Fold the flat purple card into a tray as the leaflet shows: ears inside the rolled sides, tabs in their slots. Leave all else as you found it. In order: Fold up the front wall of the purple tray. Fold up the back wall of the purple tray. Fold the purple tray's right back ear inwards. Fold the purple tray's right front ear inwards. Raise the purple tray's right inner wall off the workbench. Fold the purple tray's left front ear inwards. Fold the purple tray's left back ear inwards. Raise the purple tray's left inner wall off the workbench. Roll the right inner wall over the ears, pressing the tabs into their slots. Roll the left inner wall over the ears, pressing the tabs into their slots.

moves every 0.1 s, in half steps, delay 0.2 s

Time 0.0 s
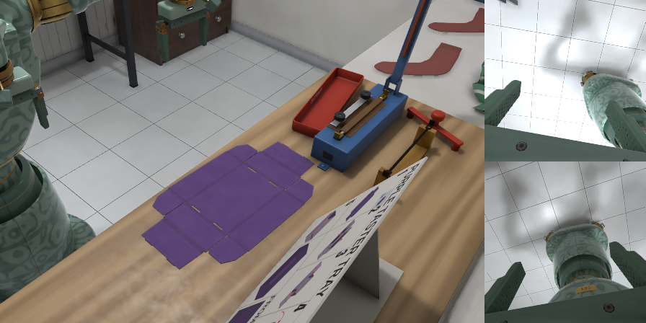C542 R399649422500600500430501428110e359581363 L473642503499600500431499428110e445613564

hold
B501500500
B503501501
R500500500 L500500500 B506503501
L500500500 B510504502
B513505502
B516507503
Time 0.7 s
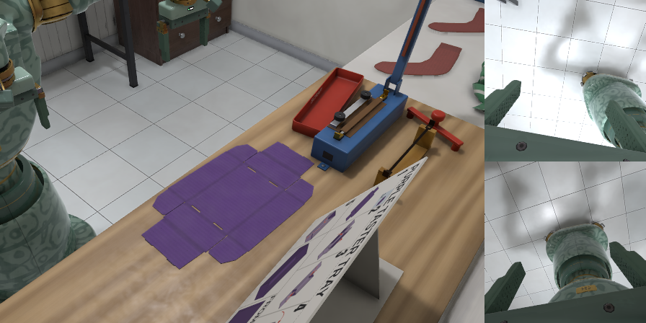C542 R400649422501600500430501428110e362581363 L474642502499600500431500428110e447613563

B518508504
B520509505
B523510505
B525511504
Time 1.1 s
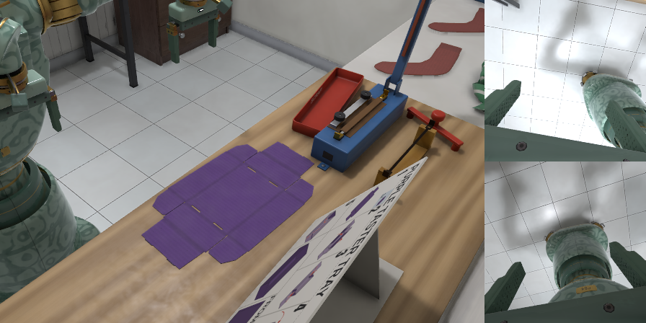C542 R408649420500600500431501428110e371581360 L481642501499600500432499427110e454613562

B527511505
B527511505
R498498501 B528512506
B529513506
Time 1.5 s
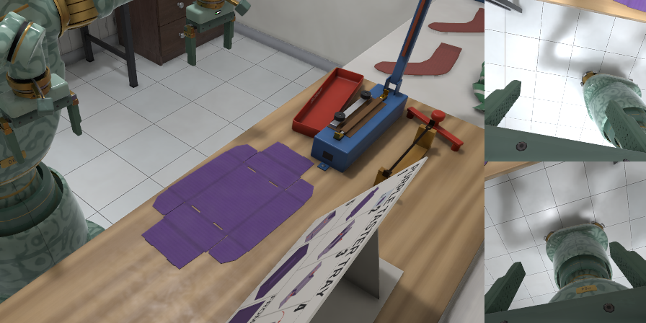C542 R420649417500600500432501427110e383581356 L491642499499600500433499426110e463613559

B529513506
B528512506
B528511505
B527511505
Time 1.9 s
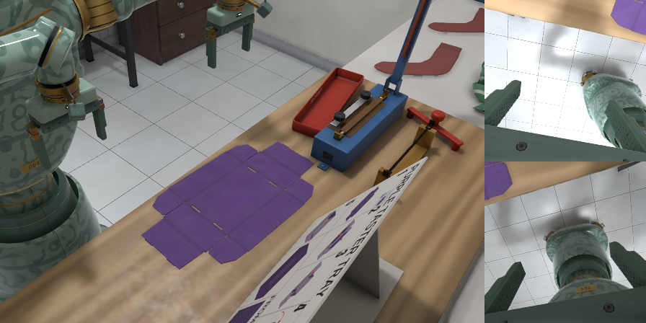C542 R433649414500600500433500425110e398581353 L503642497499600500434499425110e474613557

B526511505
B523510505
B522509504
B519508504
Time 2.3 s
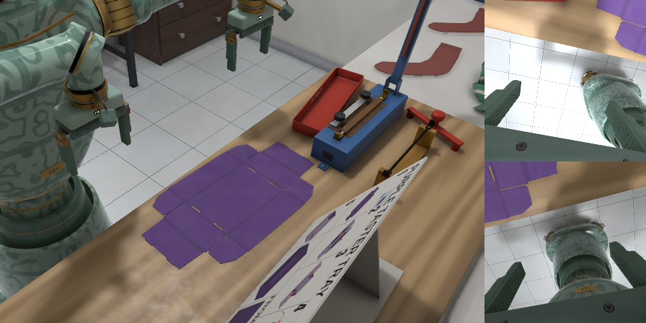C542 R445649411500600500434500424110e410581350 L514642496499600500435499424110e484613555

B517507503
B513506503
B510505502
B507503502
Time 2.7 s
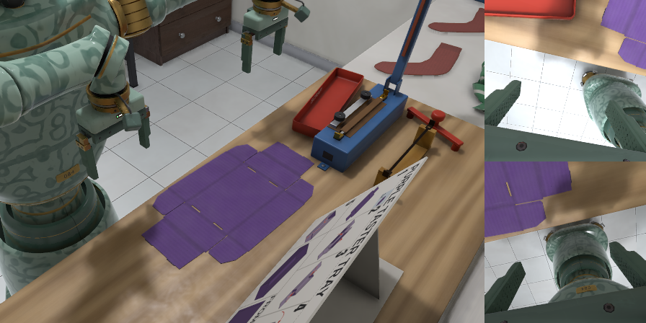C542 R454649409500600500435500424110e419581348 L522642494499600500436499423110e490613554

B505502501
hold
hold
hold
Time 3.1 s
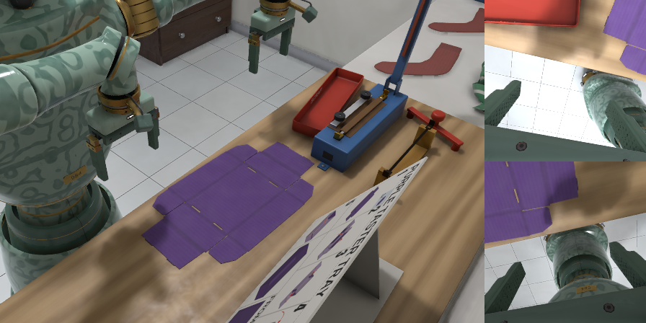C542 R457649409500600500436501423110e421581347 L524642494499600500436499423110e493613553

hold
hold
R508500512502480501486 L496504457
R515502523504460505473 L491508417500502500497
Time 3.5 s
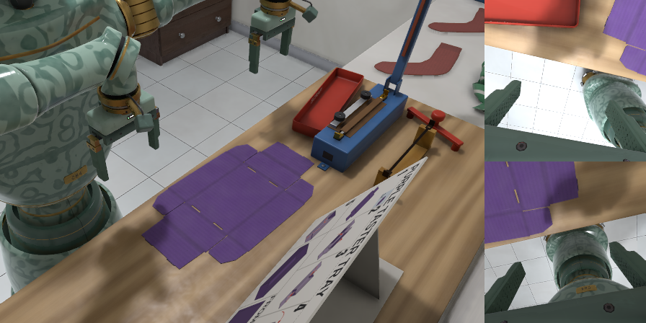C542 R456649409500600500436501423110e421581347 L524642494499600500436499423110e492613553

R519504528506452507500 L489514397500504500500
R519506528506452505486 L490518401
R519508530507452502500e519520509 L489520405499502498500e553462439
R519510530507450504486e530542518 L490522407498504499497e548458436
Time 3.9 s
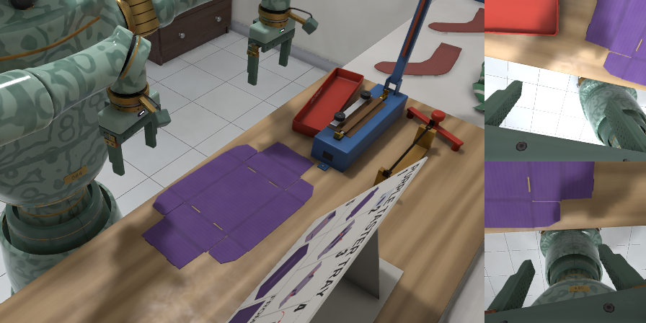C542 R460649413497600503458501409070e427586350 L523644479499600501435500424107e504608543

R519510528507452504500e533554520 L490524409
R519514528507452504487 L491530411498502501500e540468430
R519510528509452502500 L492532415e537470425
R517512530509452502486 L489534420498502499497e530472425
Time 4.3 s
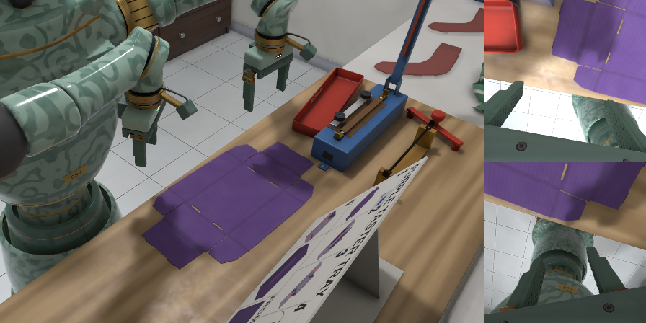C542 R464652419492600506492505400042e433595354 L521649460499600501434500425104e514600529

R517516528509454502500 L492540421498504499500e526472424
R519520528511452501486 L494546421e527474419
R519522528510452499500 L493550425e522480417
R519526530510452499486e511528516 L491550432e515484421
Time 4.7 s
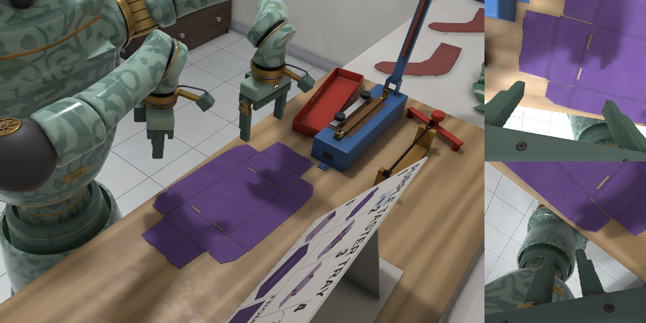C542 R468655425488599509526512404015e438604359 L520657443500600501432500426101e520594512

R519528530513454500500e515548531 L494532458498502499500
R517528528511456501500e513558532 L497512484
R509518518506472500500 L499500498
hold
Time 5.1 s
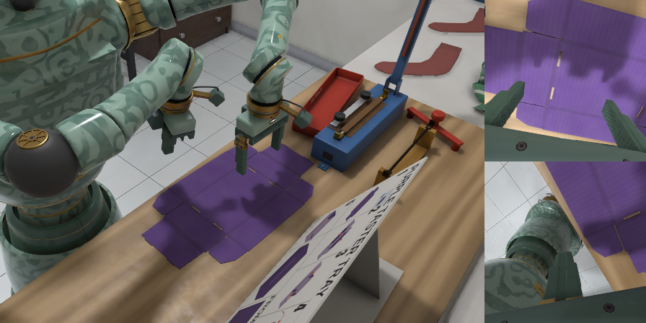C542 R472661430483598512556520420000e441614366 L518665432500600500432500427101e522592502

R500500500501498498500 L499498498500500500500
L498498501
hold
R499500498 L499504502
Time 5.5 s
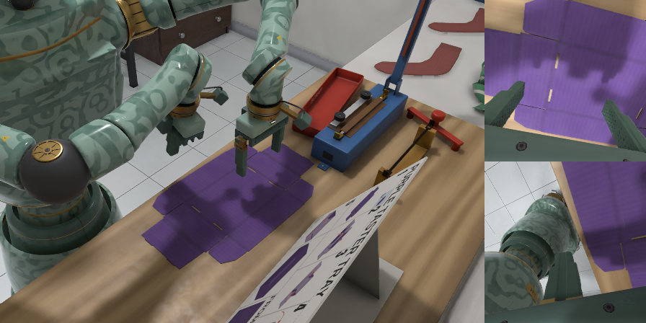C542 R473662432483598513563521426000e442616366 L518665432500600500432500427101e522592502

R495508491 L501528502
R491518484 L501554502e504512486
R491526482 L501564502e505514482
R493526481 L498556501e504506484
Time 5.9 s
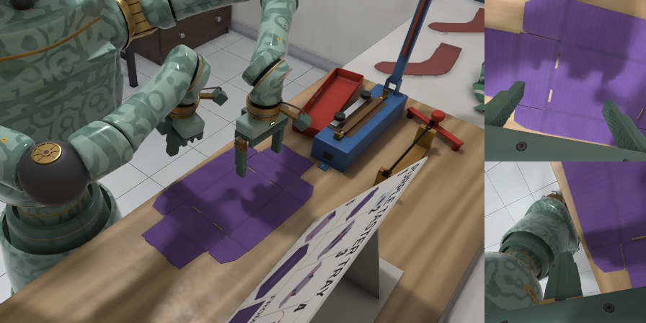C542 R472664431483598513563520425000e441617365 L518669432500600500432500427101e522594501

R493528483 L499548502e503508482
R494528487 L499536498e503506480
R493530490 L493522483e503504474
R497530490 L488520466e504508457
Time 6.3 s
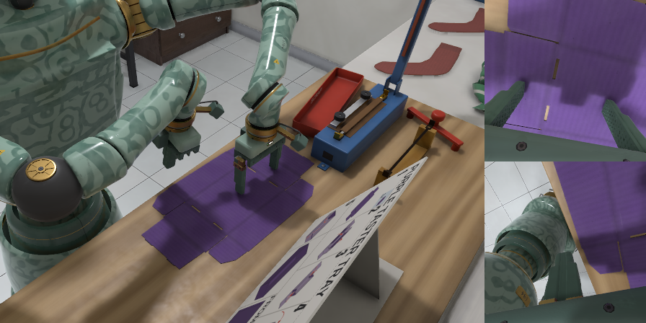C542 R471669427483598513563520425000e439622362 L518680432500600500432500427100e523595498

R502532491 L484522451
R502532493 L482522453
R501492502 L501502498500500500500
R501478502
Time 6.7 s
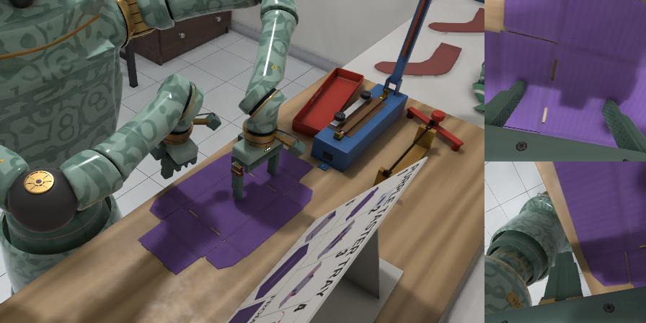C542 R470676426483598513563521425000e437627361 L517680428499600500432500427101e523594494

hold
hold
hold
R502504499 L500508500
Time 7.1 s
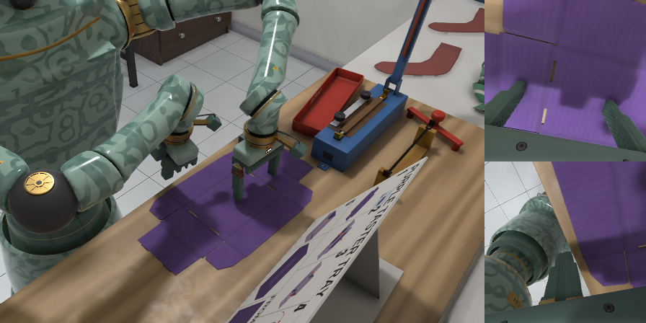C542 R470674426483598513563521425000e438625361 L517680428499600500431500427101e523594493

R502510499 L499512498
R501516498 L496514485
R501520498 L492516471
R501526498 L493522475
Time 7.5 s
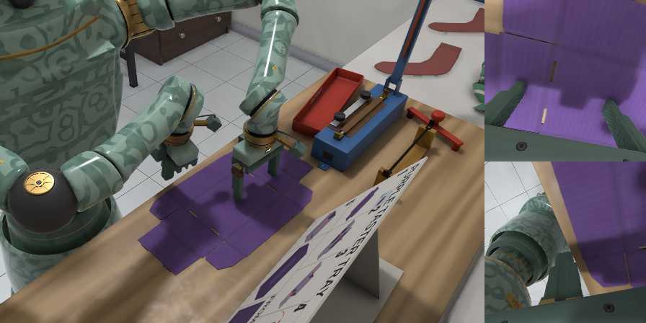C542 R470675426483598512563520425000e437626361 L517680428500600500431500427101e523594492

R501528498 L497528490
R502520499 L499530498
hold
hold
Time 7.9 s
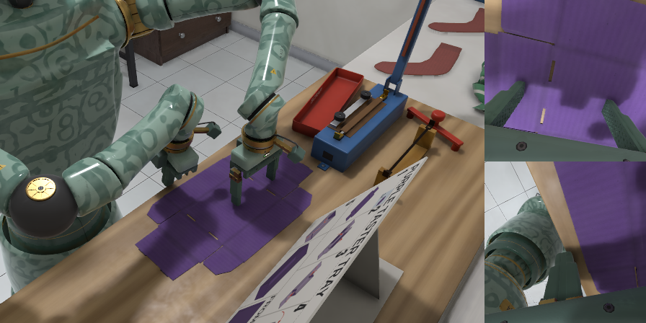C542 R470680426483598512563520425000e437629361 L516680425500600500431500427101e523594489

R508504491 L500530500
R515502485 L501532502
R520502482
R520502484
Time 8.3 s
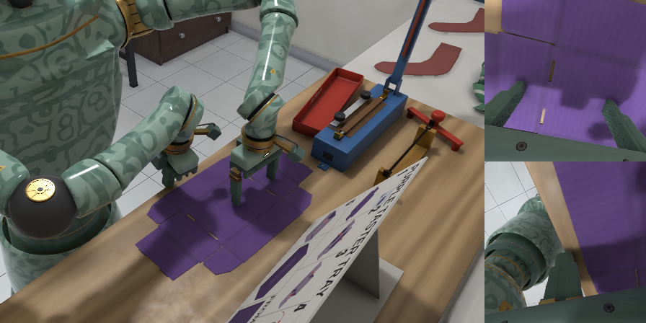C542 R471680425483598513563521426000e437629361 L516680425500600500431500427101e523594489

R515500487
R510498493501502498500
R508492493508500491500
R508484493514498485500e478524473
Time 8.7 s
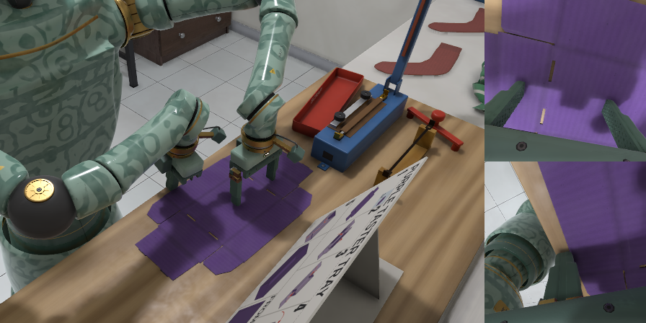C542 R473680423483598513563521426000e437629361 L516680425500600500431500427101e523594489

R510478493519498480500
R512476490522496477500
R517476487520490475500
R518476484516482477500
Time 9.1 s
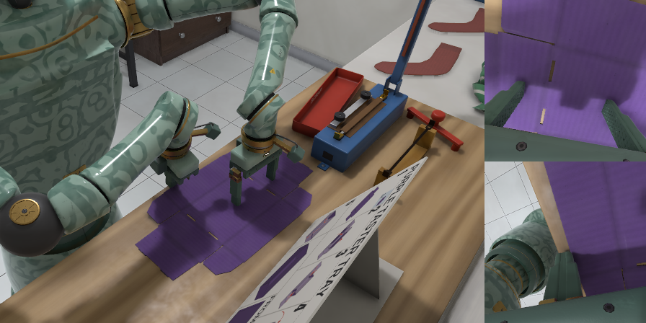C542 R473676423495596526568523430000e431635354 L516680425500600499431500427101e523594489

R520478482511476480500
R521480479505474482500
R528480475496480485500
R535482469488490487500
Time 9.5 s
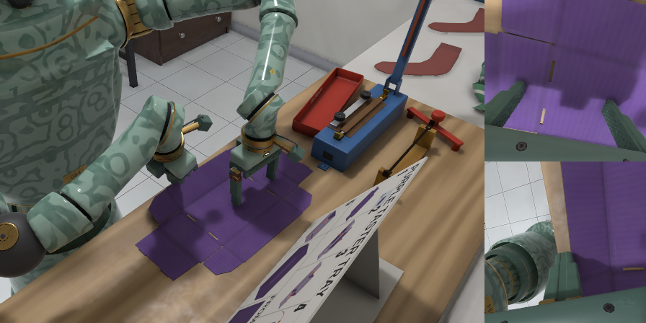C542 R475671421503594535580518444000e427638351 L516680425500600499431500427101e523594489

R544492464478500490500
R547506461474506491500
R546518464472508491500
R541522467472508489500e516490518
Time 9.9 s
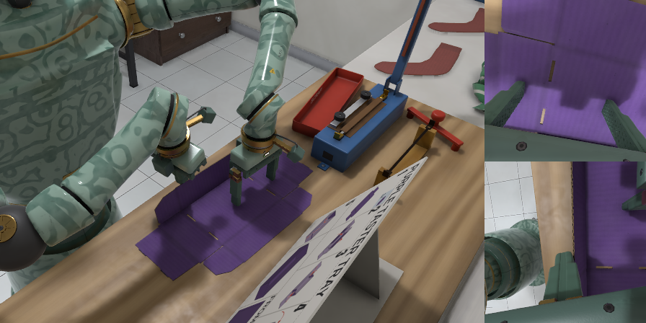C542 R482669415509597523583505444000e429632351 L516680425500600500431500427101e523594489

R537530470472508489500
R534530473474506491500
R540498465477504494500
R551462454479504493500
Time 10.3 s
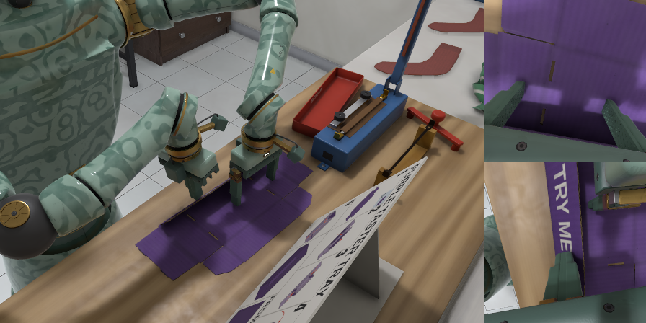C542 R488674409516599503580489441000e432631355 L516680425500600500431500427101e523594489

R566460441479504492500
R570480440479502492500
R575496435476502490500
R578504432474502491500
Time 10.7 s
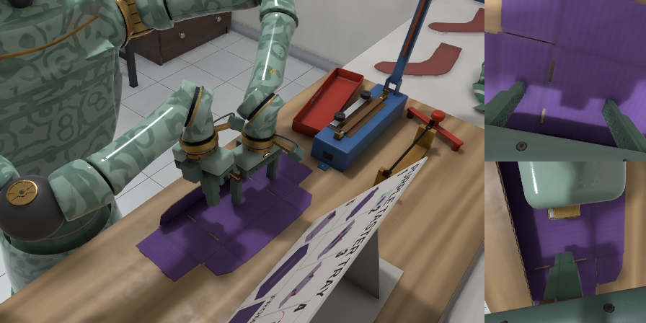C542 R500668398520597488577476441000e436624358 L516680424500600500432500427101e523594489

R576510432479502492500
R571518438486502494500
R563538444
R553556453
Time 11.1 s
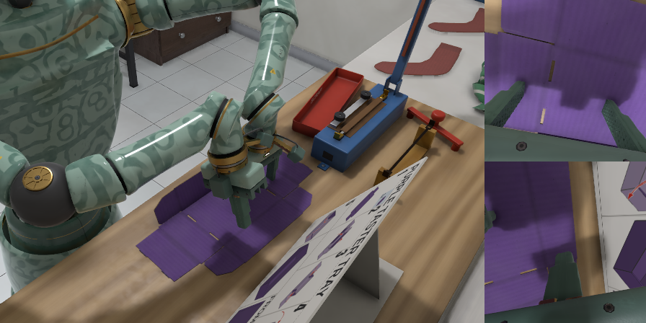C542 R515669385525593474575464444000e439624364 L516680424500600500432500427101e523594489

R533558472
R516544491
R506526500
hold
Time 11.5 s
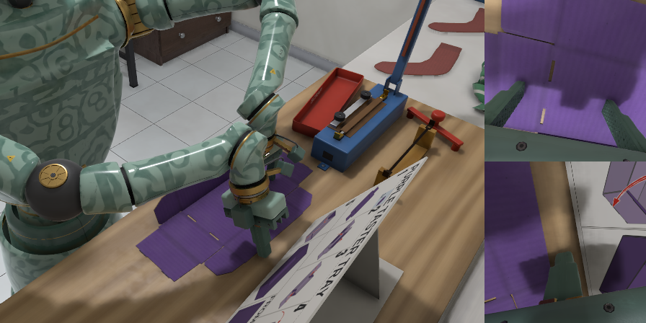C542 R521679378525593473575464445000e440628369 L516680424500600500432500427101e523594489

R502506499
hold
hold
R494504508
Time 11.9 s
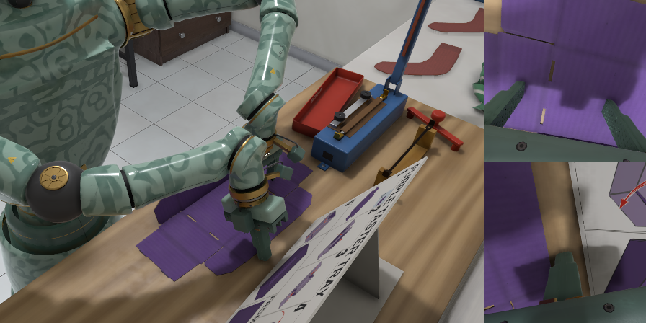C542 R521680378526593472575463445000e440628369 L516680424500600500432500427101e523594489

R486504515
R484504517
R487502512
R491502511
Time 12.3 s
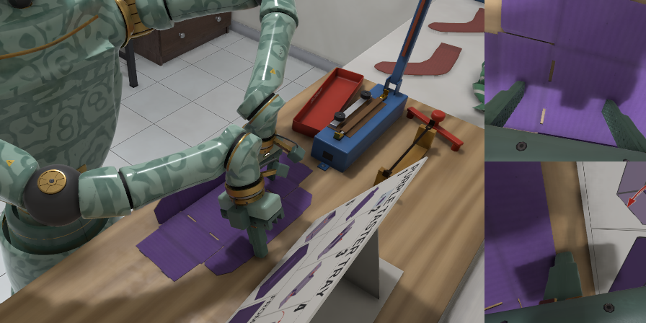C542 R519680380526592472574462445000e439629367 L516680424500600500432500427101e523594489

R495500510504498501500
R496494509511500495500
R496488509519500488500
R495482510524502483500
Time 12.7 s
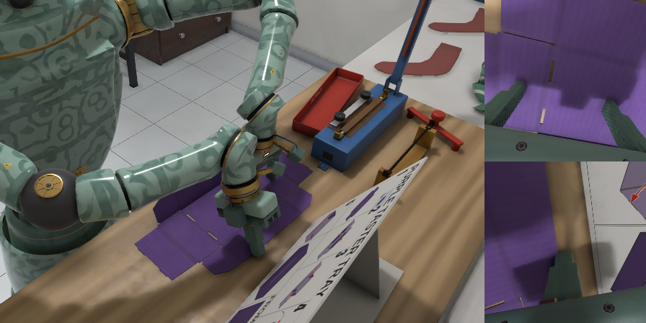C542 R518679380528592473573461444000e438630365 L516680424500600500431500428101e523594489

R493478512527504480500
R489478514530510481500
R487480514529516485500
R486484517526522490500
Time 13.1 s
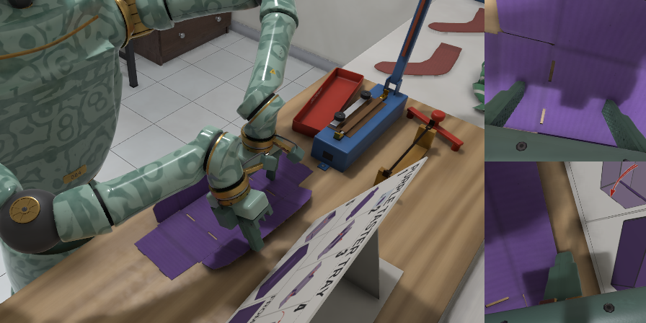C542 R517674381542590486564460434000e432632355 L516680424500600500431500428101e523594489

R485484519524524495500
R478482525517518501500
R472484531510508505500
R467494537505500509500
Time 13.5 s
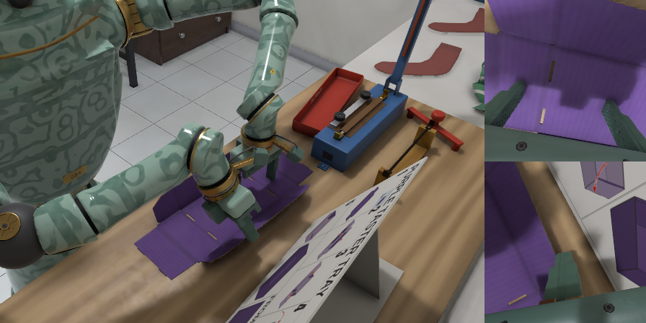C542 R514669384546589492551467421000e429633351 L516680424500600500430500428101e523594489

R466508539500494513500
R464522540499490517500
R467524537499490517500
R472530531498492515500
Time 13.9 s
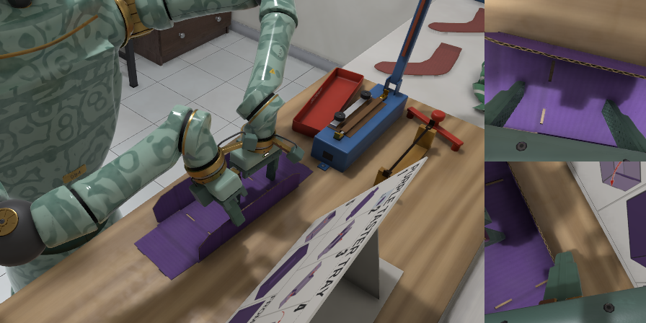C542 R507668391540592493555470422000e430631351 L516680424500600500430500428101e523594489

R479532523498492515500
R502516499496488522500
R523494472495484526500
R541490448498486521500
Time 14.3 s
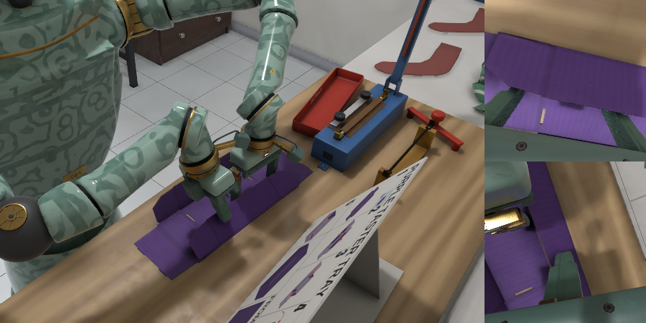C542 R502672395529595493563475427000e432630354 L516680424500600500430500428101e523594489

R546496437499492511500
R534508432
R517516429500500500500
R490526428
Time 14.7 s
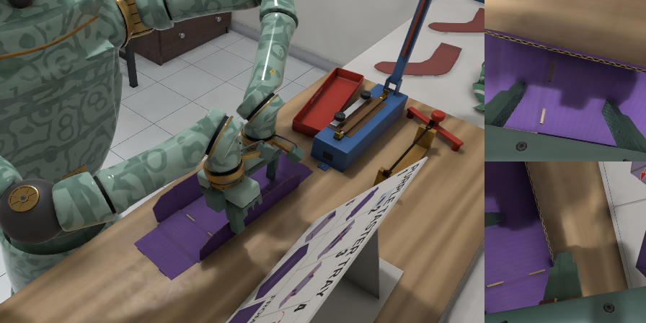C542 R510671384520598493570481432000e435627357 L516680424500600500430500428101e523594489

R468530434
R457524446
R459512460
R477504478
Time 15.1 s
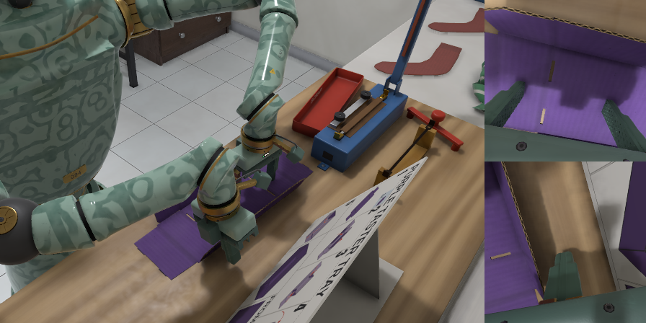C542 R504676371520598494570481431000e427631348 L516680424500600500430500428101e523594489

R493502490
hold
hold
hold
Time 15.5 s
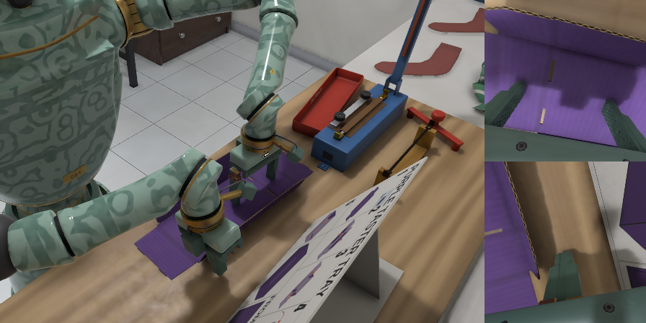C542 R500676368520598493570481431000e424632345 L516680424500600500430500428101e523594489

hold
R504504501
R508506500
hold
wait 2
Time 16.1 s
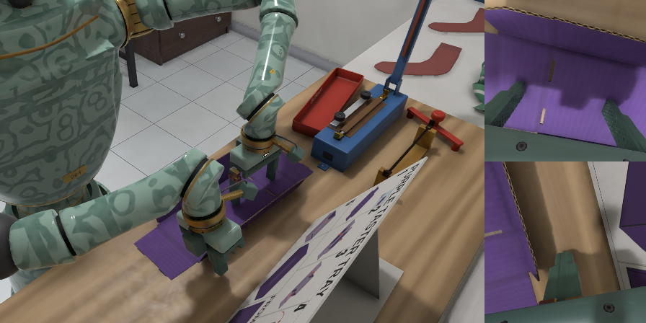C542 R501677368520598493570481431000e424632345 L516680424500600500430500428101e523594489

R482504516506500507500
R459504533510500514500
R451502539510500512500
R454500543507500508500
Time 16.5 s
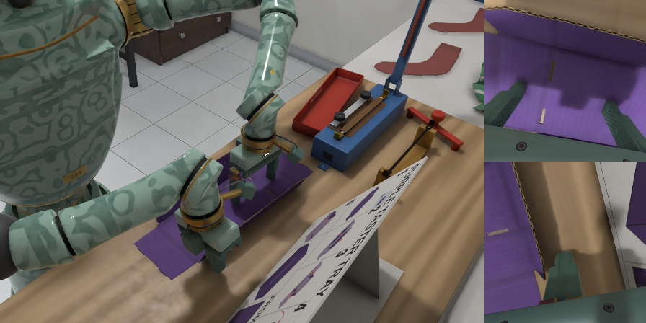C542 R497677371516599497571486431000e424631344 L516680424500600500430500428101e523594489

R466498547
R481496556
R498496559e523498522
R513498559
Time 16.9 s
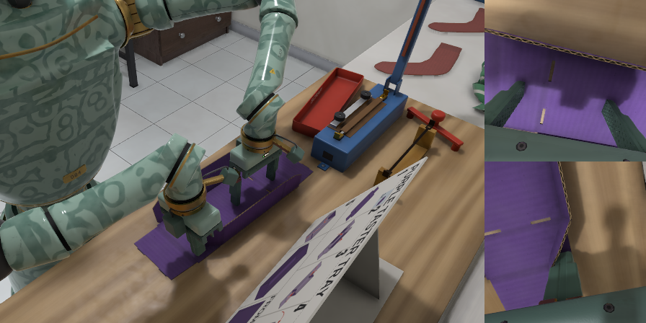C542 R489676381513599499571490430000e423630343 L516680424500600500430500428101e523594489

R530502552
R541506547
R551514531
R553520518
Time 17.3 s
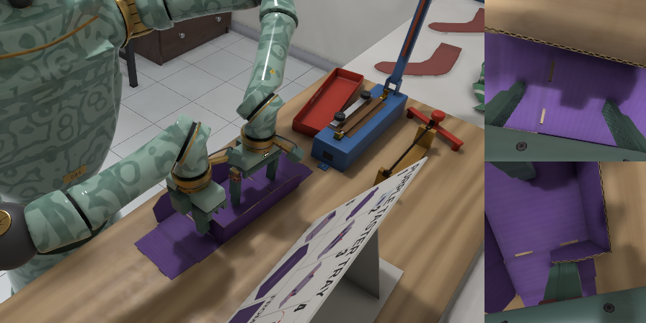C542 R495676394512599500571491430000e430630351 L516680424500600500430500428101e523594489

R541516505
R518508497502500501500
R478502481502498501500
R443502469506498505500
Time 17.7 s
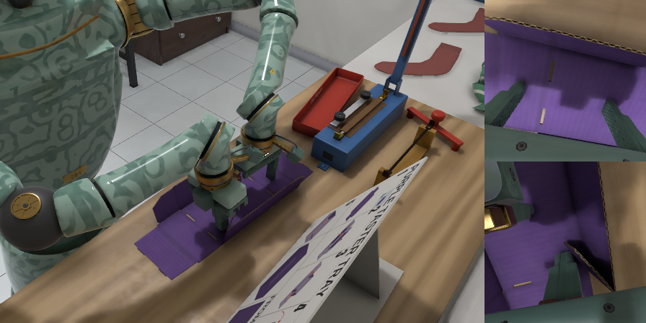C542 R501678395511599500571492430000e434631358 L516680424500600500430500428101e523594489

R426500453507500508500
R423498450509500510500
R413498471510498512500
R400498500512498513500e444504450
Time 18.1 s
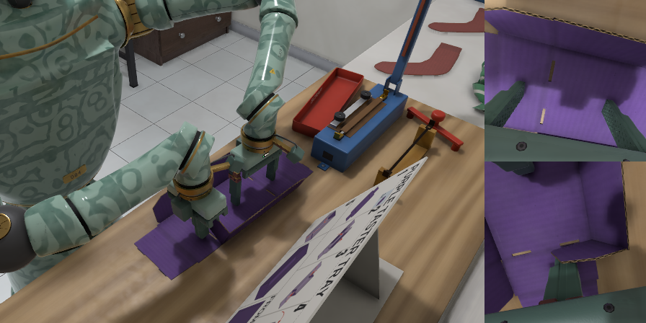C542 R487677387508600504572497431000e424631345 L516680424500600500430500428101e523594489

R401500527515498516500e458504464
R408500543516498520500e472502477
R424500555517498522500e490502493
R444500560514498519500
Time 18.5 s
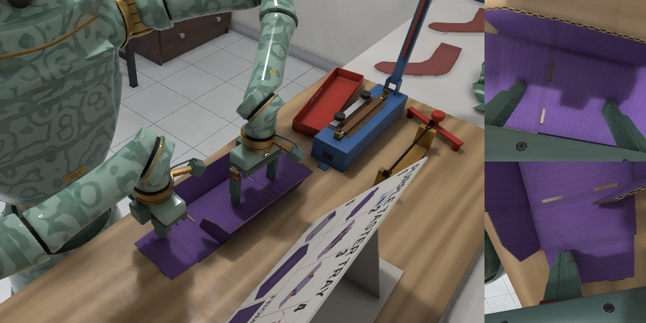C542 R467677391498599514572511432000e415632337 L516680424500600500430500428101e523594489

R483502549507498508500
R523502529499500498500
R550502494491502490500
R558500469486502487500
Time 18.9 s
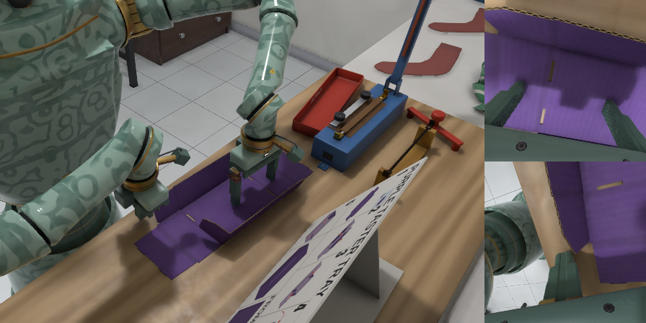C542 R462677401493598519572518433000e418632339 L516680424500600500430500428101e523594489

R562498461489500491500
R566498470496500495500
R568496489
R566496506e538502539
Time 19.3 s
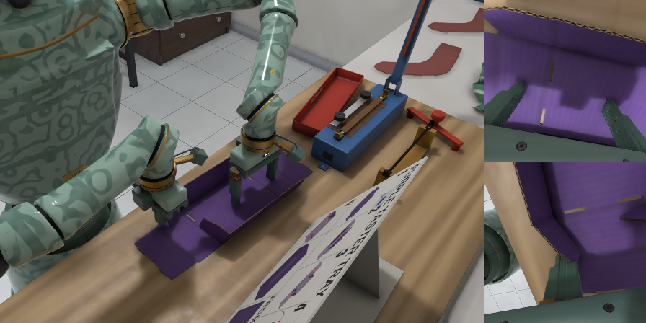C542 R474676395499599512573509432000e421630342 L516680424500600500430500428101e523594489

R562500526
R551506539
R535514550
R521518552
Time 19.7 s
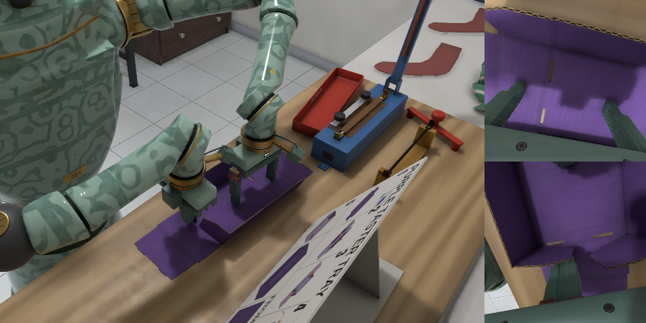C542 R486676399499599512573509432000e430630351 L516680424500600500430500428101e523594489

R509516539
R503510518
R496504485
R487502456498500499500
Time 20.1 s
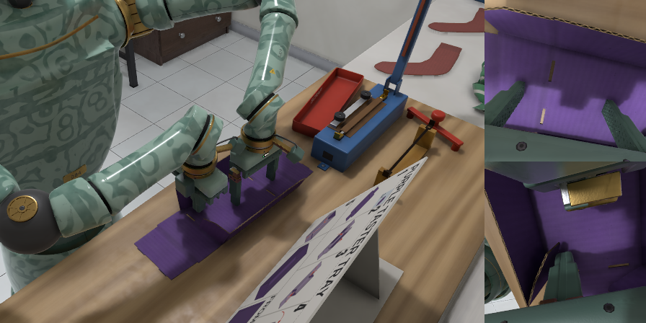C542 R488678407499599512573509432000e433631356 L516680424500600500430500428101e523594489

R478500440494500495500
R470498438494500493510
R463498436493500496506e453502447
R461498436492500500506e455498453
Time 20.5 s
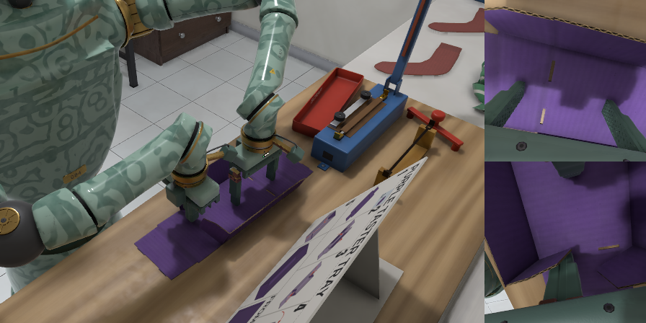C542 R483678397503600509573504432010e427631347 L516680424500600500430500428101e523594489

R455500430488496510500e463486459
R451500425482492518518
R451502423478490525500
R455502425476490526509
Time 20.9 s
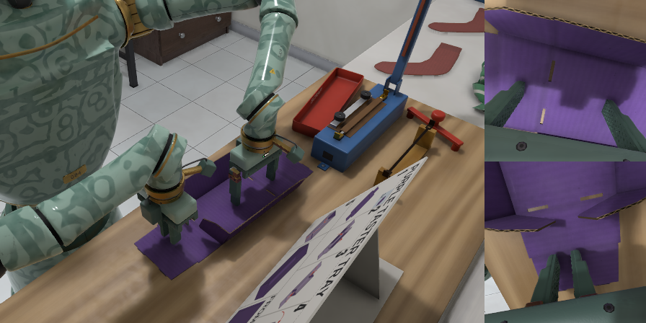C542 R473677383499600501574501433035e419628338 L516680424500600500430500428101e523594489

R467500443481492522500
R478502459486494517500
R489516478493496510500
R498528492
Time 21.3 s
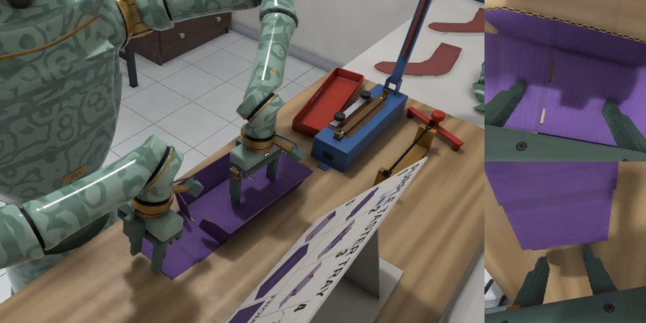C542 R465677371485598487578504437044e417621335 L516680424500600500430500428101e523594489

R502524499499500502500
hold
hold
R510508505
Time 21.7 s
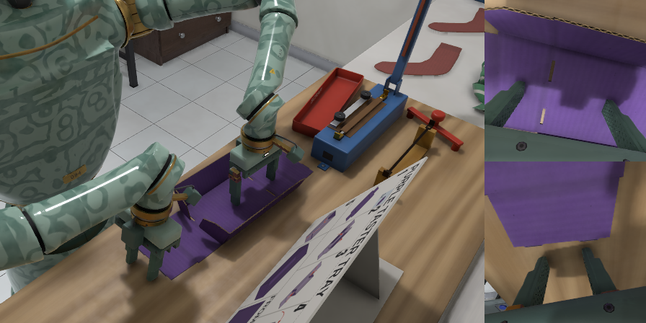C542 R465680370483597485578504438044e417623336 L516680424500600499430500428101e523594489

R516506512
R520506517502500501500
R520506517
R512504511e507510508
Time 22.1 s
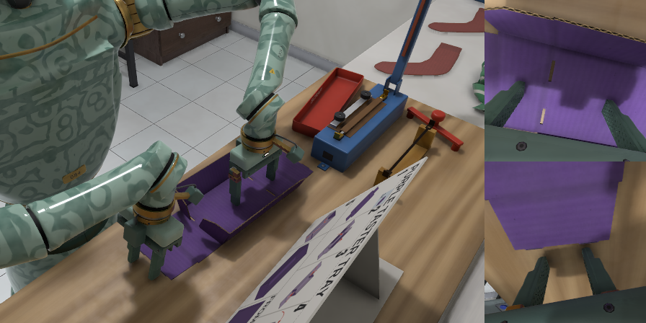C542 R466680372482597484578504437044e419622337 L516680424500600500430500428101e523594489

R509502508501498498500
R509498508498496486500
R509492508497496474500
R511486509496496466500
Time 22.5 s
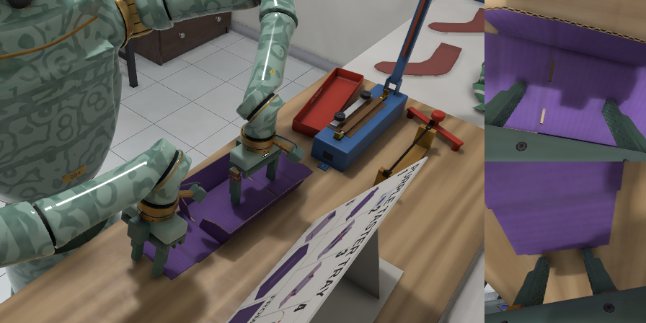C542 R467680372485597482577500437044e419623338 L516680424500600500431500428101e523594489

R514484513500498463500
R518484518501502460500
R519484522505508461500
R520484517508514464500
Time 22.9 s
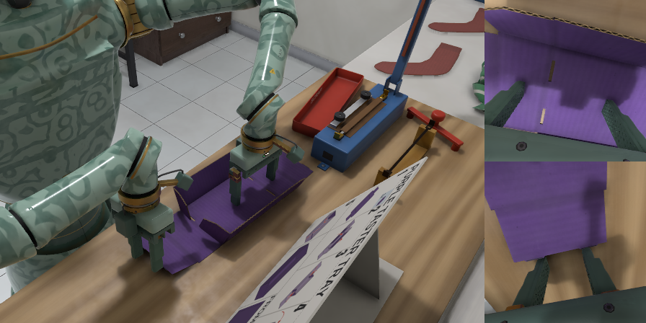C542 R468676374510597479574479436044e413625334 L516680424500600500431500428101e523594489

R514486513511518466500e472528489
R515486515516518470500
R515488516521516477500
R518490518520512482500
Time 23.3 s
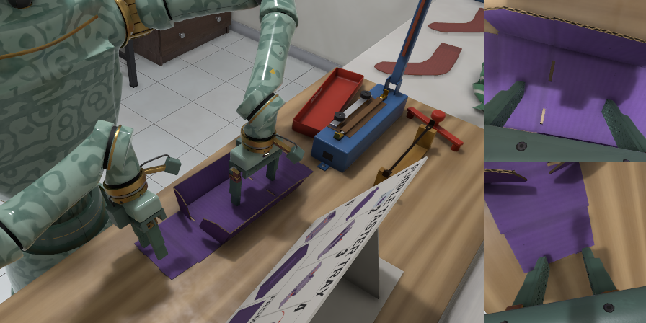C542 R471673377531594484560467427044e408630332 L516680424500600500431500428101e523594489

R520490519519510486500
R524482524513504494500
R529474527507500502500
R531470528502496508500
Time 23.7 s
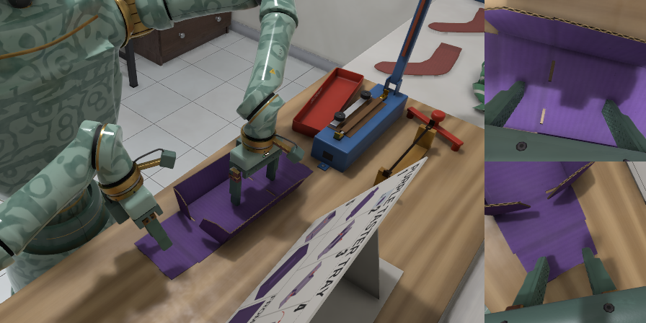C542 R474670382539592493551472419044e407632332 L516680424500600500431500428101e523594489

R531472527501494512500
R533476528496494516500
R534482530492494517500
R535488534491494519500
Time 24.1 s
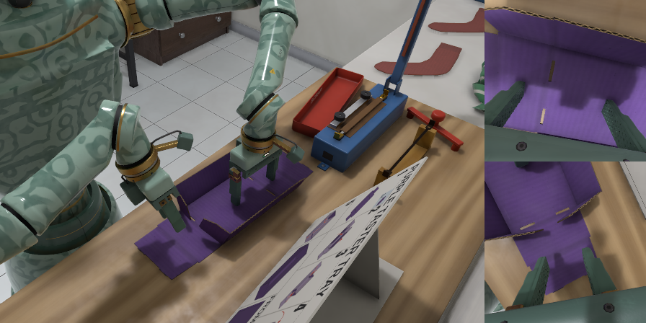C542 R480664388533594494556476421044e417625337 L516680424500600500431500428101e523594489

R534494532491494519500
R537502533492496517500e554482555
R536504531496498514514
R532482516503496516500
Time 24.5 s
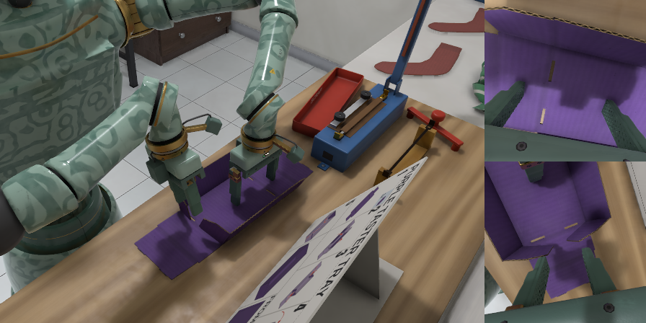C542 R487662395520597489562479424044e430618347 L516680424500600500431500428101e523594489

R526454503507492519518
R516446504512488521500
R507454510512486521506
R505478511511490516500
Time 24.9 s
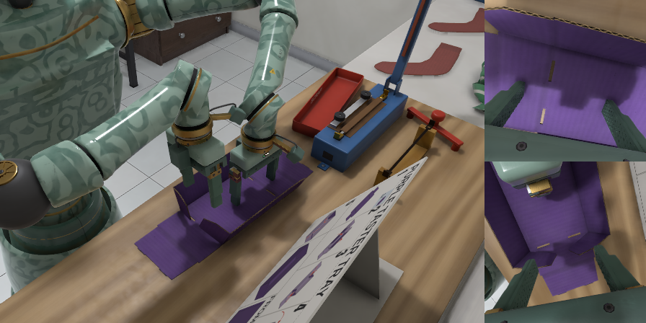C542 R492655397508600494568490427074e435611354 L516680424500600500431500428101e523594489

R509508508507494508500
R510544505506496505500
R509570504
R507586502e500568506
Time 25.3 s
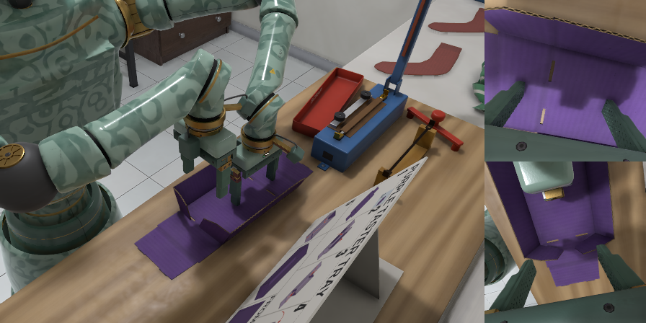C542 R492655399500600500572500431080e437611357 L516680424500600500431500428101e523594489

R506588500e495570506
R504586499e493564506
R502582499e492558507
R501572498
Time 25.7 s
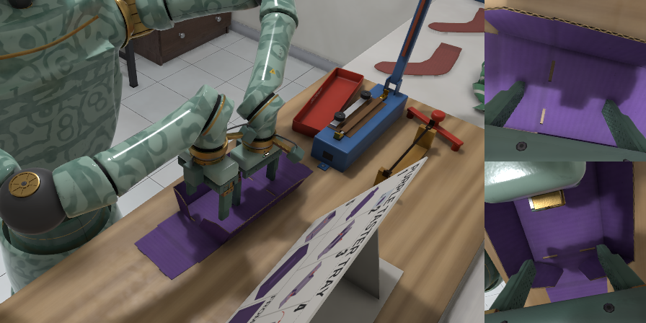C542 R493672400499600500572500431080e436625358 L516680424500600500431500428101e523594489

R504558499
R504534499
R504532499
hold
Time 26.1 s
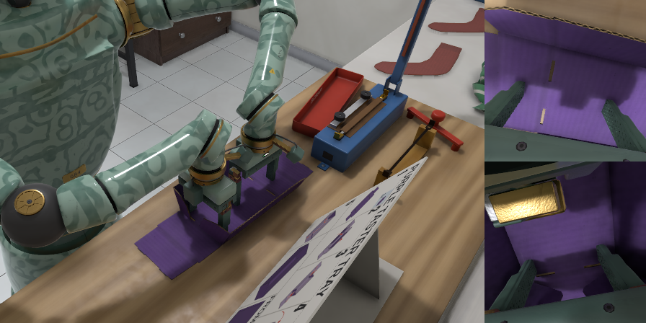C542 R493680400500600500572500431079e435631359 L516680424500600499431500428101e523594489

hold
R504506499
R504480499
R504442499
R501414496500500500496
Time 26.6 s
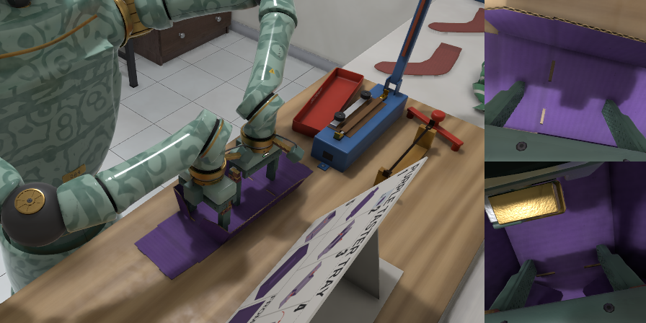C542 R493680400500600500572500431080e435630359 L516680424500600500431500428101e523594489

R490416486499500502500
R478434473497498505487
R456462448492496509500e475464457
R437486425489494512488
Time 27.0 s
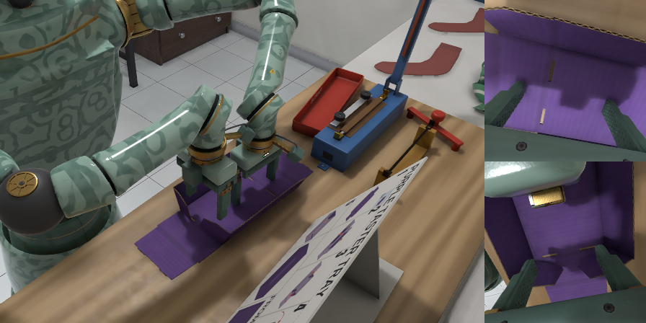C542 R491664398499600499572500431065e435617355 L516680424500600500431500428101e523594489

R427510415488494516500
R428526417489492518494
R433544426490492517500
R442554436492494515500e455532461
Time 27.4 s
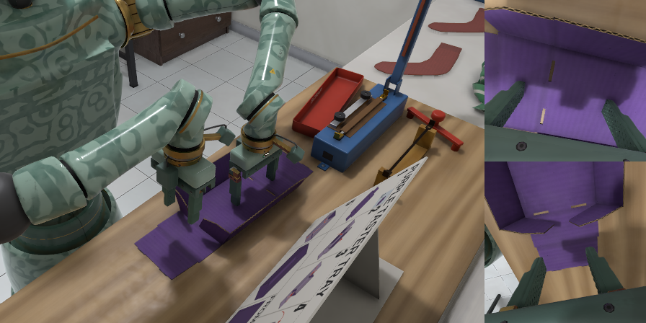C542 R478662384492599492575501434046e426614343 L516680424500600500431500428101e523594489

R454566449495496512500
R466570462496498507500
R481562478497498505500
R495544491499498502497
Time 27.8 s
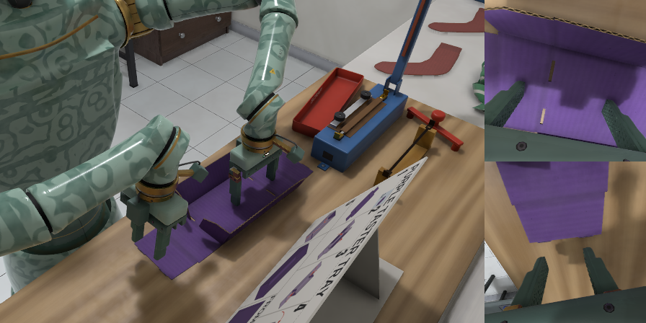C542 R466673372484598487577504437046e417622336 L516680424500600500431500428101e523594489

R502524499
hold
hold
hold
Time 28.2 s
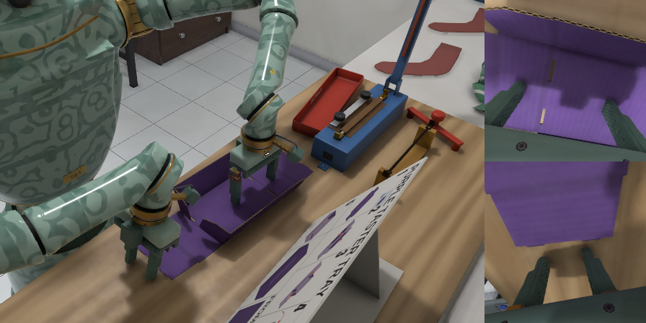C542 R464680370483597485578504438044e416625336 L516680424500600500431500428101e523594489

hold
R510506507
R517506514
R520506517
R517506516
R512506511502500501500
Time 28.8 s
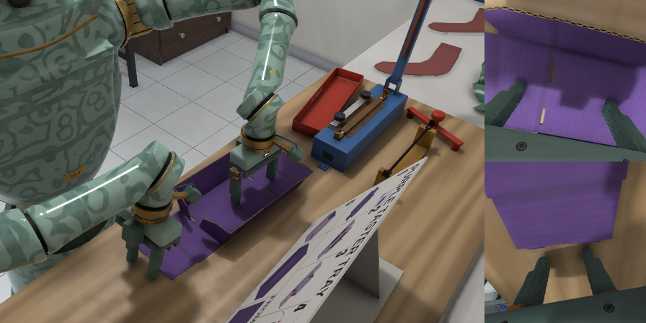C542 R466680372483597484578504437043e419625338 L516680424500600500431500428101e523594489

R510506507
hold
hold
R510504507
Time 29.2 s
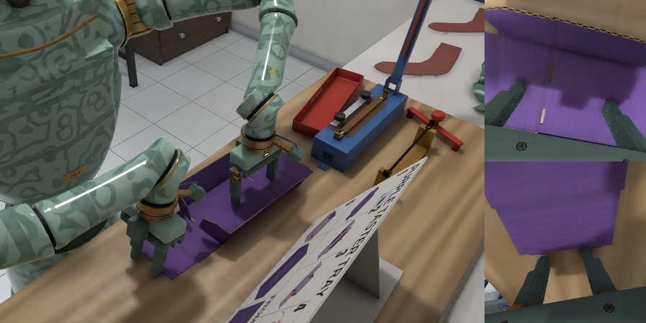C542 R466680373482597484577504436043e420624338 L516680424500600500431500428101e523594489

R510502507503496497500
R510498507500496485500
R510494507497494474500
R511488509496494466500e470522482
R512484511498496463500e468526482
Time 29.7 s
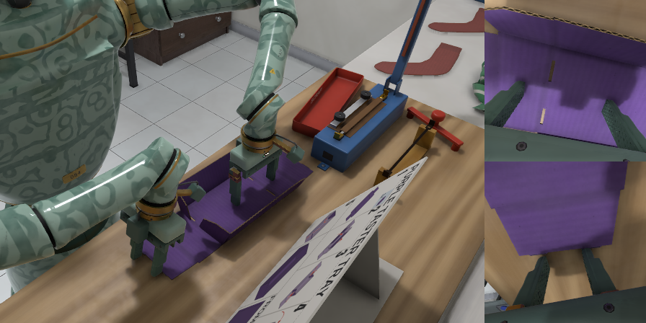C542 R466680373487598482577499437043e418625337 L516680424500600500431500428101e523594489

R512490511501498475500
R509496510503498489500
hold
hold
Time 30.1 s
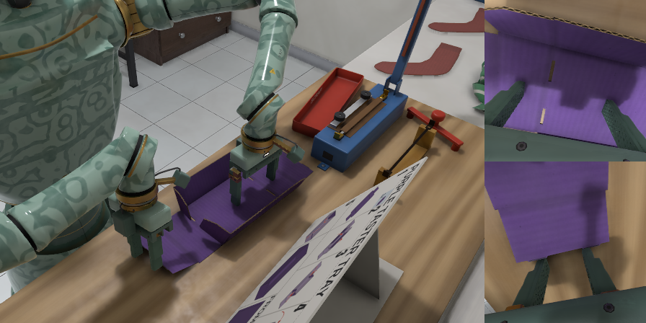C542 R467677373507598479576481438044e413628334 L516680424500600500431500428101e523594489

R512496513504502486500
R518490520506508471500
R521486523508514464500
R521488523511516468500
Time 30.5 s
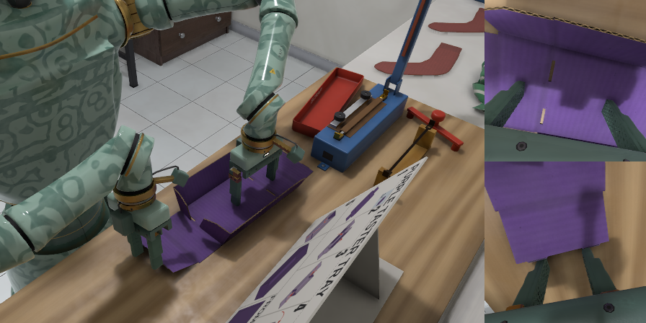C542 R468676374513597479573476435044e411629333 L516680424500600500431500428101e523594489

R519490524519516472500
R519492522522516475500
R521492521521514479500
R523492522518510484500
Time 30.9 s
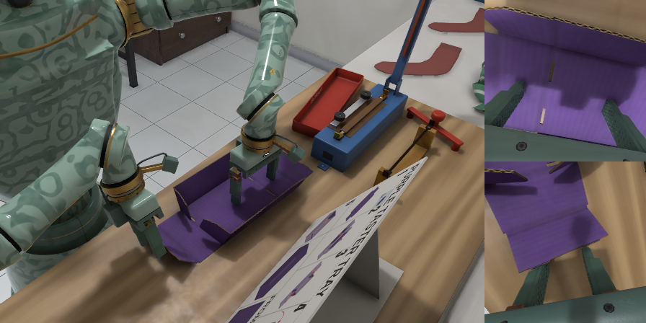C542 R470672378532594485559468426043e407633332 L516680424500600500431500428101e523594489

R526482526515504494500
R529474527509500502500
R531468528502496508500
R531472528499494511500e551470525
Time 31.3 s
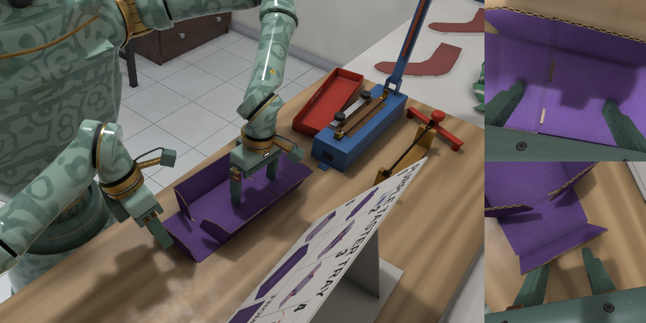C542 R475669382539592494552472419043e409634333 L516680424500600500431500428101e523594489

R534476530496494514500
R536482531494494516500
R536488531491496519500
R537494533490496522500
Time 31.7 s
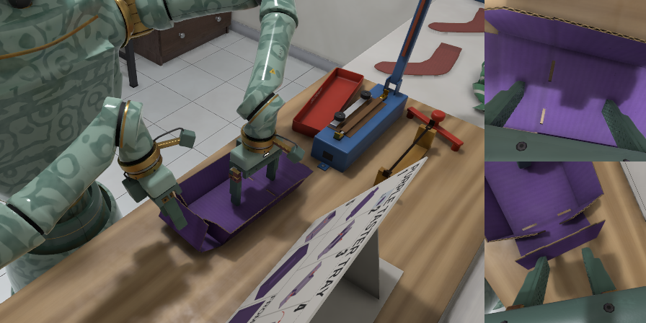C542 R481663389532595493557475422043e421626340 L516680424500600500431500428101e523594489

R537502533492496517500
R536504531496498514515
R530482516503496516500
R524456505510492520523
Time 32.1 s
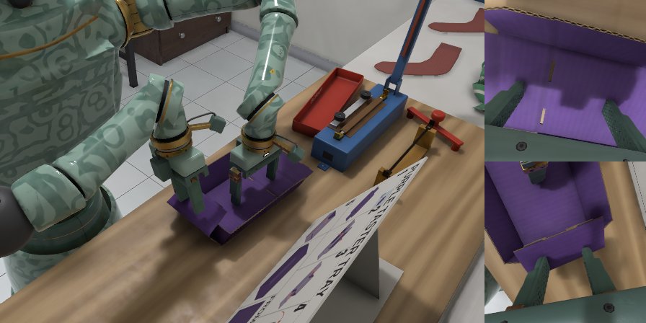C542 R488662396519597489562479425043e432619350 L516680424500600500431500428101e523594489

R516448504512488519500e516466520
R507456510512486519505
R505480511511490516500
R509506508507494510500
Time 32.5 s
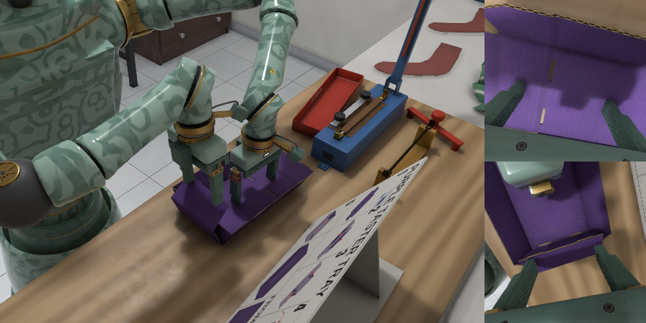C542 R491653398506600495569492428080e436612355 L516680424500600500431500428101e523594489

R510542505
R510570505502498501500
R507588502
R506590498500500500500e493572506
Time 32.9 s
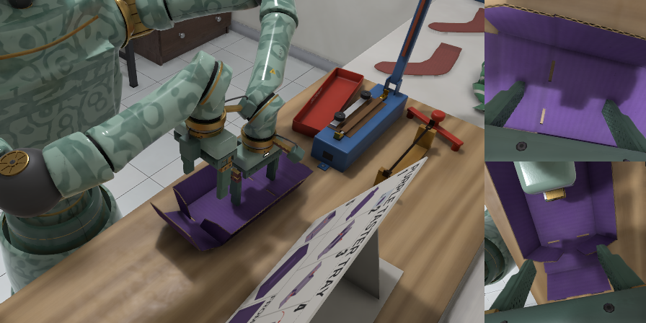C542 R492657400500600499572500431080e437617358 L516680424500600500431500428101e523594489

R503586497e490568507
R504582499e490562509
R504570499
R504558499
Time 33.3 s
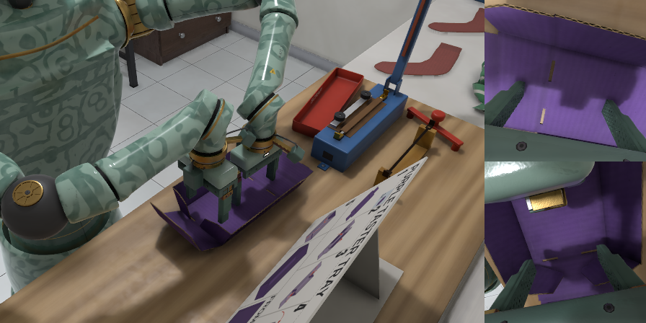C542 R493675400499600500572500431080e435630359 L516680424500600500431500428101e523594489

R501534498
R501532498
hold
hold
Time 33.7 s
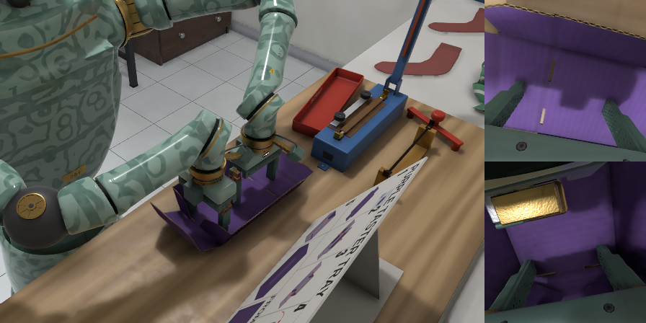C542 R493680400500600500572500431079e435633360 L516680424500600499431500428101e523594489

L501526504
L500518506502498499500
L500508508
L501492510502500499466
L501470510502508501500e497488518
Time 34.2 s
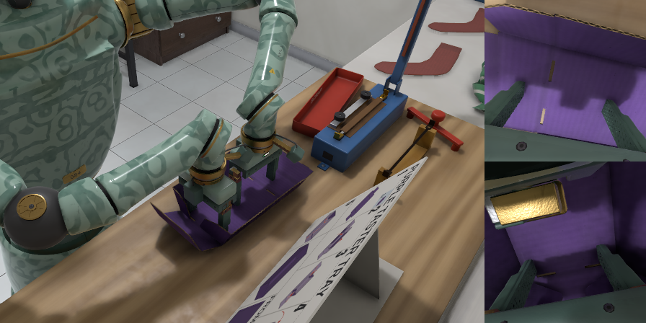C542 R493680400500600500572500431079e435633360 L516680424501600499431500428101e523593490

R501532498 L504448505501518502460e495486520
L506442505501526504460
L505444511502532506460
L499446525500534506473
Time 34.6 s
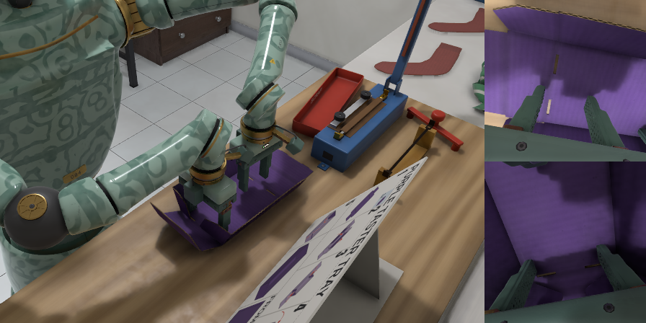C542 R493680400500600500572500431079e435633360 L516673426500600499425500434029e522591494

L494458543499536504500
L491478561499536504500
L489496570499536504500
L487506579500536506500e486534581
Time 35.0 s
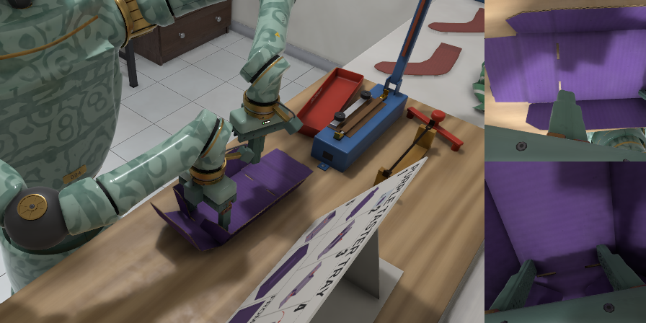C542 R493680400500600500572500431079e435633360 L515662433497600499411497454000e520589505

L486510581500534506500e480540589
L485522577499534504500e477544579
L487534568499536504500
L493548548499536504500
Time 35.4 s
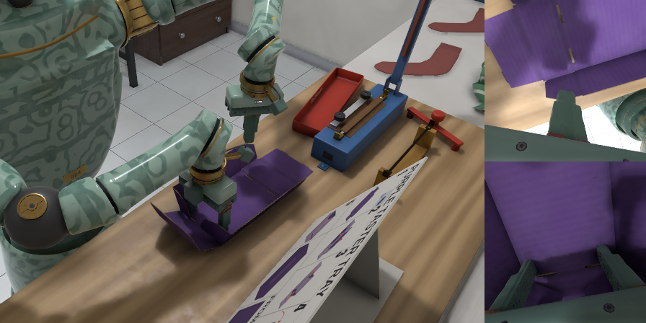C542 R493680400500600500572500431079e435633360 L511662449493600499403493478000e516596523

L499556525499536504500
L504554507499536504500
L511546495497534505500
L523528479497526503500e514492471
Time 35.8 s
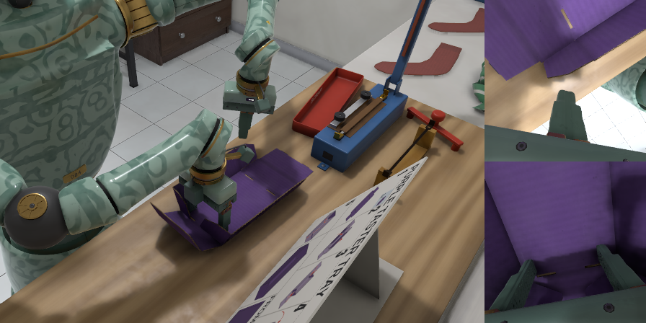C542 R493680400500600500572500431079e435633360 L510672458490600499401490504000e514603528

L537510464499520502500e520478455
L547500453498518501500e521470444
L547498447498518501500
L535498442498522499500
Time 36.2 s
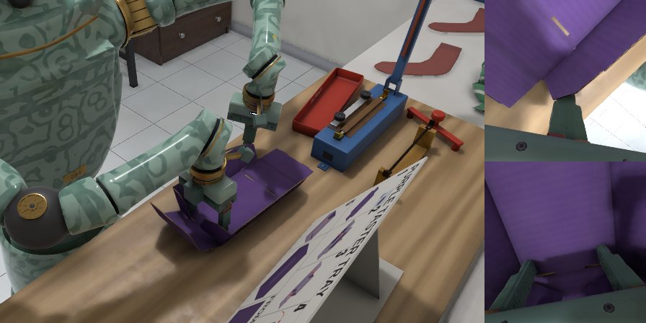C542 R493680400500600500572500431079e435633360 L515676453488599500403488523000e518599520

L520496438496526499500
L501496437496528499500e513480436
L487500441496530501500e509480439
L470504448496532501500
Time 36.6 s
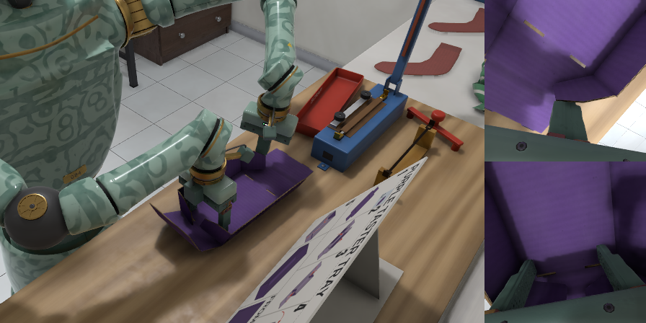C542 R493680400500600500572500431079e435633360 L520675441488599500409489539000e521595507

L461510457496534499500
L457514473496534499500
L463516486496532501500
L474514495496520501500
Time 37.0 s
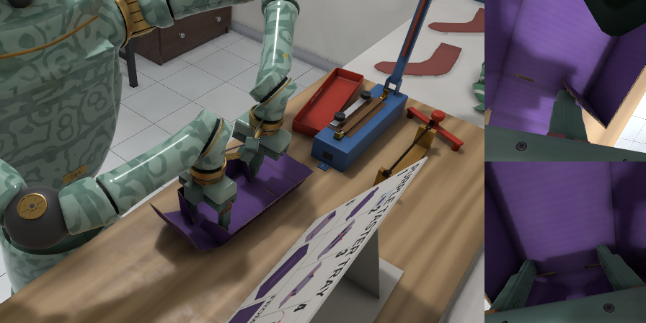C542 R493680400500600500572500431079e435633360 L513676431489599500420491560000e523594497

L492510500
L530504516498500499500e497498520
L565500531497500497500e494494543
L581498543494498493500e491504563
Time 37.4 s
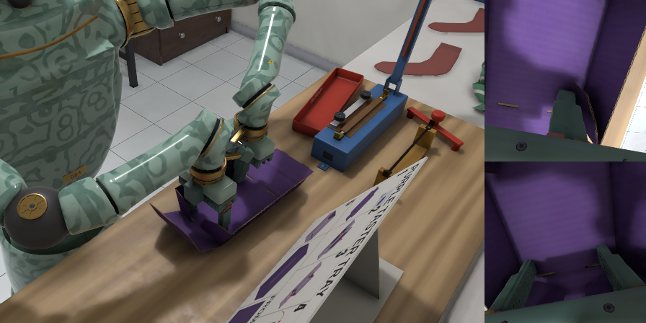C542 R493680400500600500572500431079e435633360 L509678431489599499428492569000e523594498

L584496546491498490500
L593498527490498488500
L605500497490498488500
L604500470488498487500e504498484
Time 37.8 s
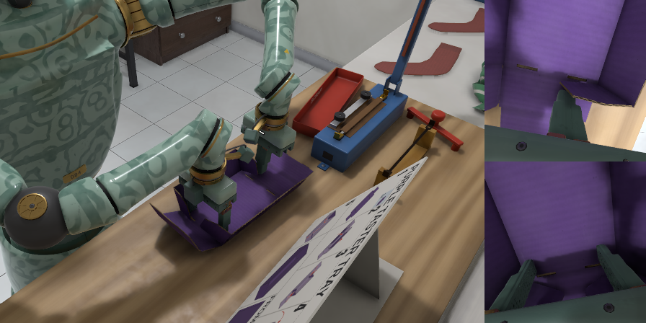C542 R493680400500600500572500431079e435633360 L525677439494600494427500569000e521596510

L593500454485498484500e506496471
L581498441482498482500e507494460
L560500435485498484500e507492452
L522500446493500492500e504488457
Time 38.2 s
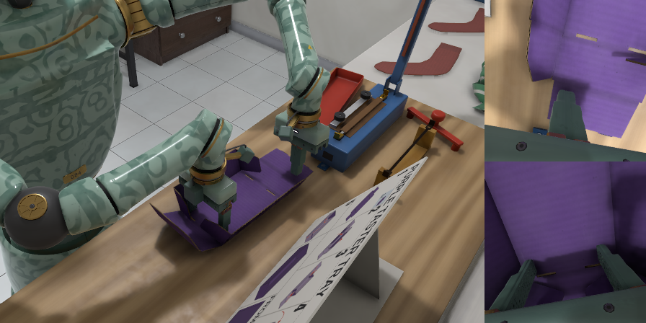C542 R493680400500600500572500431079e435633360 L544676433504599484427514567000e522596505

L480504468502500501500e501486468
L457504502509502510500
L446502528515502514500
L442500536510500514500
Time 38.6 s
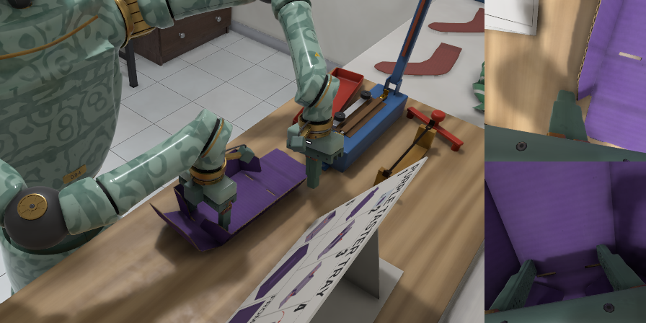C542 R493680400500600500572500431079e435633360 L545676425507598483427517567000e522593498

L441500526506500507500
L440498507
L439498491
L446502472
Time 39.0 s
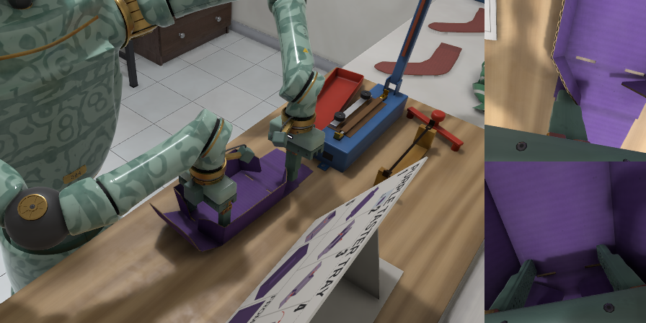C542 R493680400500600500572500431079e435633360 L534675431502599487427510568000e521590502

L455506459e503492462
L470514446
L484520444
L497518459
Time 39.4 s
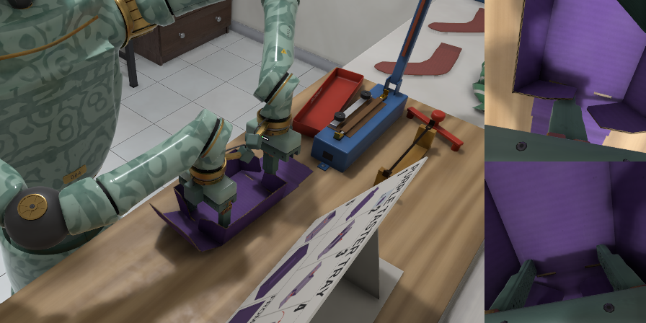C542 R493680400500600500572500431079e435633360 L523675425501599488427509568000e521588494

L503510480
L510504514499500502500
L519502543501500504500
L529500558504502505500
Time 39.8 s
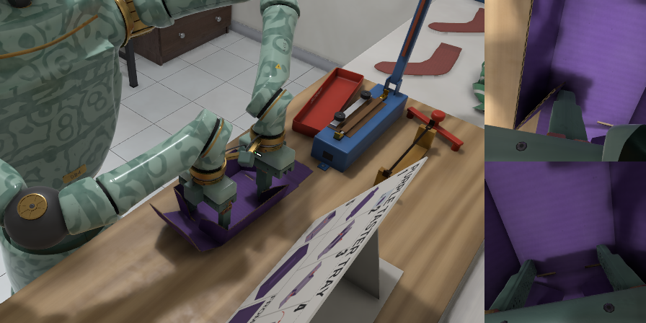C542 R493680400500600500572500431079e435633360 L521678418501599488427509568000e522589489

L538498560506502507510
L545500562508500506506
L548500563511502503507e496510545
L552500570517504495500e495506535
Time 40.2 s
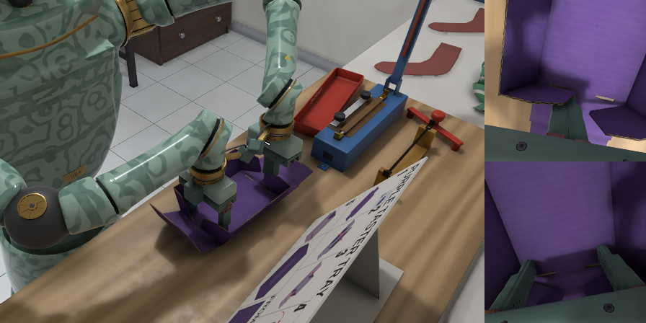C542 R493680400500600500572500431079e435633360 L527677430497600490427505568010e521590500

L553502576523508487533
L553500576526508482500
L550500571528510481509
L540502557524508483500
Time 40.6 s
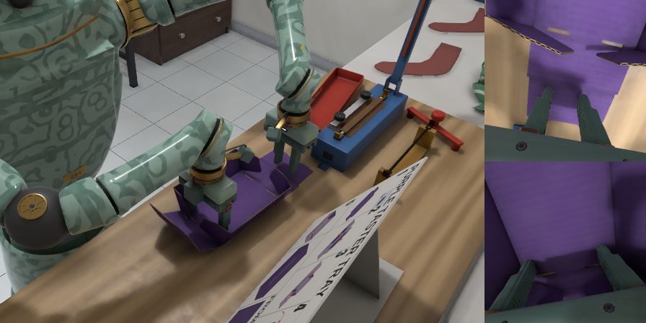C542 R493680400500600500572500431079e435633360 L537677445502600503430500571035e520590507

L528504540519506486500
L518516518
L510528505
L504524499502500499500
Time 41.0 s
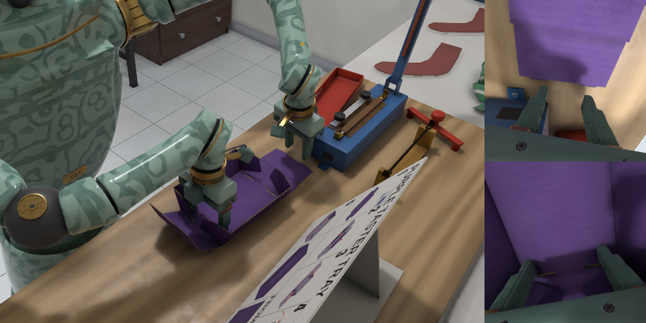C542 R493680400500600500572500431079e435633360 L544677456513598517433496575044e520589507

hold
hold
L499508488501502502500
L494510479501502504500
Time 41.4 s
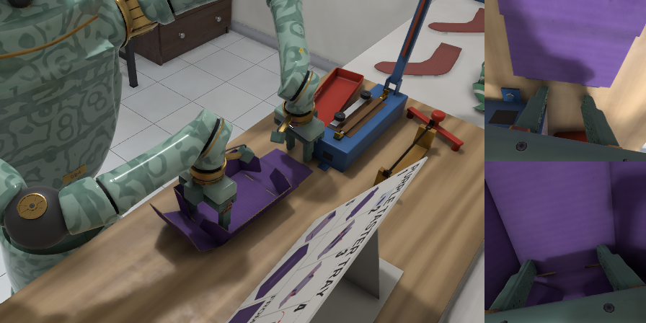C542 R493680400500600500572500431079e435633360 L544680456514597518433496574044e520589506

L490512474
L489510478
L491512484
hold
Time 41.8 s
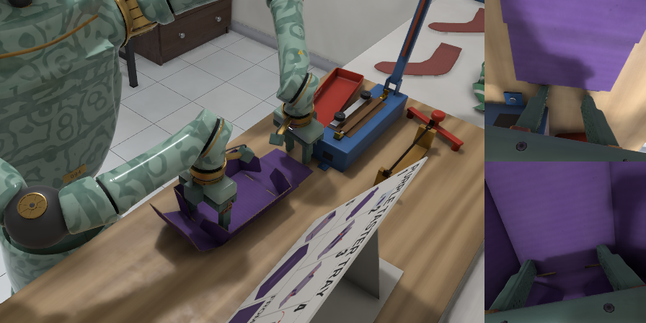C542 R493680400500600499572500431079e435633360 L543680454515597519433496574044e520588502

hold
L494508487497504505500e503512503
L494506487495504504500e501512512
L494502487485506500500e497510532
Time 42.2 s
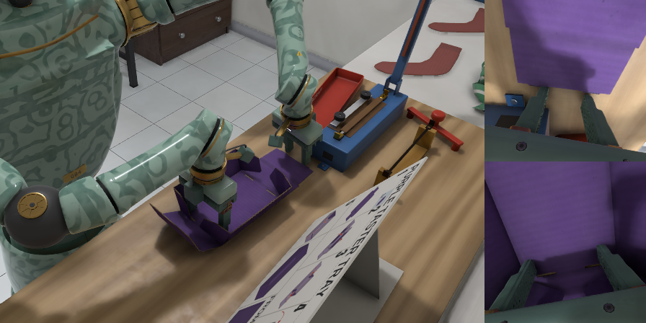C542 R493680400500600499572500431079e435633360 L543680454515597519433496574043e521589502

L494498487474506497500
L492490486463506496500
L489486484458504498500
L486482479459498502500
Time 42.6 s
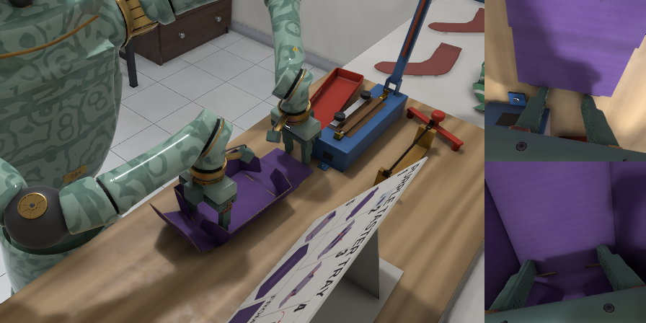C542 R493680400500600499572500431079e435633360 L543679453520598505434509575044e519591513

L483484476463494502500
L486492479474496503500
L489502484
hold
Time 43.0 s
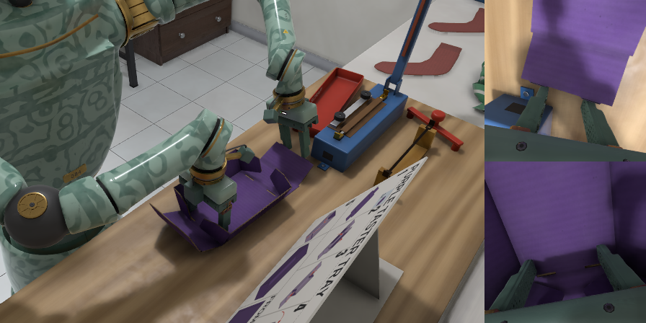C542 R493680400500600499572500431079e435633360 L541675452521596483432527568043e515597526

hold
hold
L489502484486492508500
L484496480472484512500
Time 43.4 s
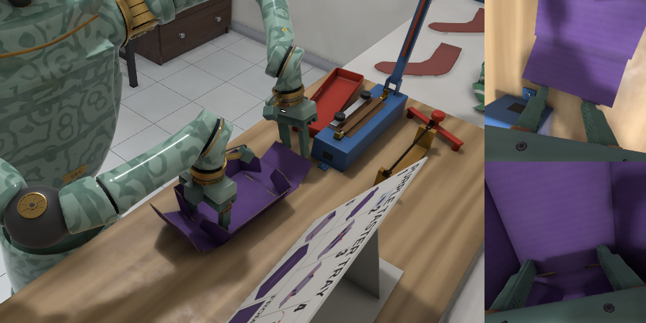C542 R493680400500600499572500431079e435633360 L541675451521596482432528568044e514597527

L479494479468482518500
L482494480473482520500
L481494478479486521500
L481492476482488518500
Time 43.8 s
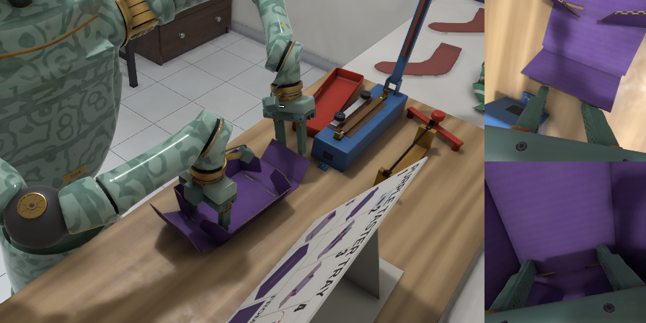C542 R493680400500600500572500431079e435633360 L538672448514593467422531555044e511601533

L480486473491494513500
L477474471500500508500
L476470467507504504500e514472471
L476472467511506501500
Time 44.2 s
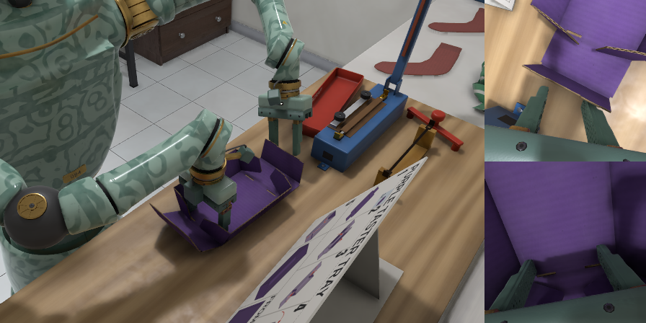C542 R493680400500600500572500431079e435633360 L533668443507592462417527549044e512599532

L475478466514506498500
L473482464515504494500
L472488462518504491500
L473496464521506492500
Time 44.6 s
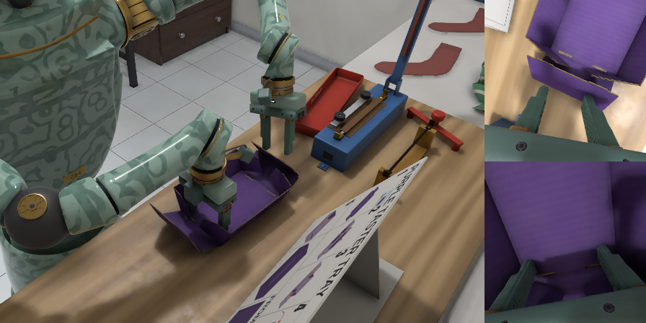C542 R493680400500600500572500431079e435633360 L527663437508595470419523554044e515591522

L470504463517504493500
L473504464513502496514
L487482468516504504500e501470439
L499458475520508511525e496470449
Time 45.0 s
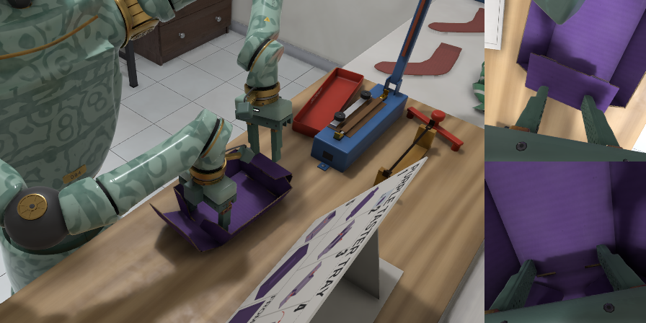C542 R493680400500600500572500431079e435633360 L520662430512598482422521559049e517581506

L500448485520512513500
L494454495518514513504
L502478508514510513500
L515504516511506509500
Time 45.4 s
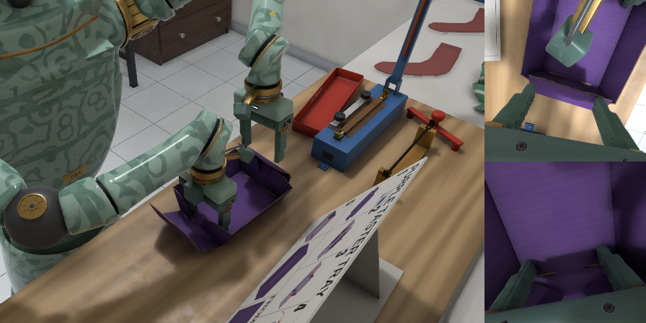C542 R493680400500600500572500431079e435633360 L519652427504600496426506567078e515575498

L522538519
L522556517
L514546511
L507520504
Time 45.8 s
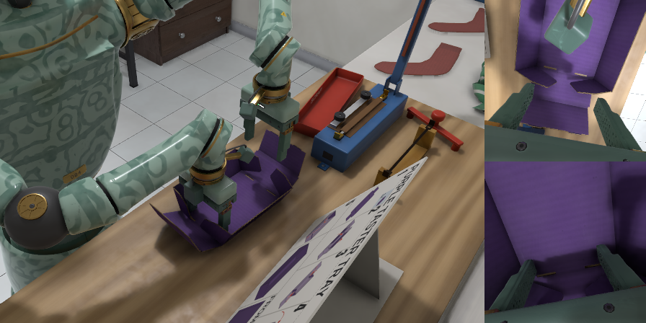C542 R493680400500600500572500431079e435633360 L521657430500600500428499569078e517577497

hold
hold
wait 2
L508504498
L508506500
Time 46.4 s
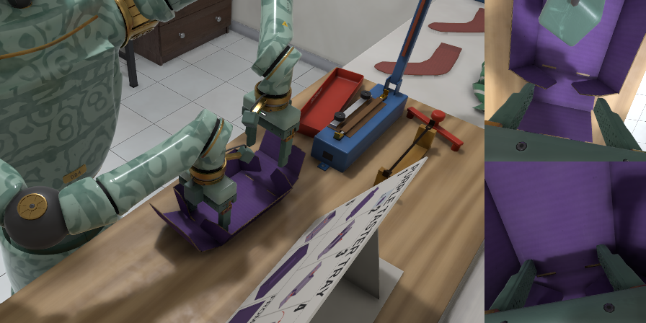C542 R493680400500600500572500431079e435633360 L522660431500600500428500569078e517579498

hold
hold
L504504499
L503520497
L501536498
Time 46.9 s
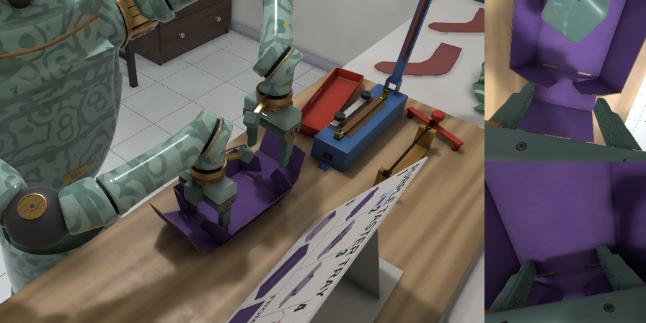C542 R493680400500600500572500431079e435633360 L522660431500600500428500569078e517579498

L501540498
R502528499 L501532498
R501510498 L499526496e508518498
R502484499 L496530495e508520493
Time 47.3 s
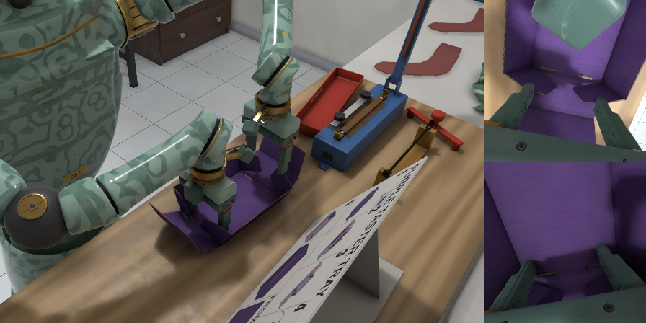C542 R493680400500600500572500431079e435633360 L522665431500600500428500569078e519581496

R501448498 L495530497e506514492
R499418498499500498497 L494530500
R498406494497500497500
R497408490497500497500
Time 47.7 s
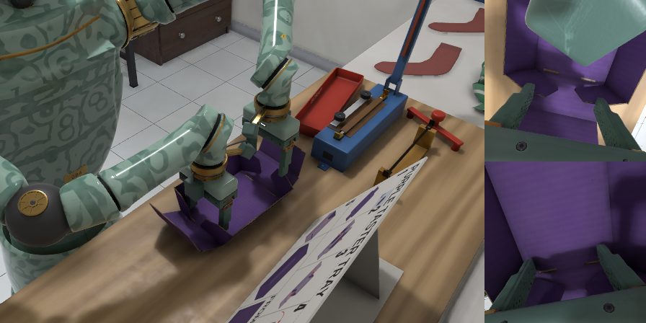C542 R493673400500600499572500431080e436626358 L523665430502600499427502569077e519582496

R491418478496502493500
R484436461497506488500e473462458
R471456442498512480500e452484435
R458472429499514475497e433500420
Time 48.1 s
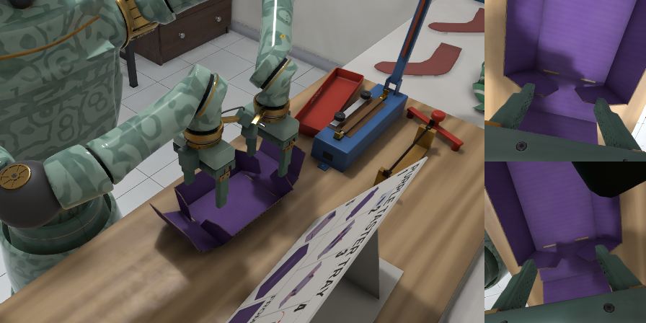C542 R491655397505600496571494430077e434614352 L522665430502600499428502569077e519582496

R447488426499514475500e425512420
R441500432498514478500e418522426
R438514437498514478500e412534434
R441528440497514476500
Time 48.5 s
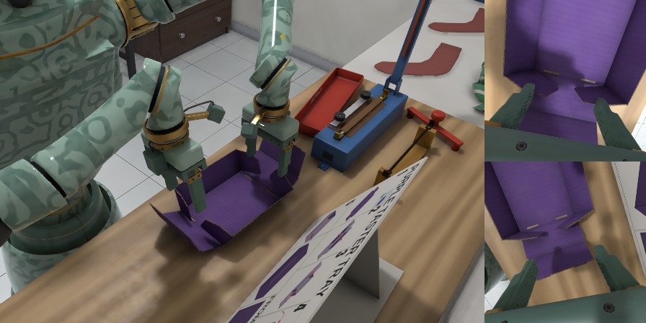C542 R481650383522597494562481424074e418616336 L522665430502600499428502569077e519582496

R455550453497516474500
R476566476499516475500
R506556507502510485500
R532532532
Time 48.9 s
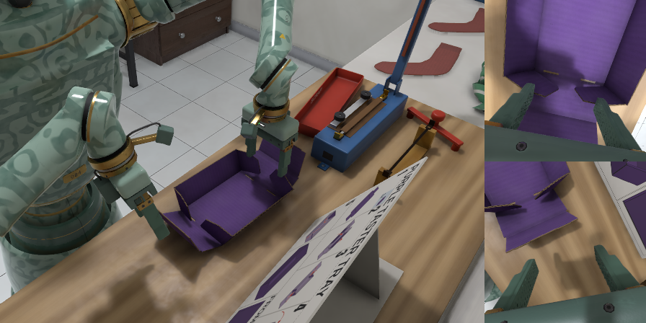C542 R470657373539591489549469418074e402628328 L522665429502600499428502569077e519581496

R543506542 L497532503
R541488540497500503500e561486530
R538478537493500506500
R535482536492500509500
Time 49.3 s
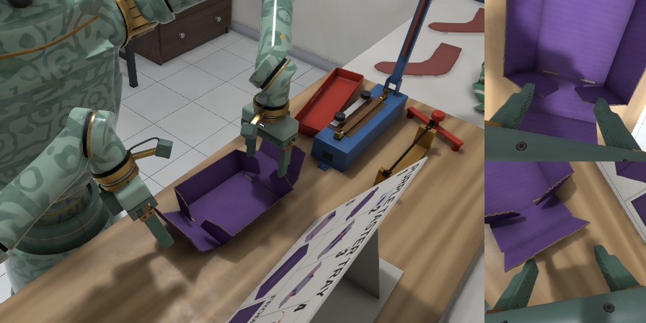C542 R476661379543590488545468417074e410630333 L522665429502600499428502569077e519581496

R523488522
hold
hold
R504502499
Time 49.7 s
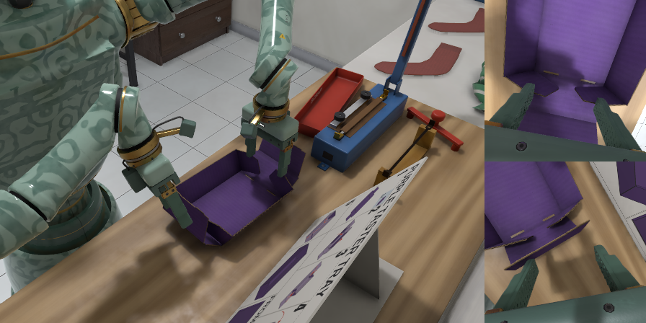C542 R481658385539591484546466418073e419624337 L522665429502600499428502569077e519582496

hold
R507502502498500501500 L497532503502500506484
R510502505497500503500 L498534501
R515502510495500506500 L496536499504500505471
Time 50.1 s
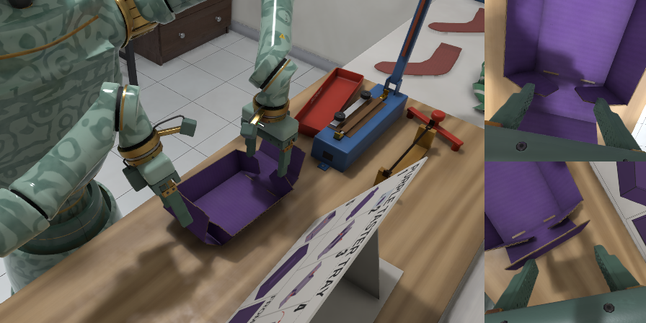C542 R481658385539591484546466418074e419624338 L522665429502600499428502569077e519582496

R517502514495500506500 L495534497
R517502516493500506500 L491530492503502503492
R520504517493500506500 L488532489
R521502517493500506500 L488528487
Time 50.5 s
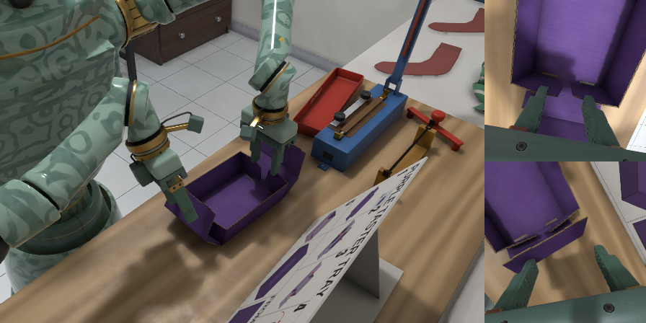C542 R484658388536591481547465419073e424621341 L521667429501600499427501569035e519582495

R522506519494500508500 L490530488
R525508520492500509500 L493528492
R526514524490500509500 L499526496501500504500
R528516525488500510500e535496548
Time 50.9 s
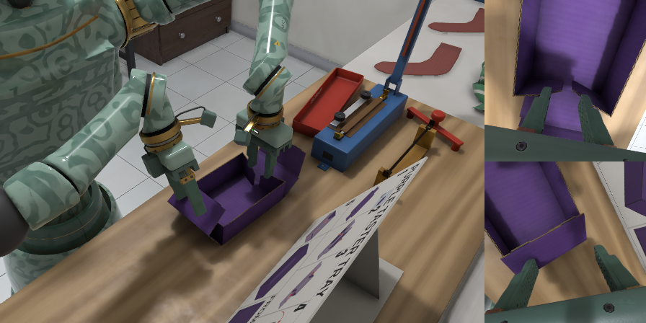C542 R487658391531592476549463421074e430618348 L519668427501600500428501569036e519582492

R529514527489500512500e537496554
R528518525489500512500
R520528517491500511500
R507534504492500509500
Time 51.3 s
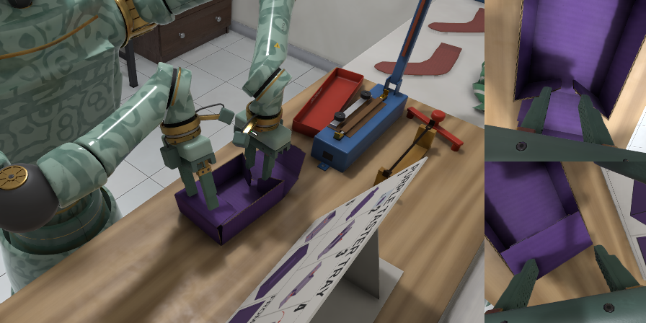C542 R493660397524592469552460424073e437616359 L518668426499600500428500569036e519582492

R495534491
R486528481
R481518478
R484518480
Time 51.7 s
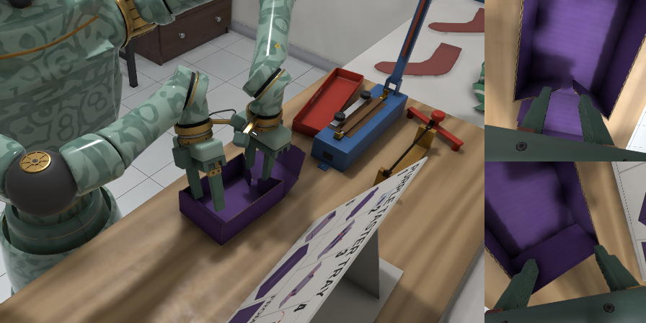C542 R493666398520591465554460426074e438618360 L518668426499600500428499569036e519582492

R489522484
R493530490
R493542490
R492546488
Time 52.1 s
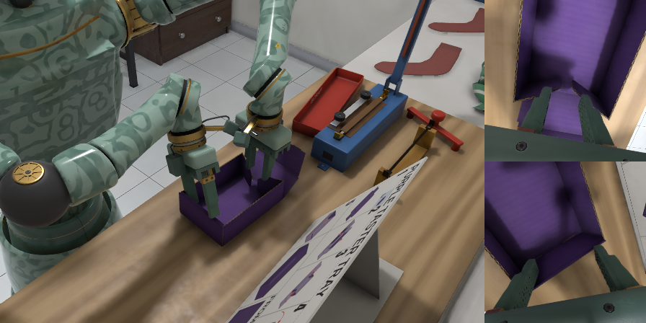C542 R492668396522591465552459425073e437620358 L518668426499600499428500569036e519582492

R492546488
R492542488e493532498
R492542488e493532496
R498526492
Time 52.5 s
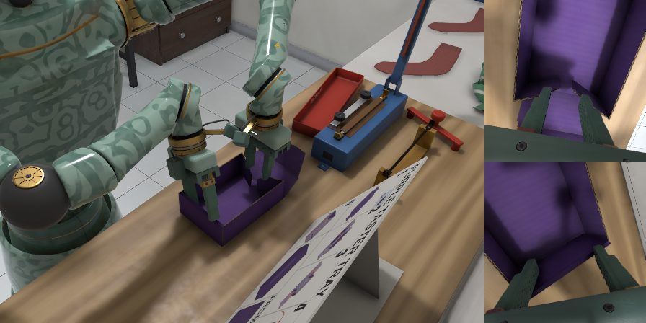C542 R492670397522591465552459425073e437622358 L518668426499600499428500569036e519582491

R507500502
R514480511502498508500
R515466514507494508500
R510468514514492513500
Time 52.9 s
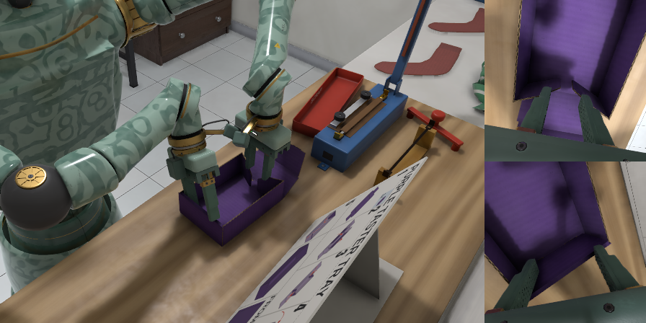C542 R492669397521591464553459426073e438620360 L518668426499600500428499570036e519582491

R507480508522490517500
R506490505521490515500
R504498501
R504502499503498503500
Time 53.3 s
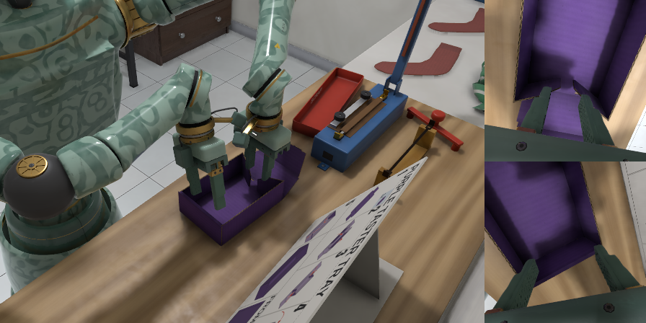C542 R494663400514596476560472425074e438618360 L518668426499600500428499570036e519582491

hold
hold
R496504493510494507500
R487504485521490515500
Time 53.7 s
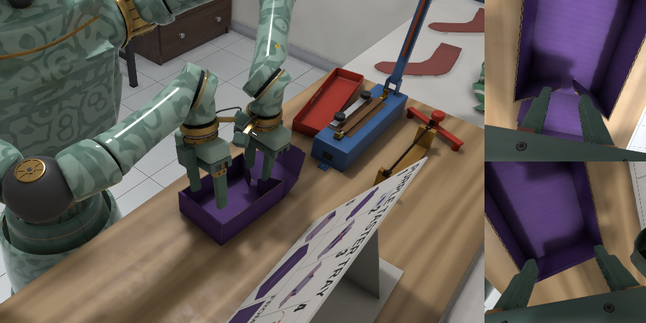C542 R494663400512597479562476426074e438618360 L518668426499600500428499570036e519582491

R486506481526488517500
R487506485523490516500
R491506490516492512500
R496506493510494507500
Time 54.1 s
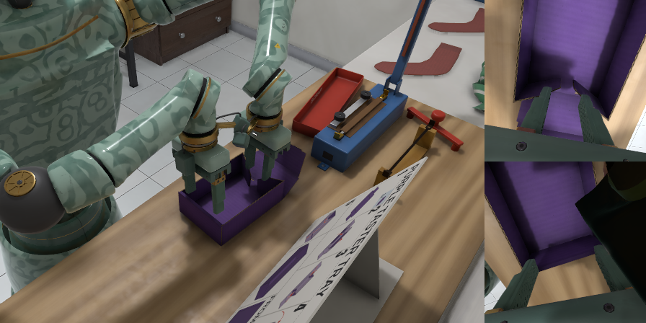C542 R491663397504600493569492428074e435622355 L518668426499600500428499570036e519582491

R501512498e496520499
R502520499 L507518502
R502528499 L507498502
R502530499 L509472502499498498523
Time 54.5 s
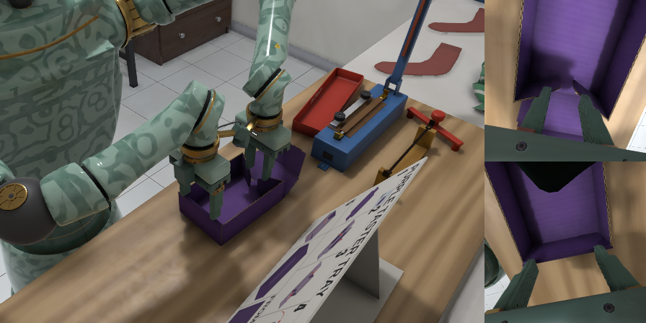C542 R490665396500600500572500430074e434625355 L518668426499600500428500570036e519582492

R501530498 L514440504496498495500
L524420512491498492516
L547424524481492493500e487494583
L567444539474486495500
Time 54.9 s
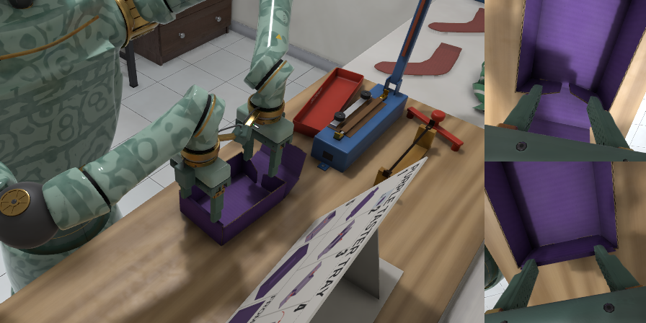C542 R490666396501600500571500430073e434626355 L520660427501600498428503569073e517577497

L578470554470484498500
L575494566472484498500
L571514573472484496500
L564532571472484496500
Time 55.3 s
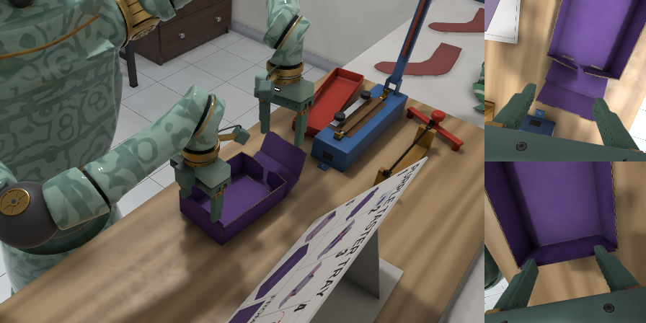C542 R490666396500600500571500430073e434626355 L533649436505598479422517560074e514585520

L544558550472484498500
L519582524477484498500
L495596497485490498500
L481592478494496500500e512516490
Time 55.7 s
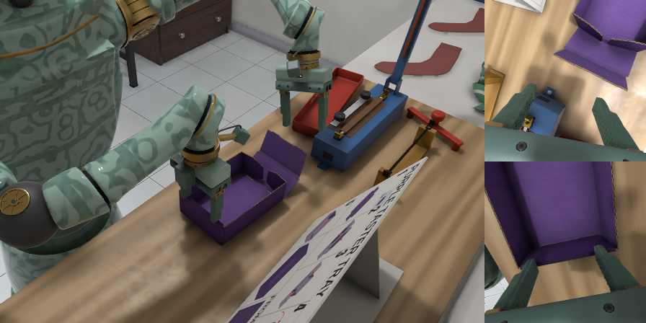C542 R490666396500600500571500430073e434626355 L543658449511591461416530546074e509601536

L469558463e521498473
L462522457
L466486462
L473474472
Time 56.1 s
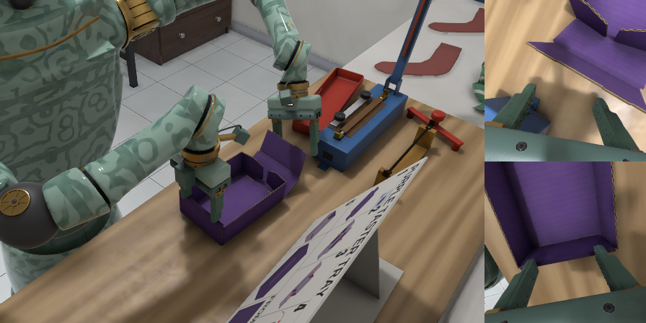C542 R490666396500600500571500430073e434626354 L539673444512589457415532542074e512602533

L478470475501500498500
L480472475505500496500
L480466475508500493500
L483456476510500491500e508462469
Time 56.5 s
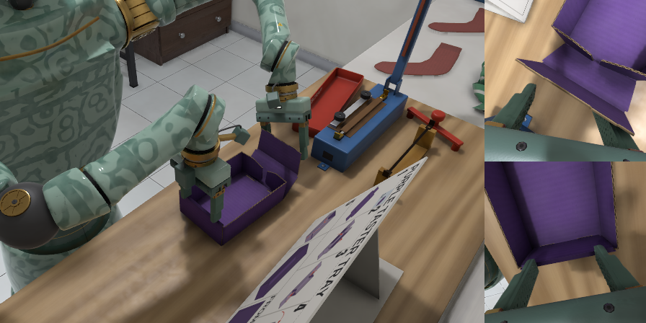C542 R490666396500600500571500430073e434626354 L533668438514590458415533542074e513597529

L480460475513500488500e509458460
L475470472514500485500
L469490465514502485500
L465506460515502487500
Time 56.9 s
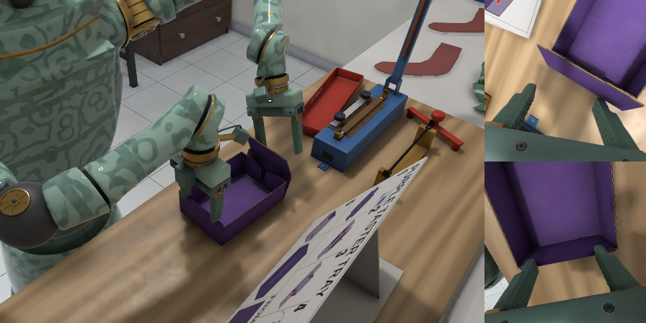C542 R490666396500600500571500430073e434626355 L527659433522592467418536545074e515588520

L466516462515500487500
L469518465513500488500
L478522473511500488500e505484424
L487532483510500491500e510508443
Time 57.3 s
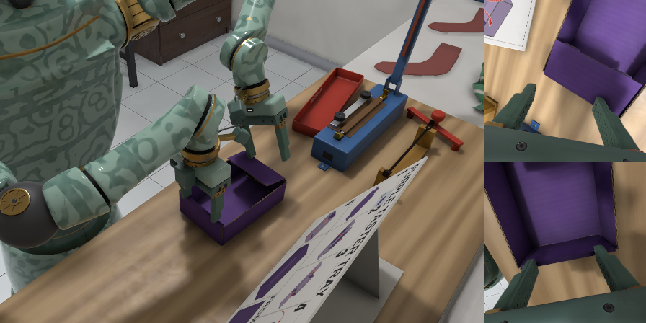C542 R490666396500600500571500430073e434626355 L521660426530592475422539549074e516578502

L504534499e513528482
L516530512502500499500e514536511
L521522521
L519516522
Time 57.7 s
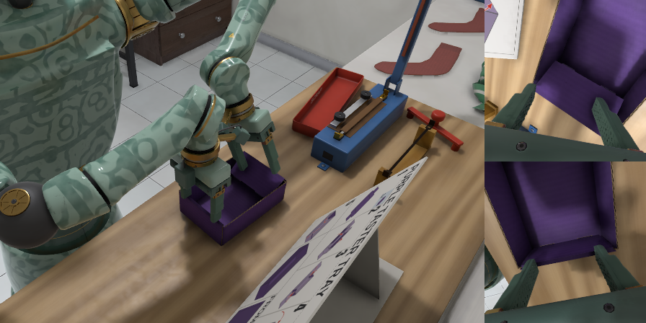C542 R490666396501600500571500430073e434626355 L519665424535591481424540552074e519582496

L513518515
L511526509
L509534508
R501528498499500502500 L509538508
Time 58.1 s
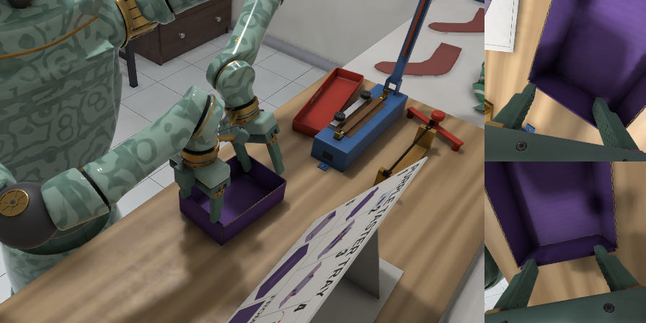C542 R490666396501600500571500430073e433626355 L521668426535591480424540551074e519584499

L510536507
L510536507
L510536507
L508532506
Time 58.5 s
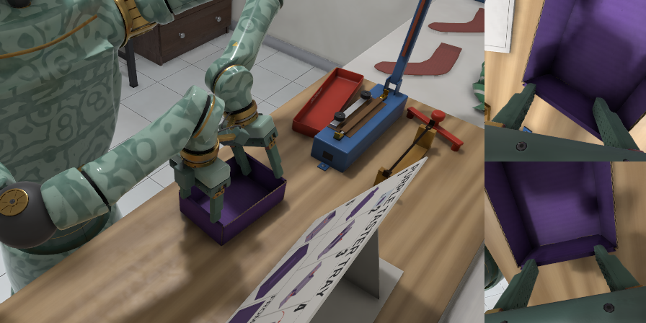C542 R490666396501600500571500430073e434626355 L521670427537590478425543550075e520585499

L499508498
L490482488e493476483
L485468486509502510500e491474484
L488464487510504514500
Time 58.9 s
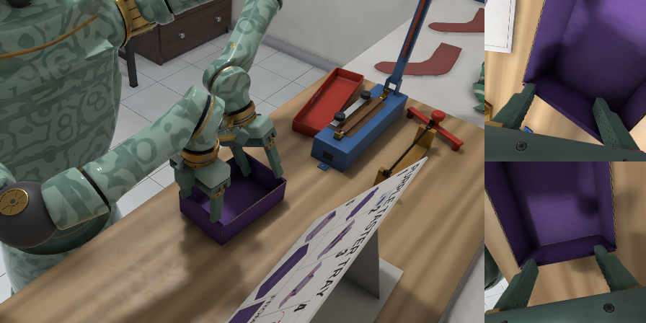C542 R490666396500600500571500430073e434626354 L521670426537590479425543551074e520584497

L494476493514508521500
L494486495517512524500
L497494497513508515500
L499498498504504507500
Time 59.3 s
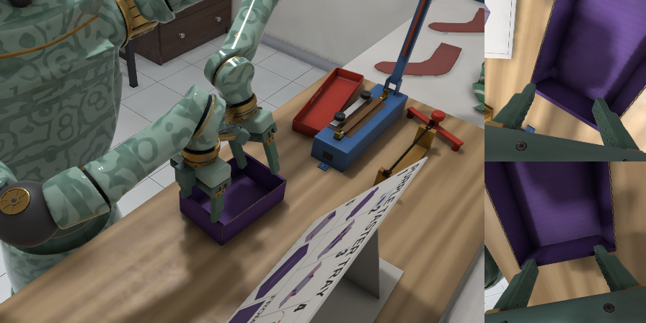C542 R490666396500600500571500430073e434625355 L518663424527595485423530557074e518580495

L502502499501500502500
hold
L503500497
R499514498 L503484497
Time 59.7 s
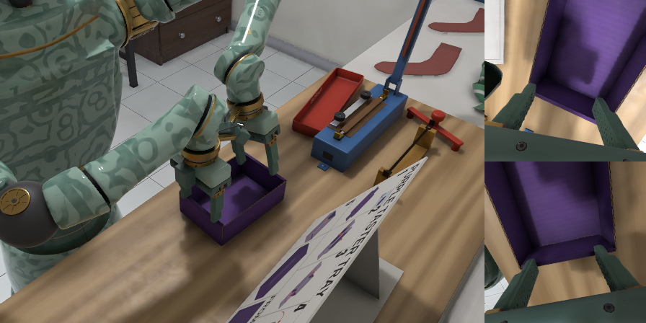C542 R490666396500600500571500430073e434625355 L517663424521597488423524560074e518579495

R499496498 L502468499
R499476498 L502458501
R497456497500500500512 L501456504501502502511
R489444491497500497500 L511456518504504505500e494496531
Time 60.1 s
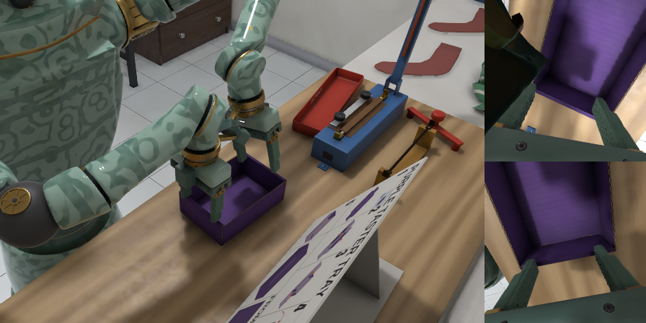C542 R490665396500600500571500430074e434623354 L518659424521597488423524560074e516576497

R480438481494500495519 L527460534508508512520
R473432470491500492500e480450466 L546462551510514520500
R468430468491500492500e473450464 L551462560511518522500
R477456478494500495500 L533476542506512515500
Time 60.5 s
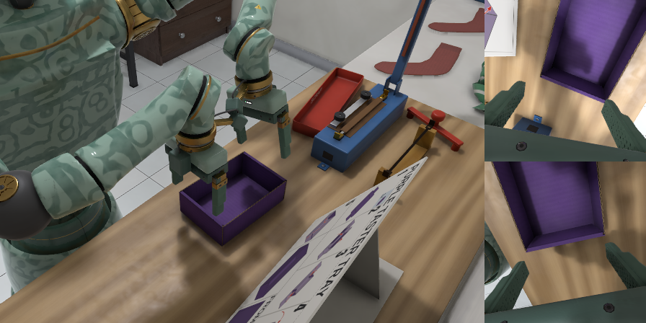C542 R488653393502600497571496430105e432613349 L522649428515598491425517564105e515577505

R489482491
hold
R500500500500500500500 L500502500502500499500
hold
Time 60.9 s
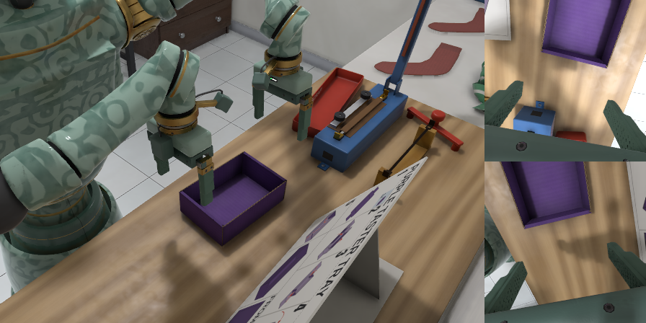C542 R484645389506600494571492430105e429609346 L528645435505600493429509570105e515579510

hold
hold
hold
hold
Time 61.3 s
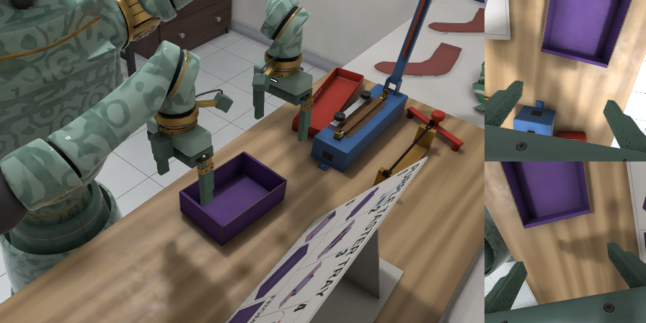C542 R484645389506600494571492430105e429609346 L528645435505600494429508570105e515579510

hold
hold
hold
hold
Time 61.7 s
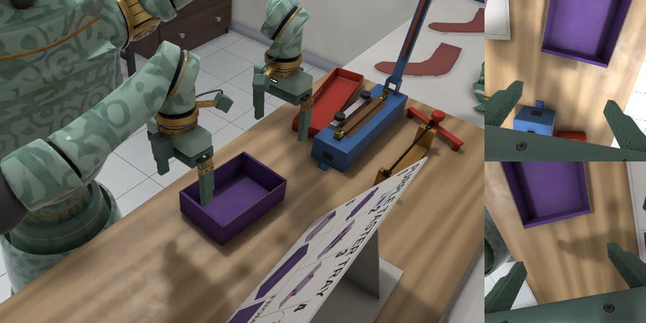C542 R484645389506600494571492430105e429609346 L528645435505600494429508570105e515579510

done
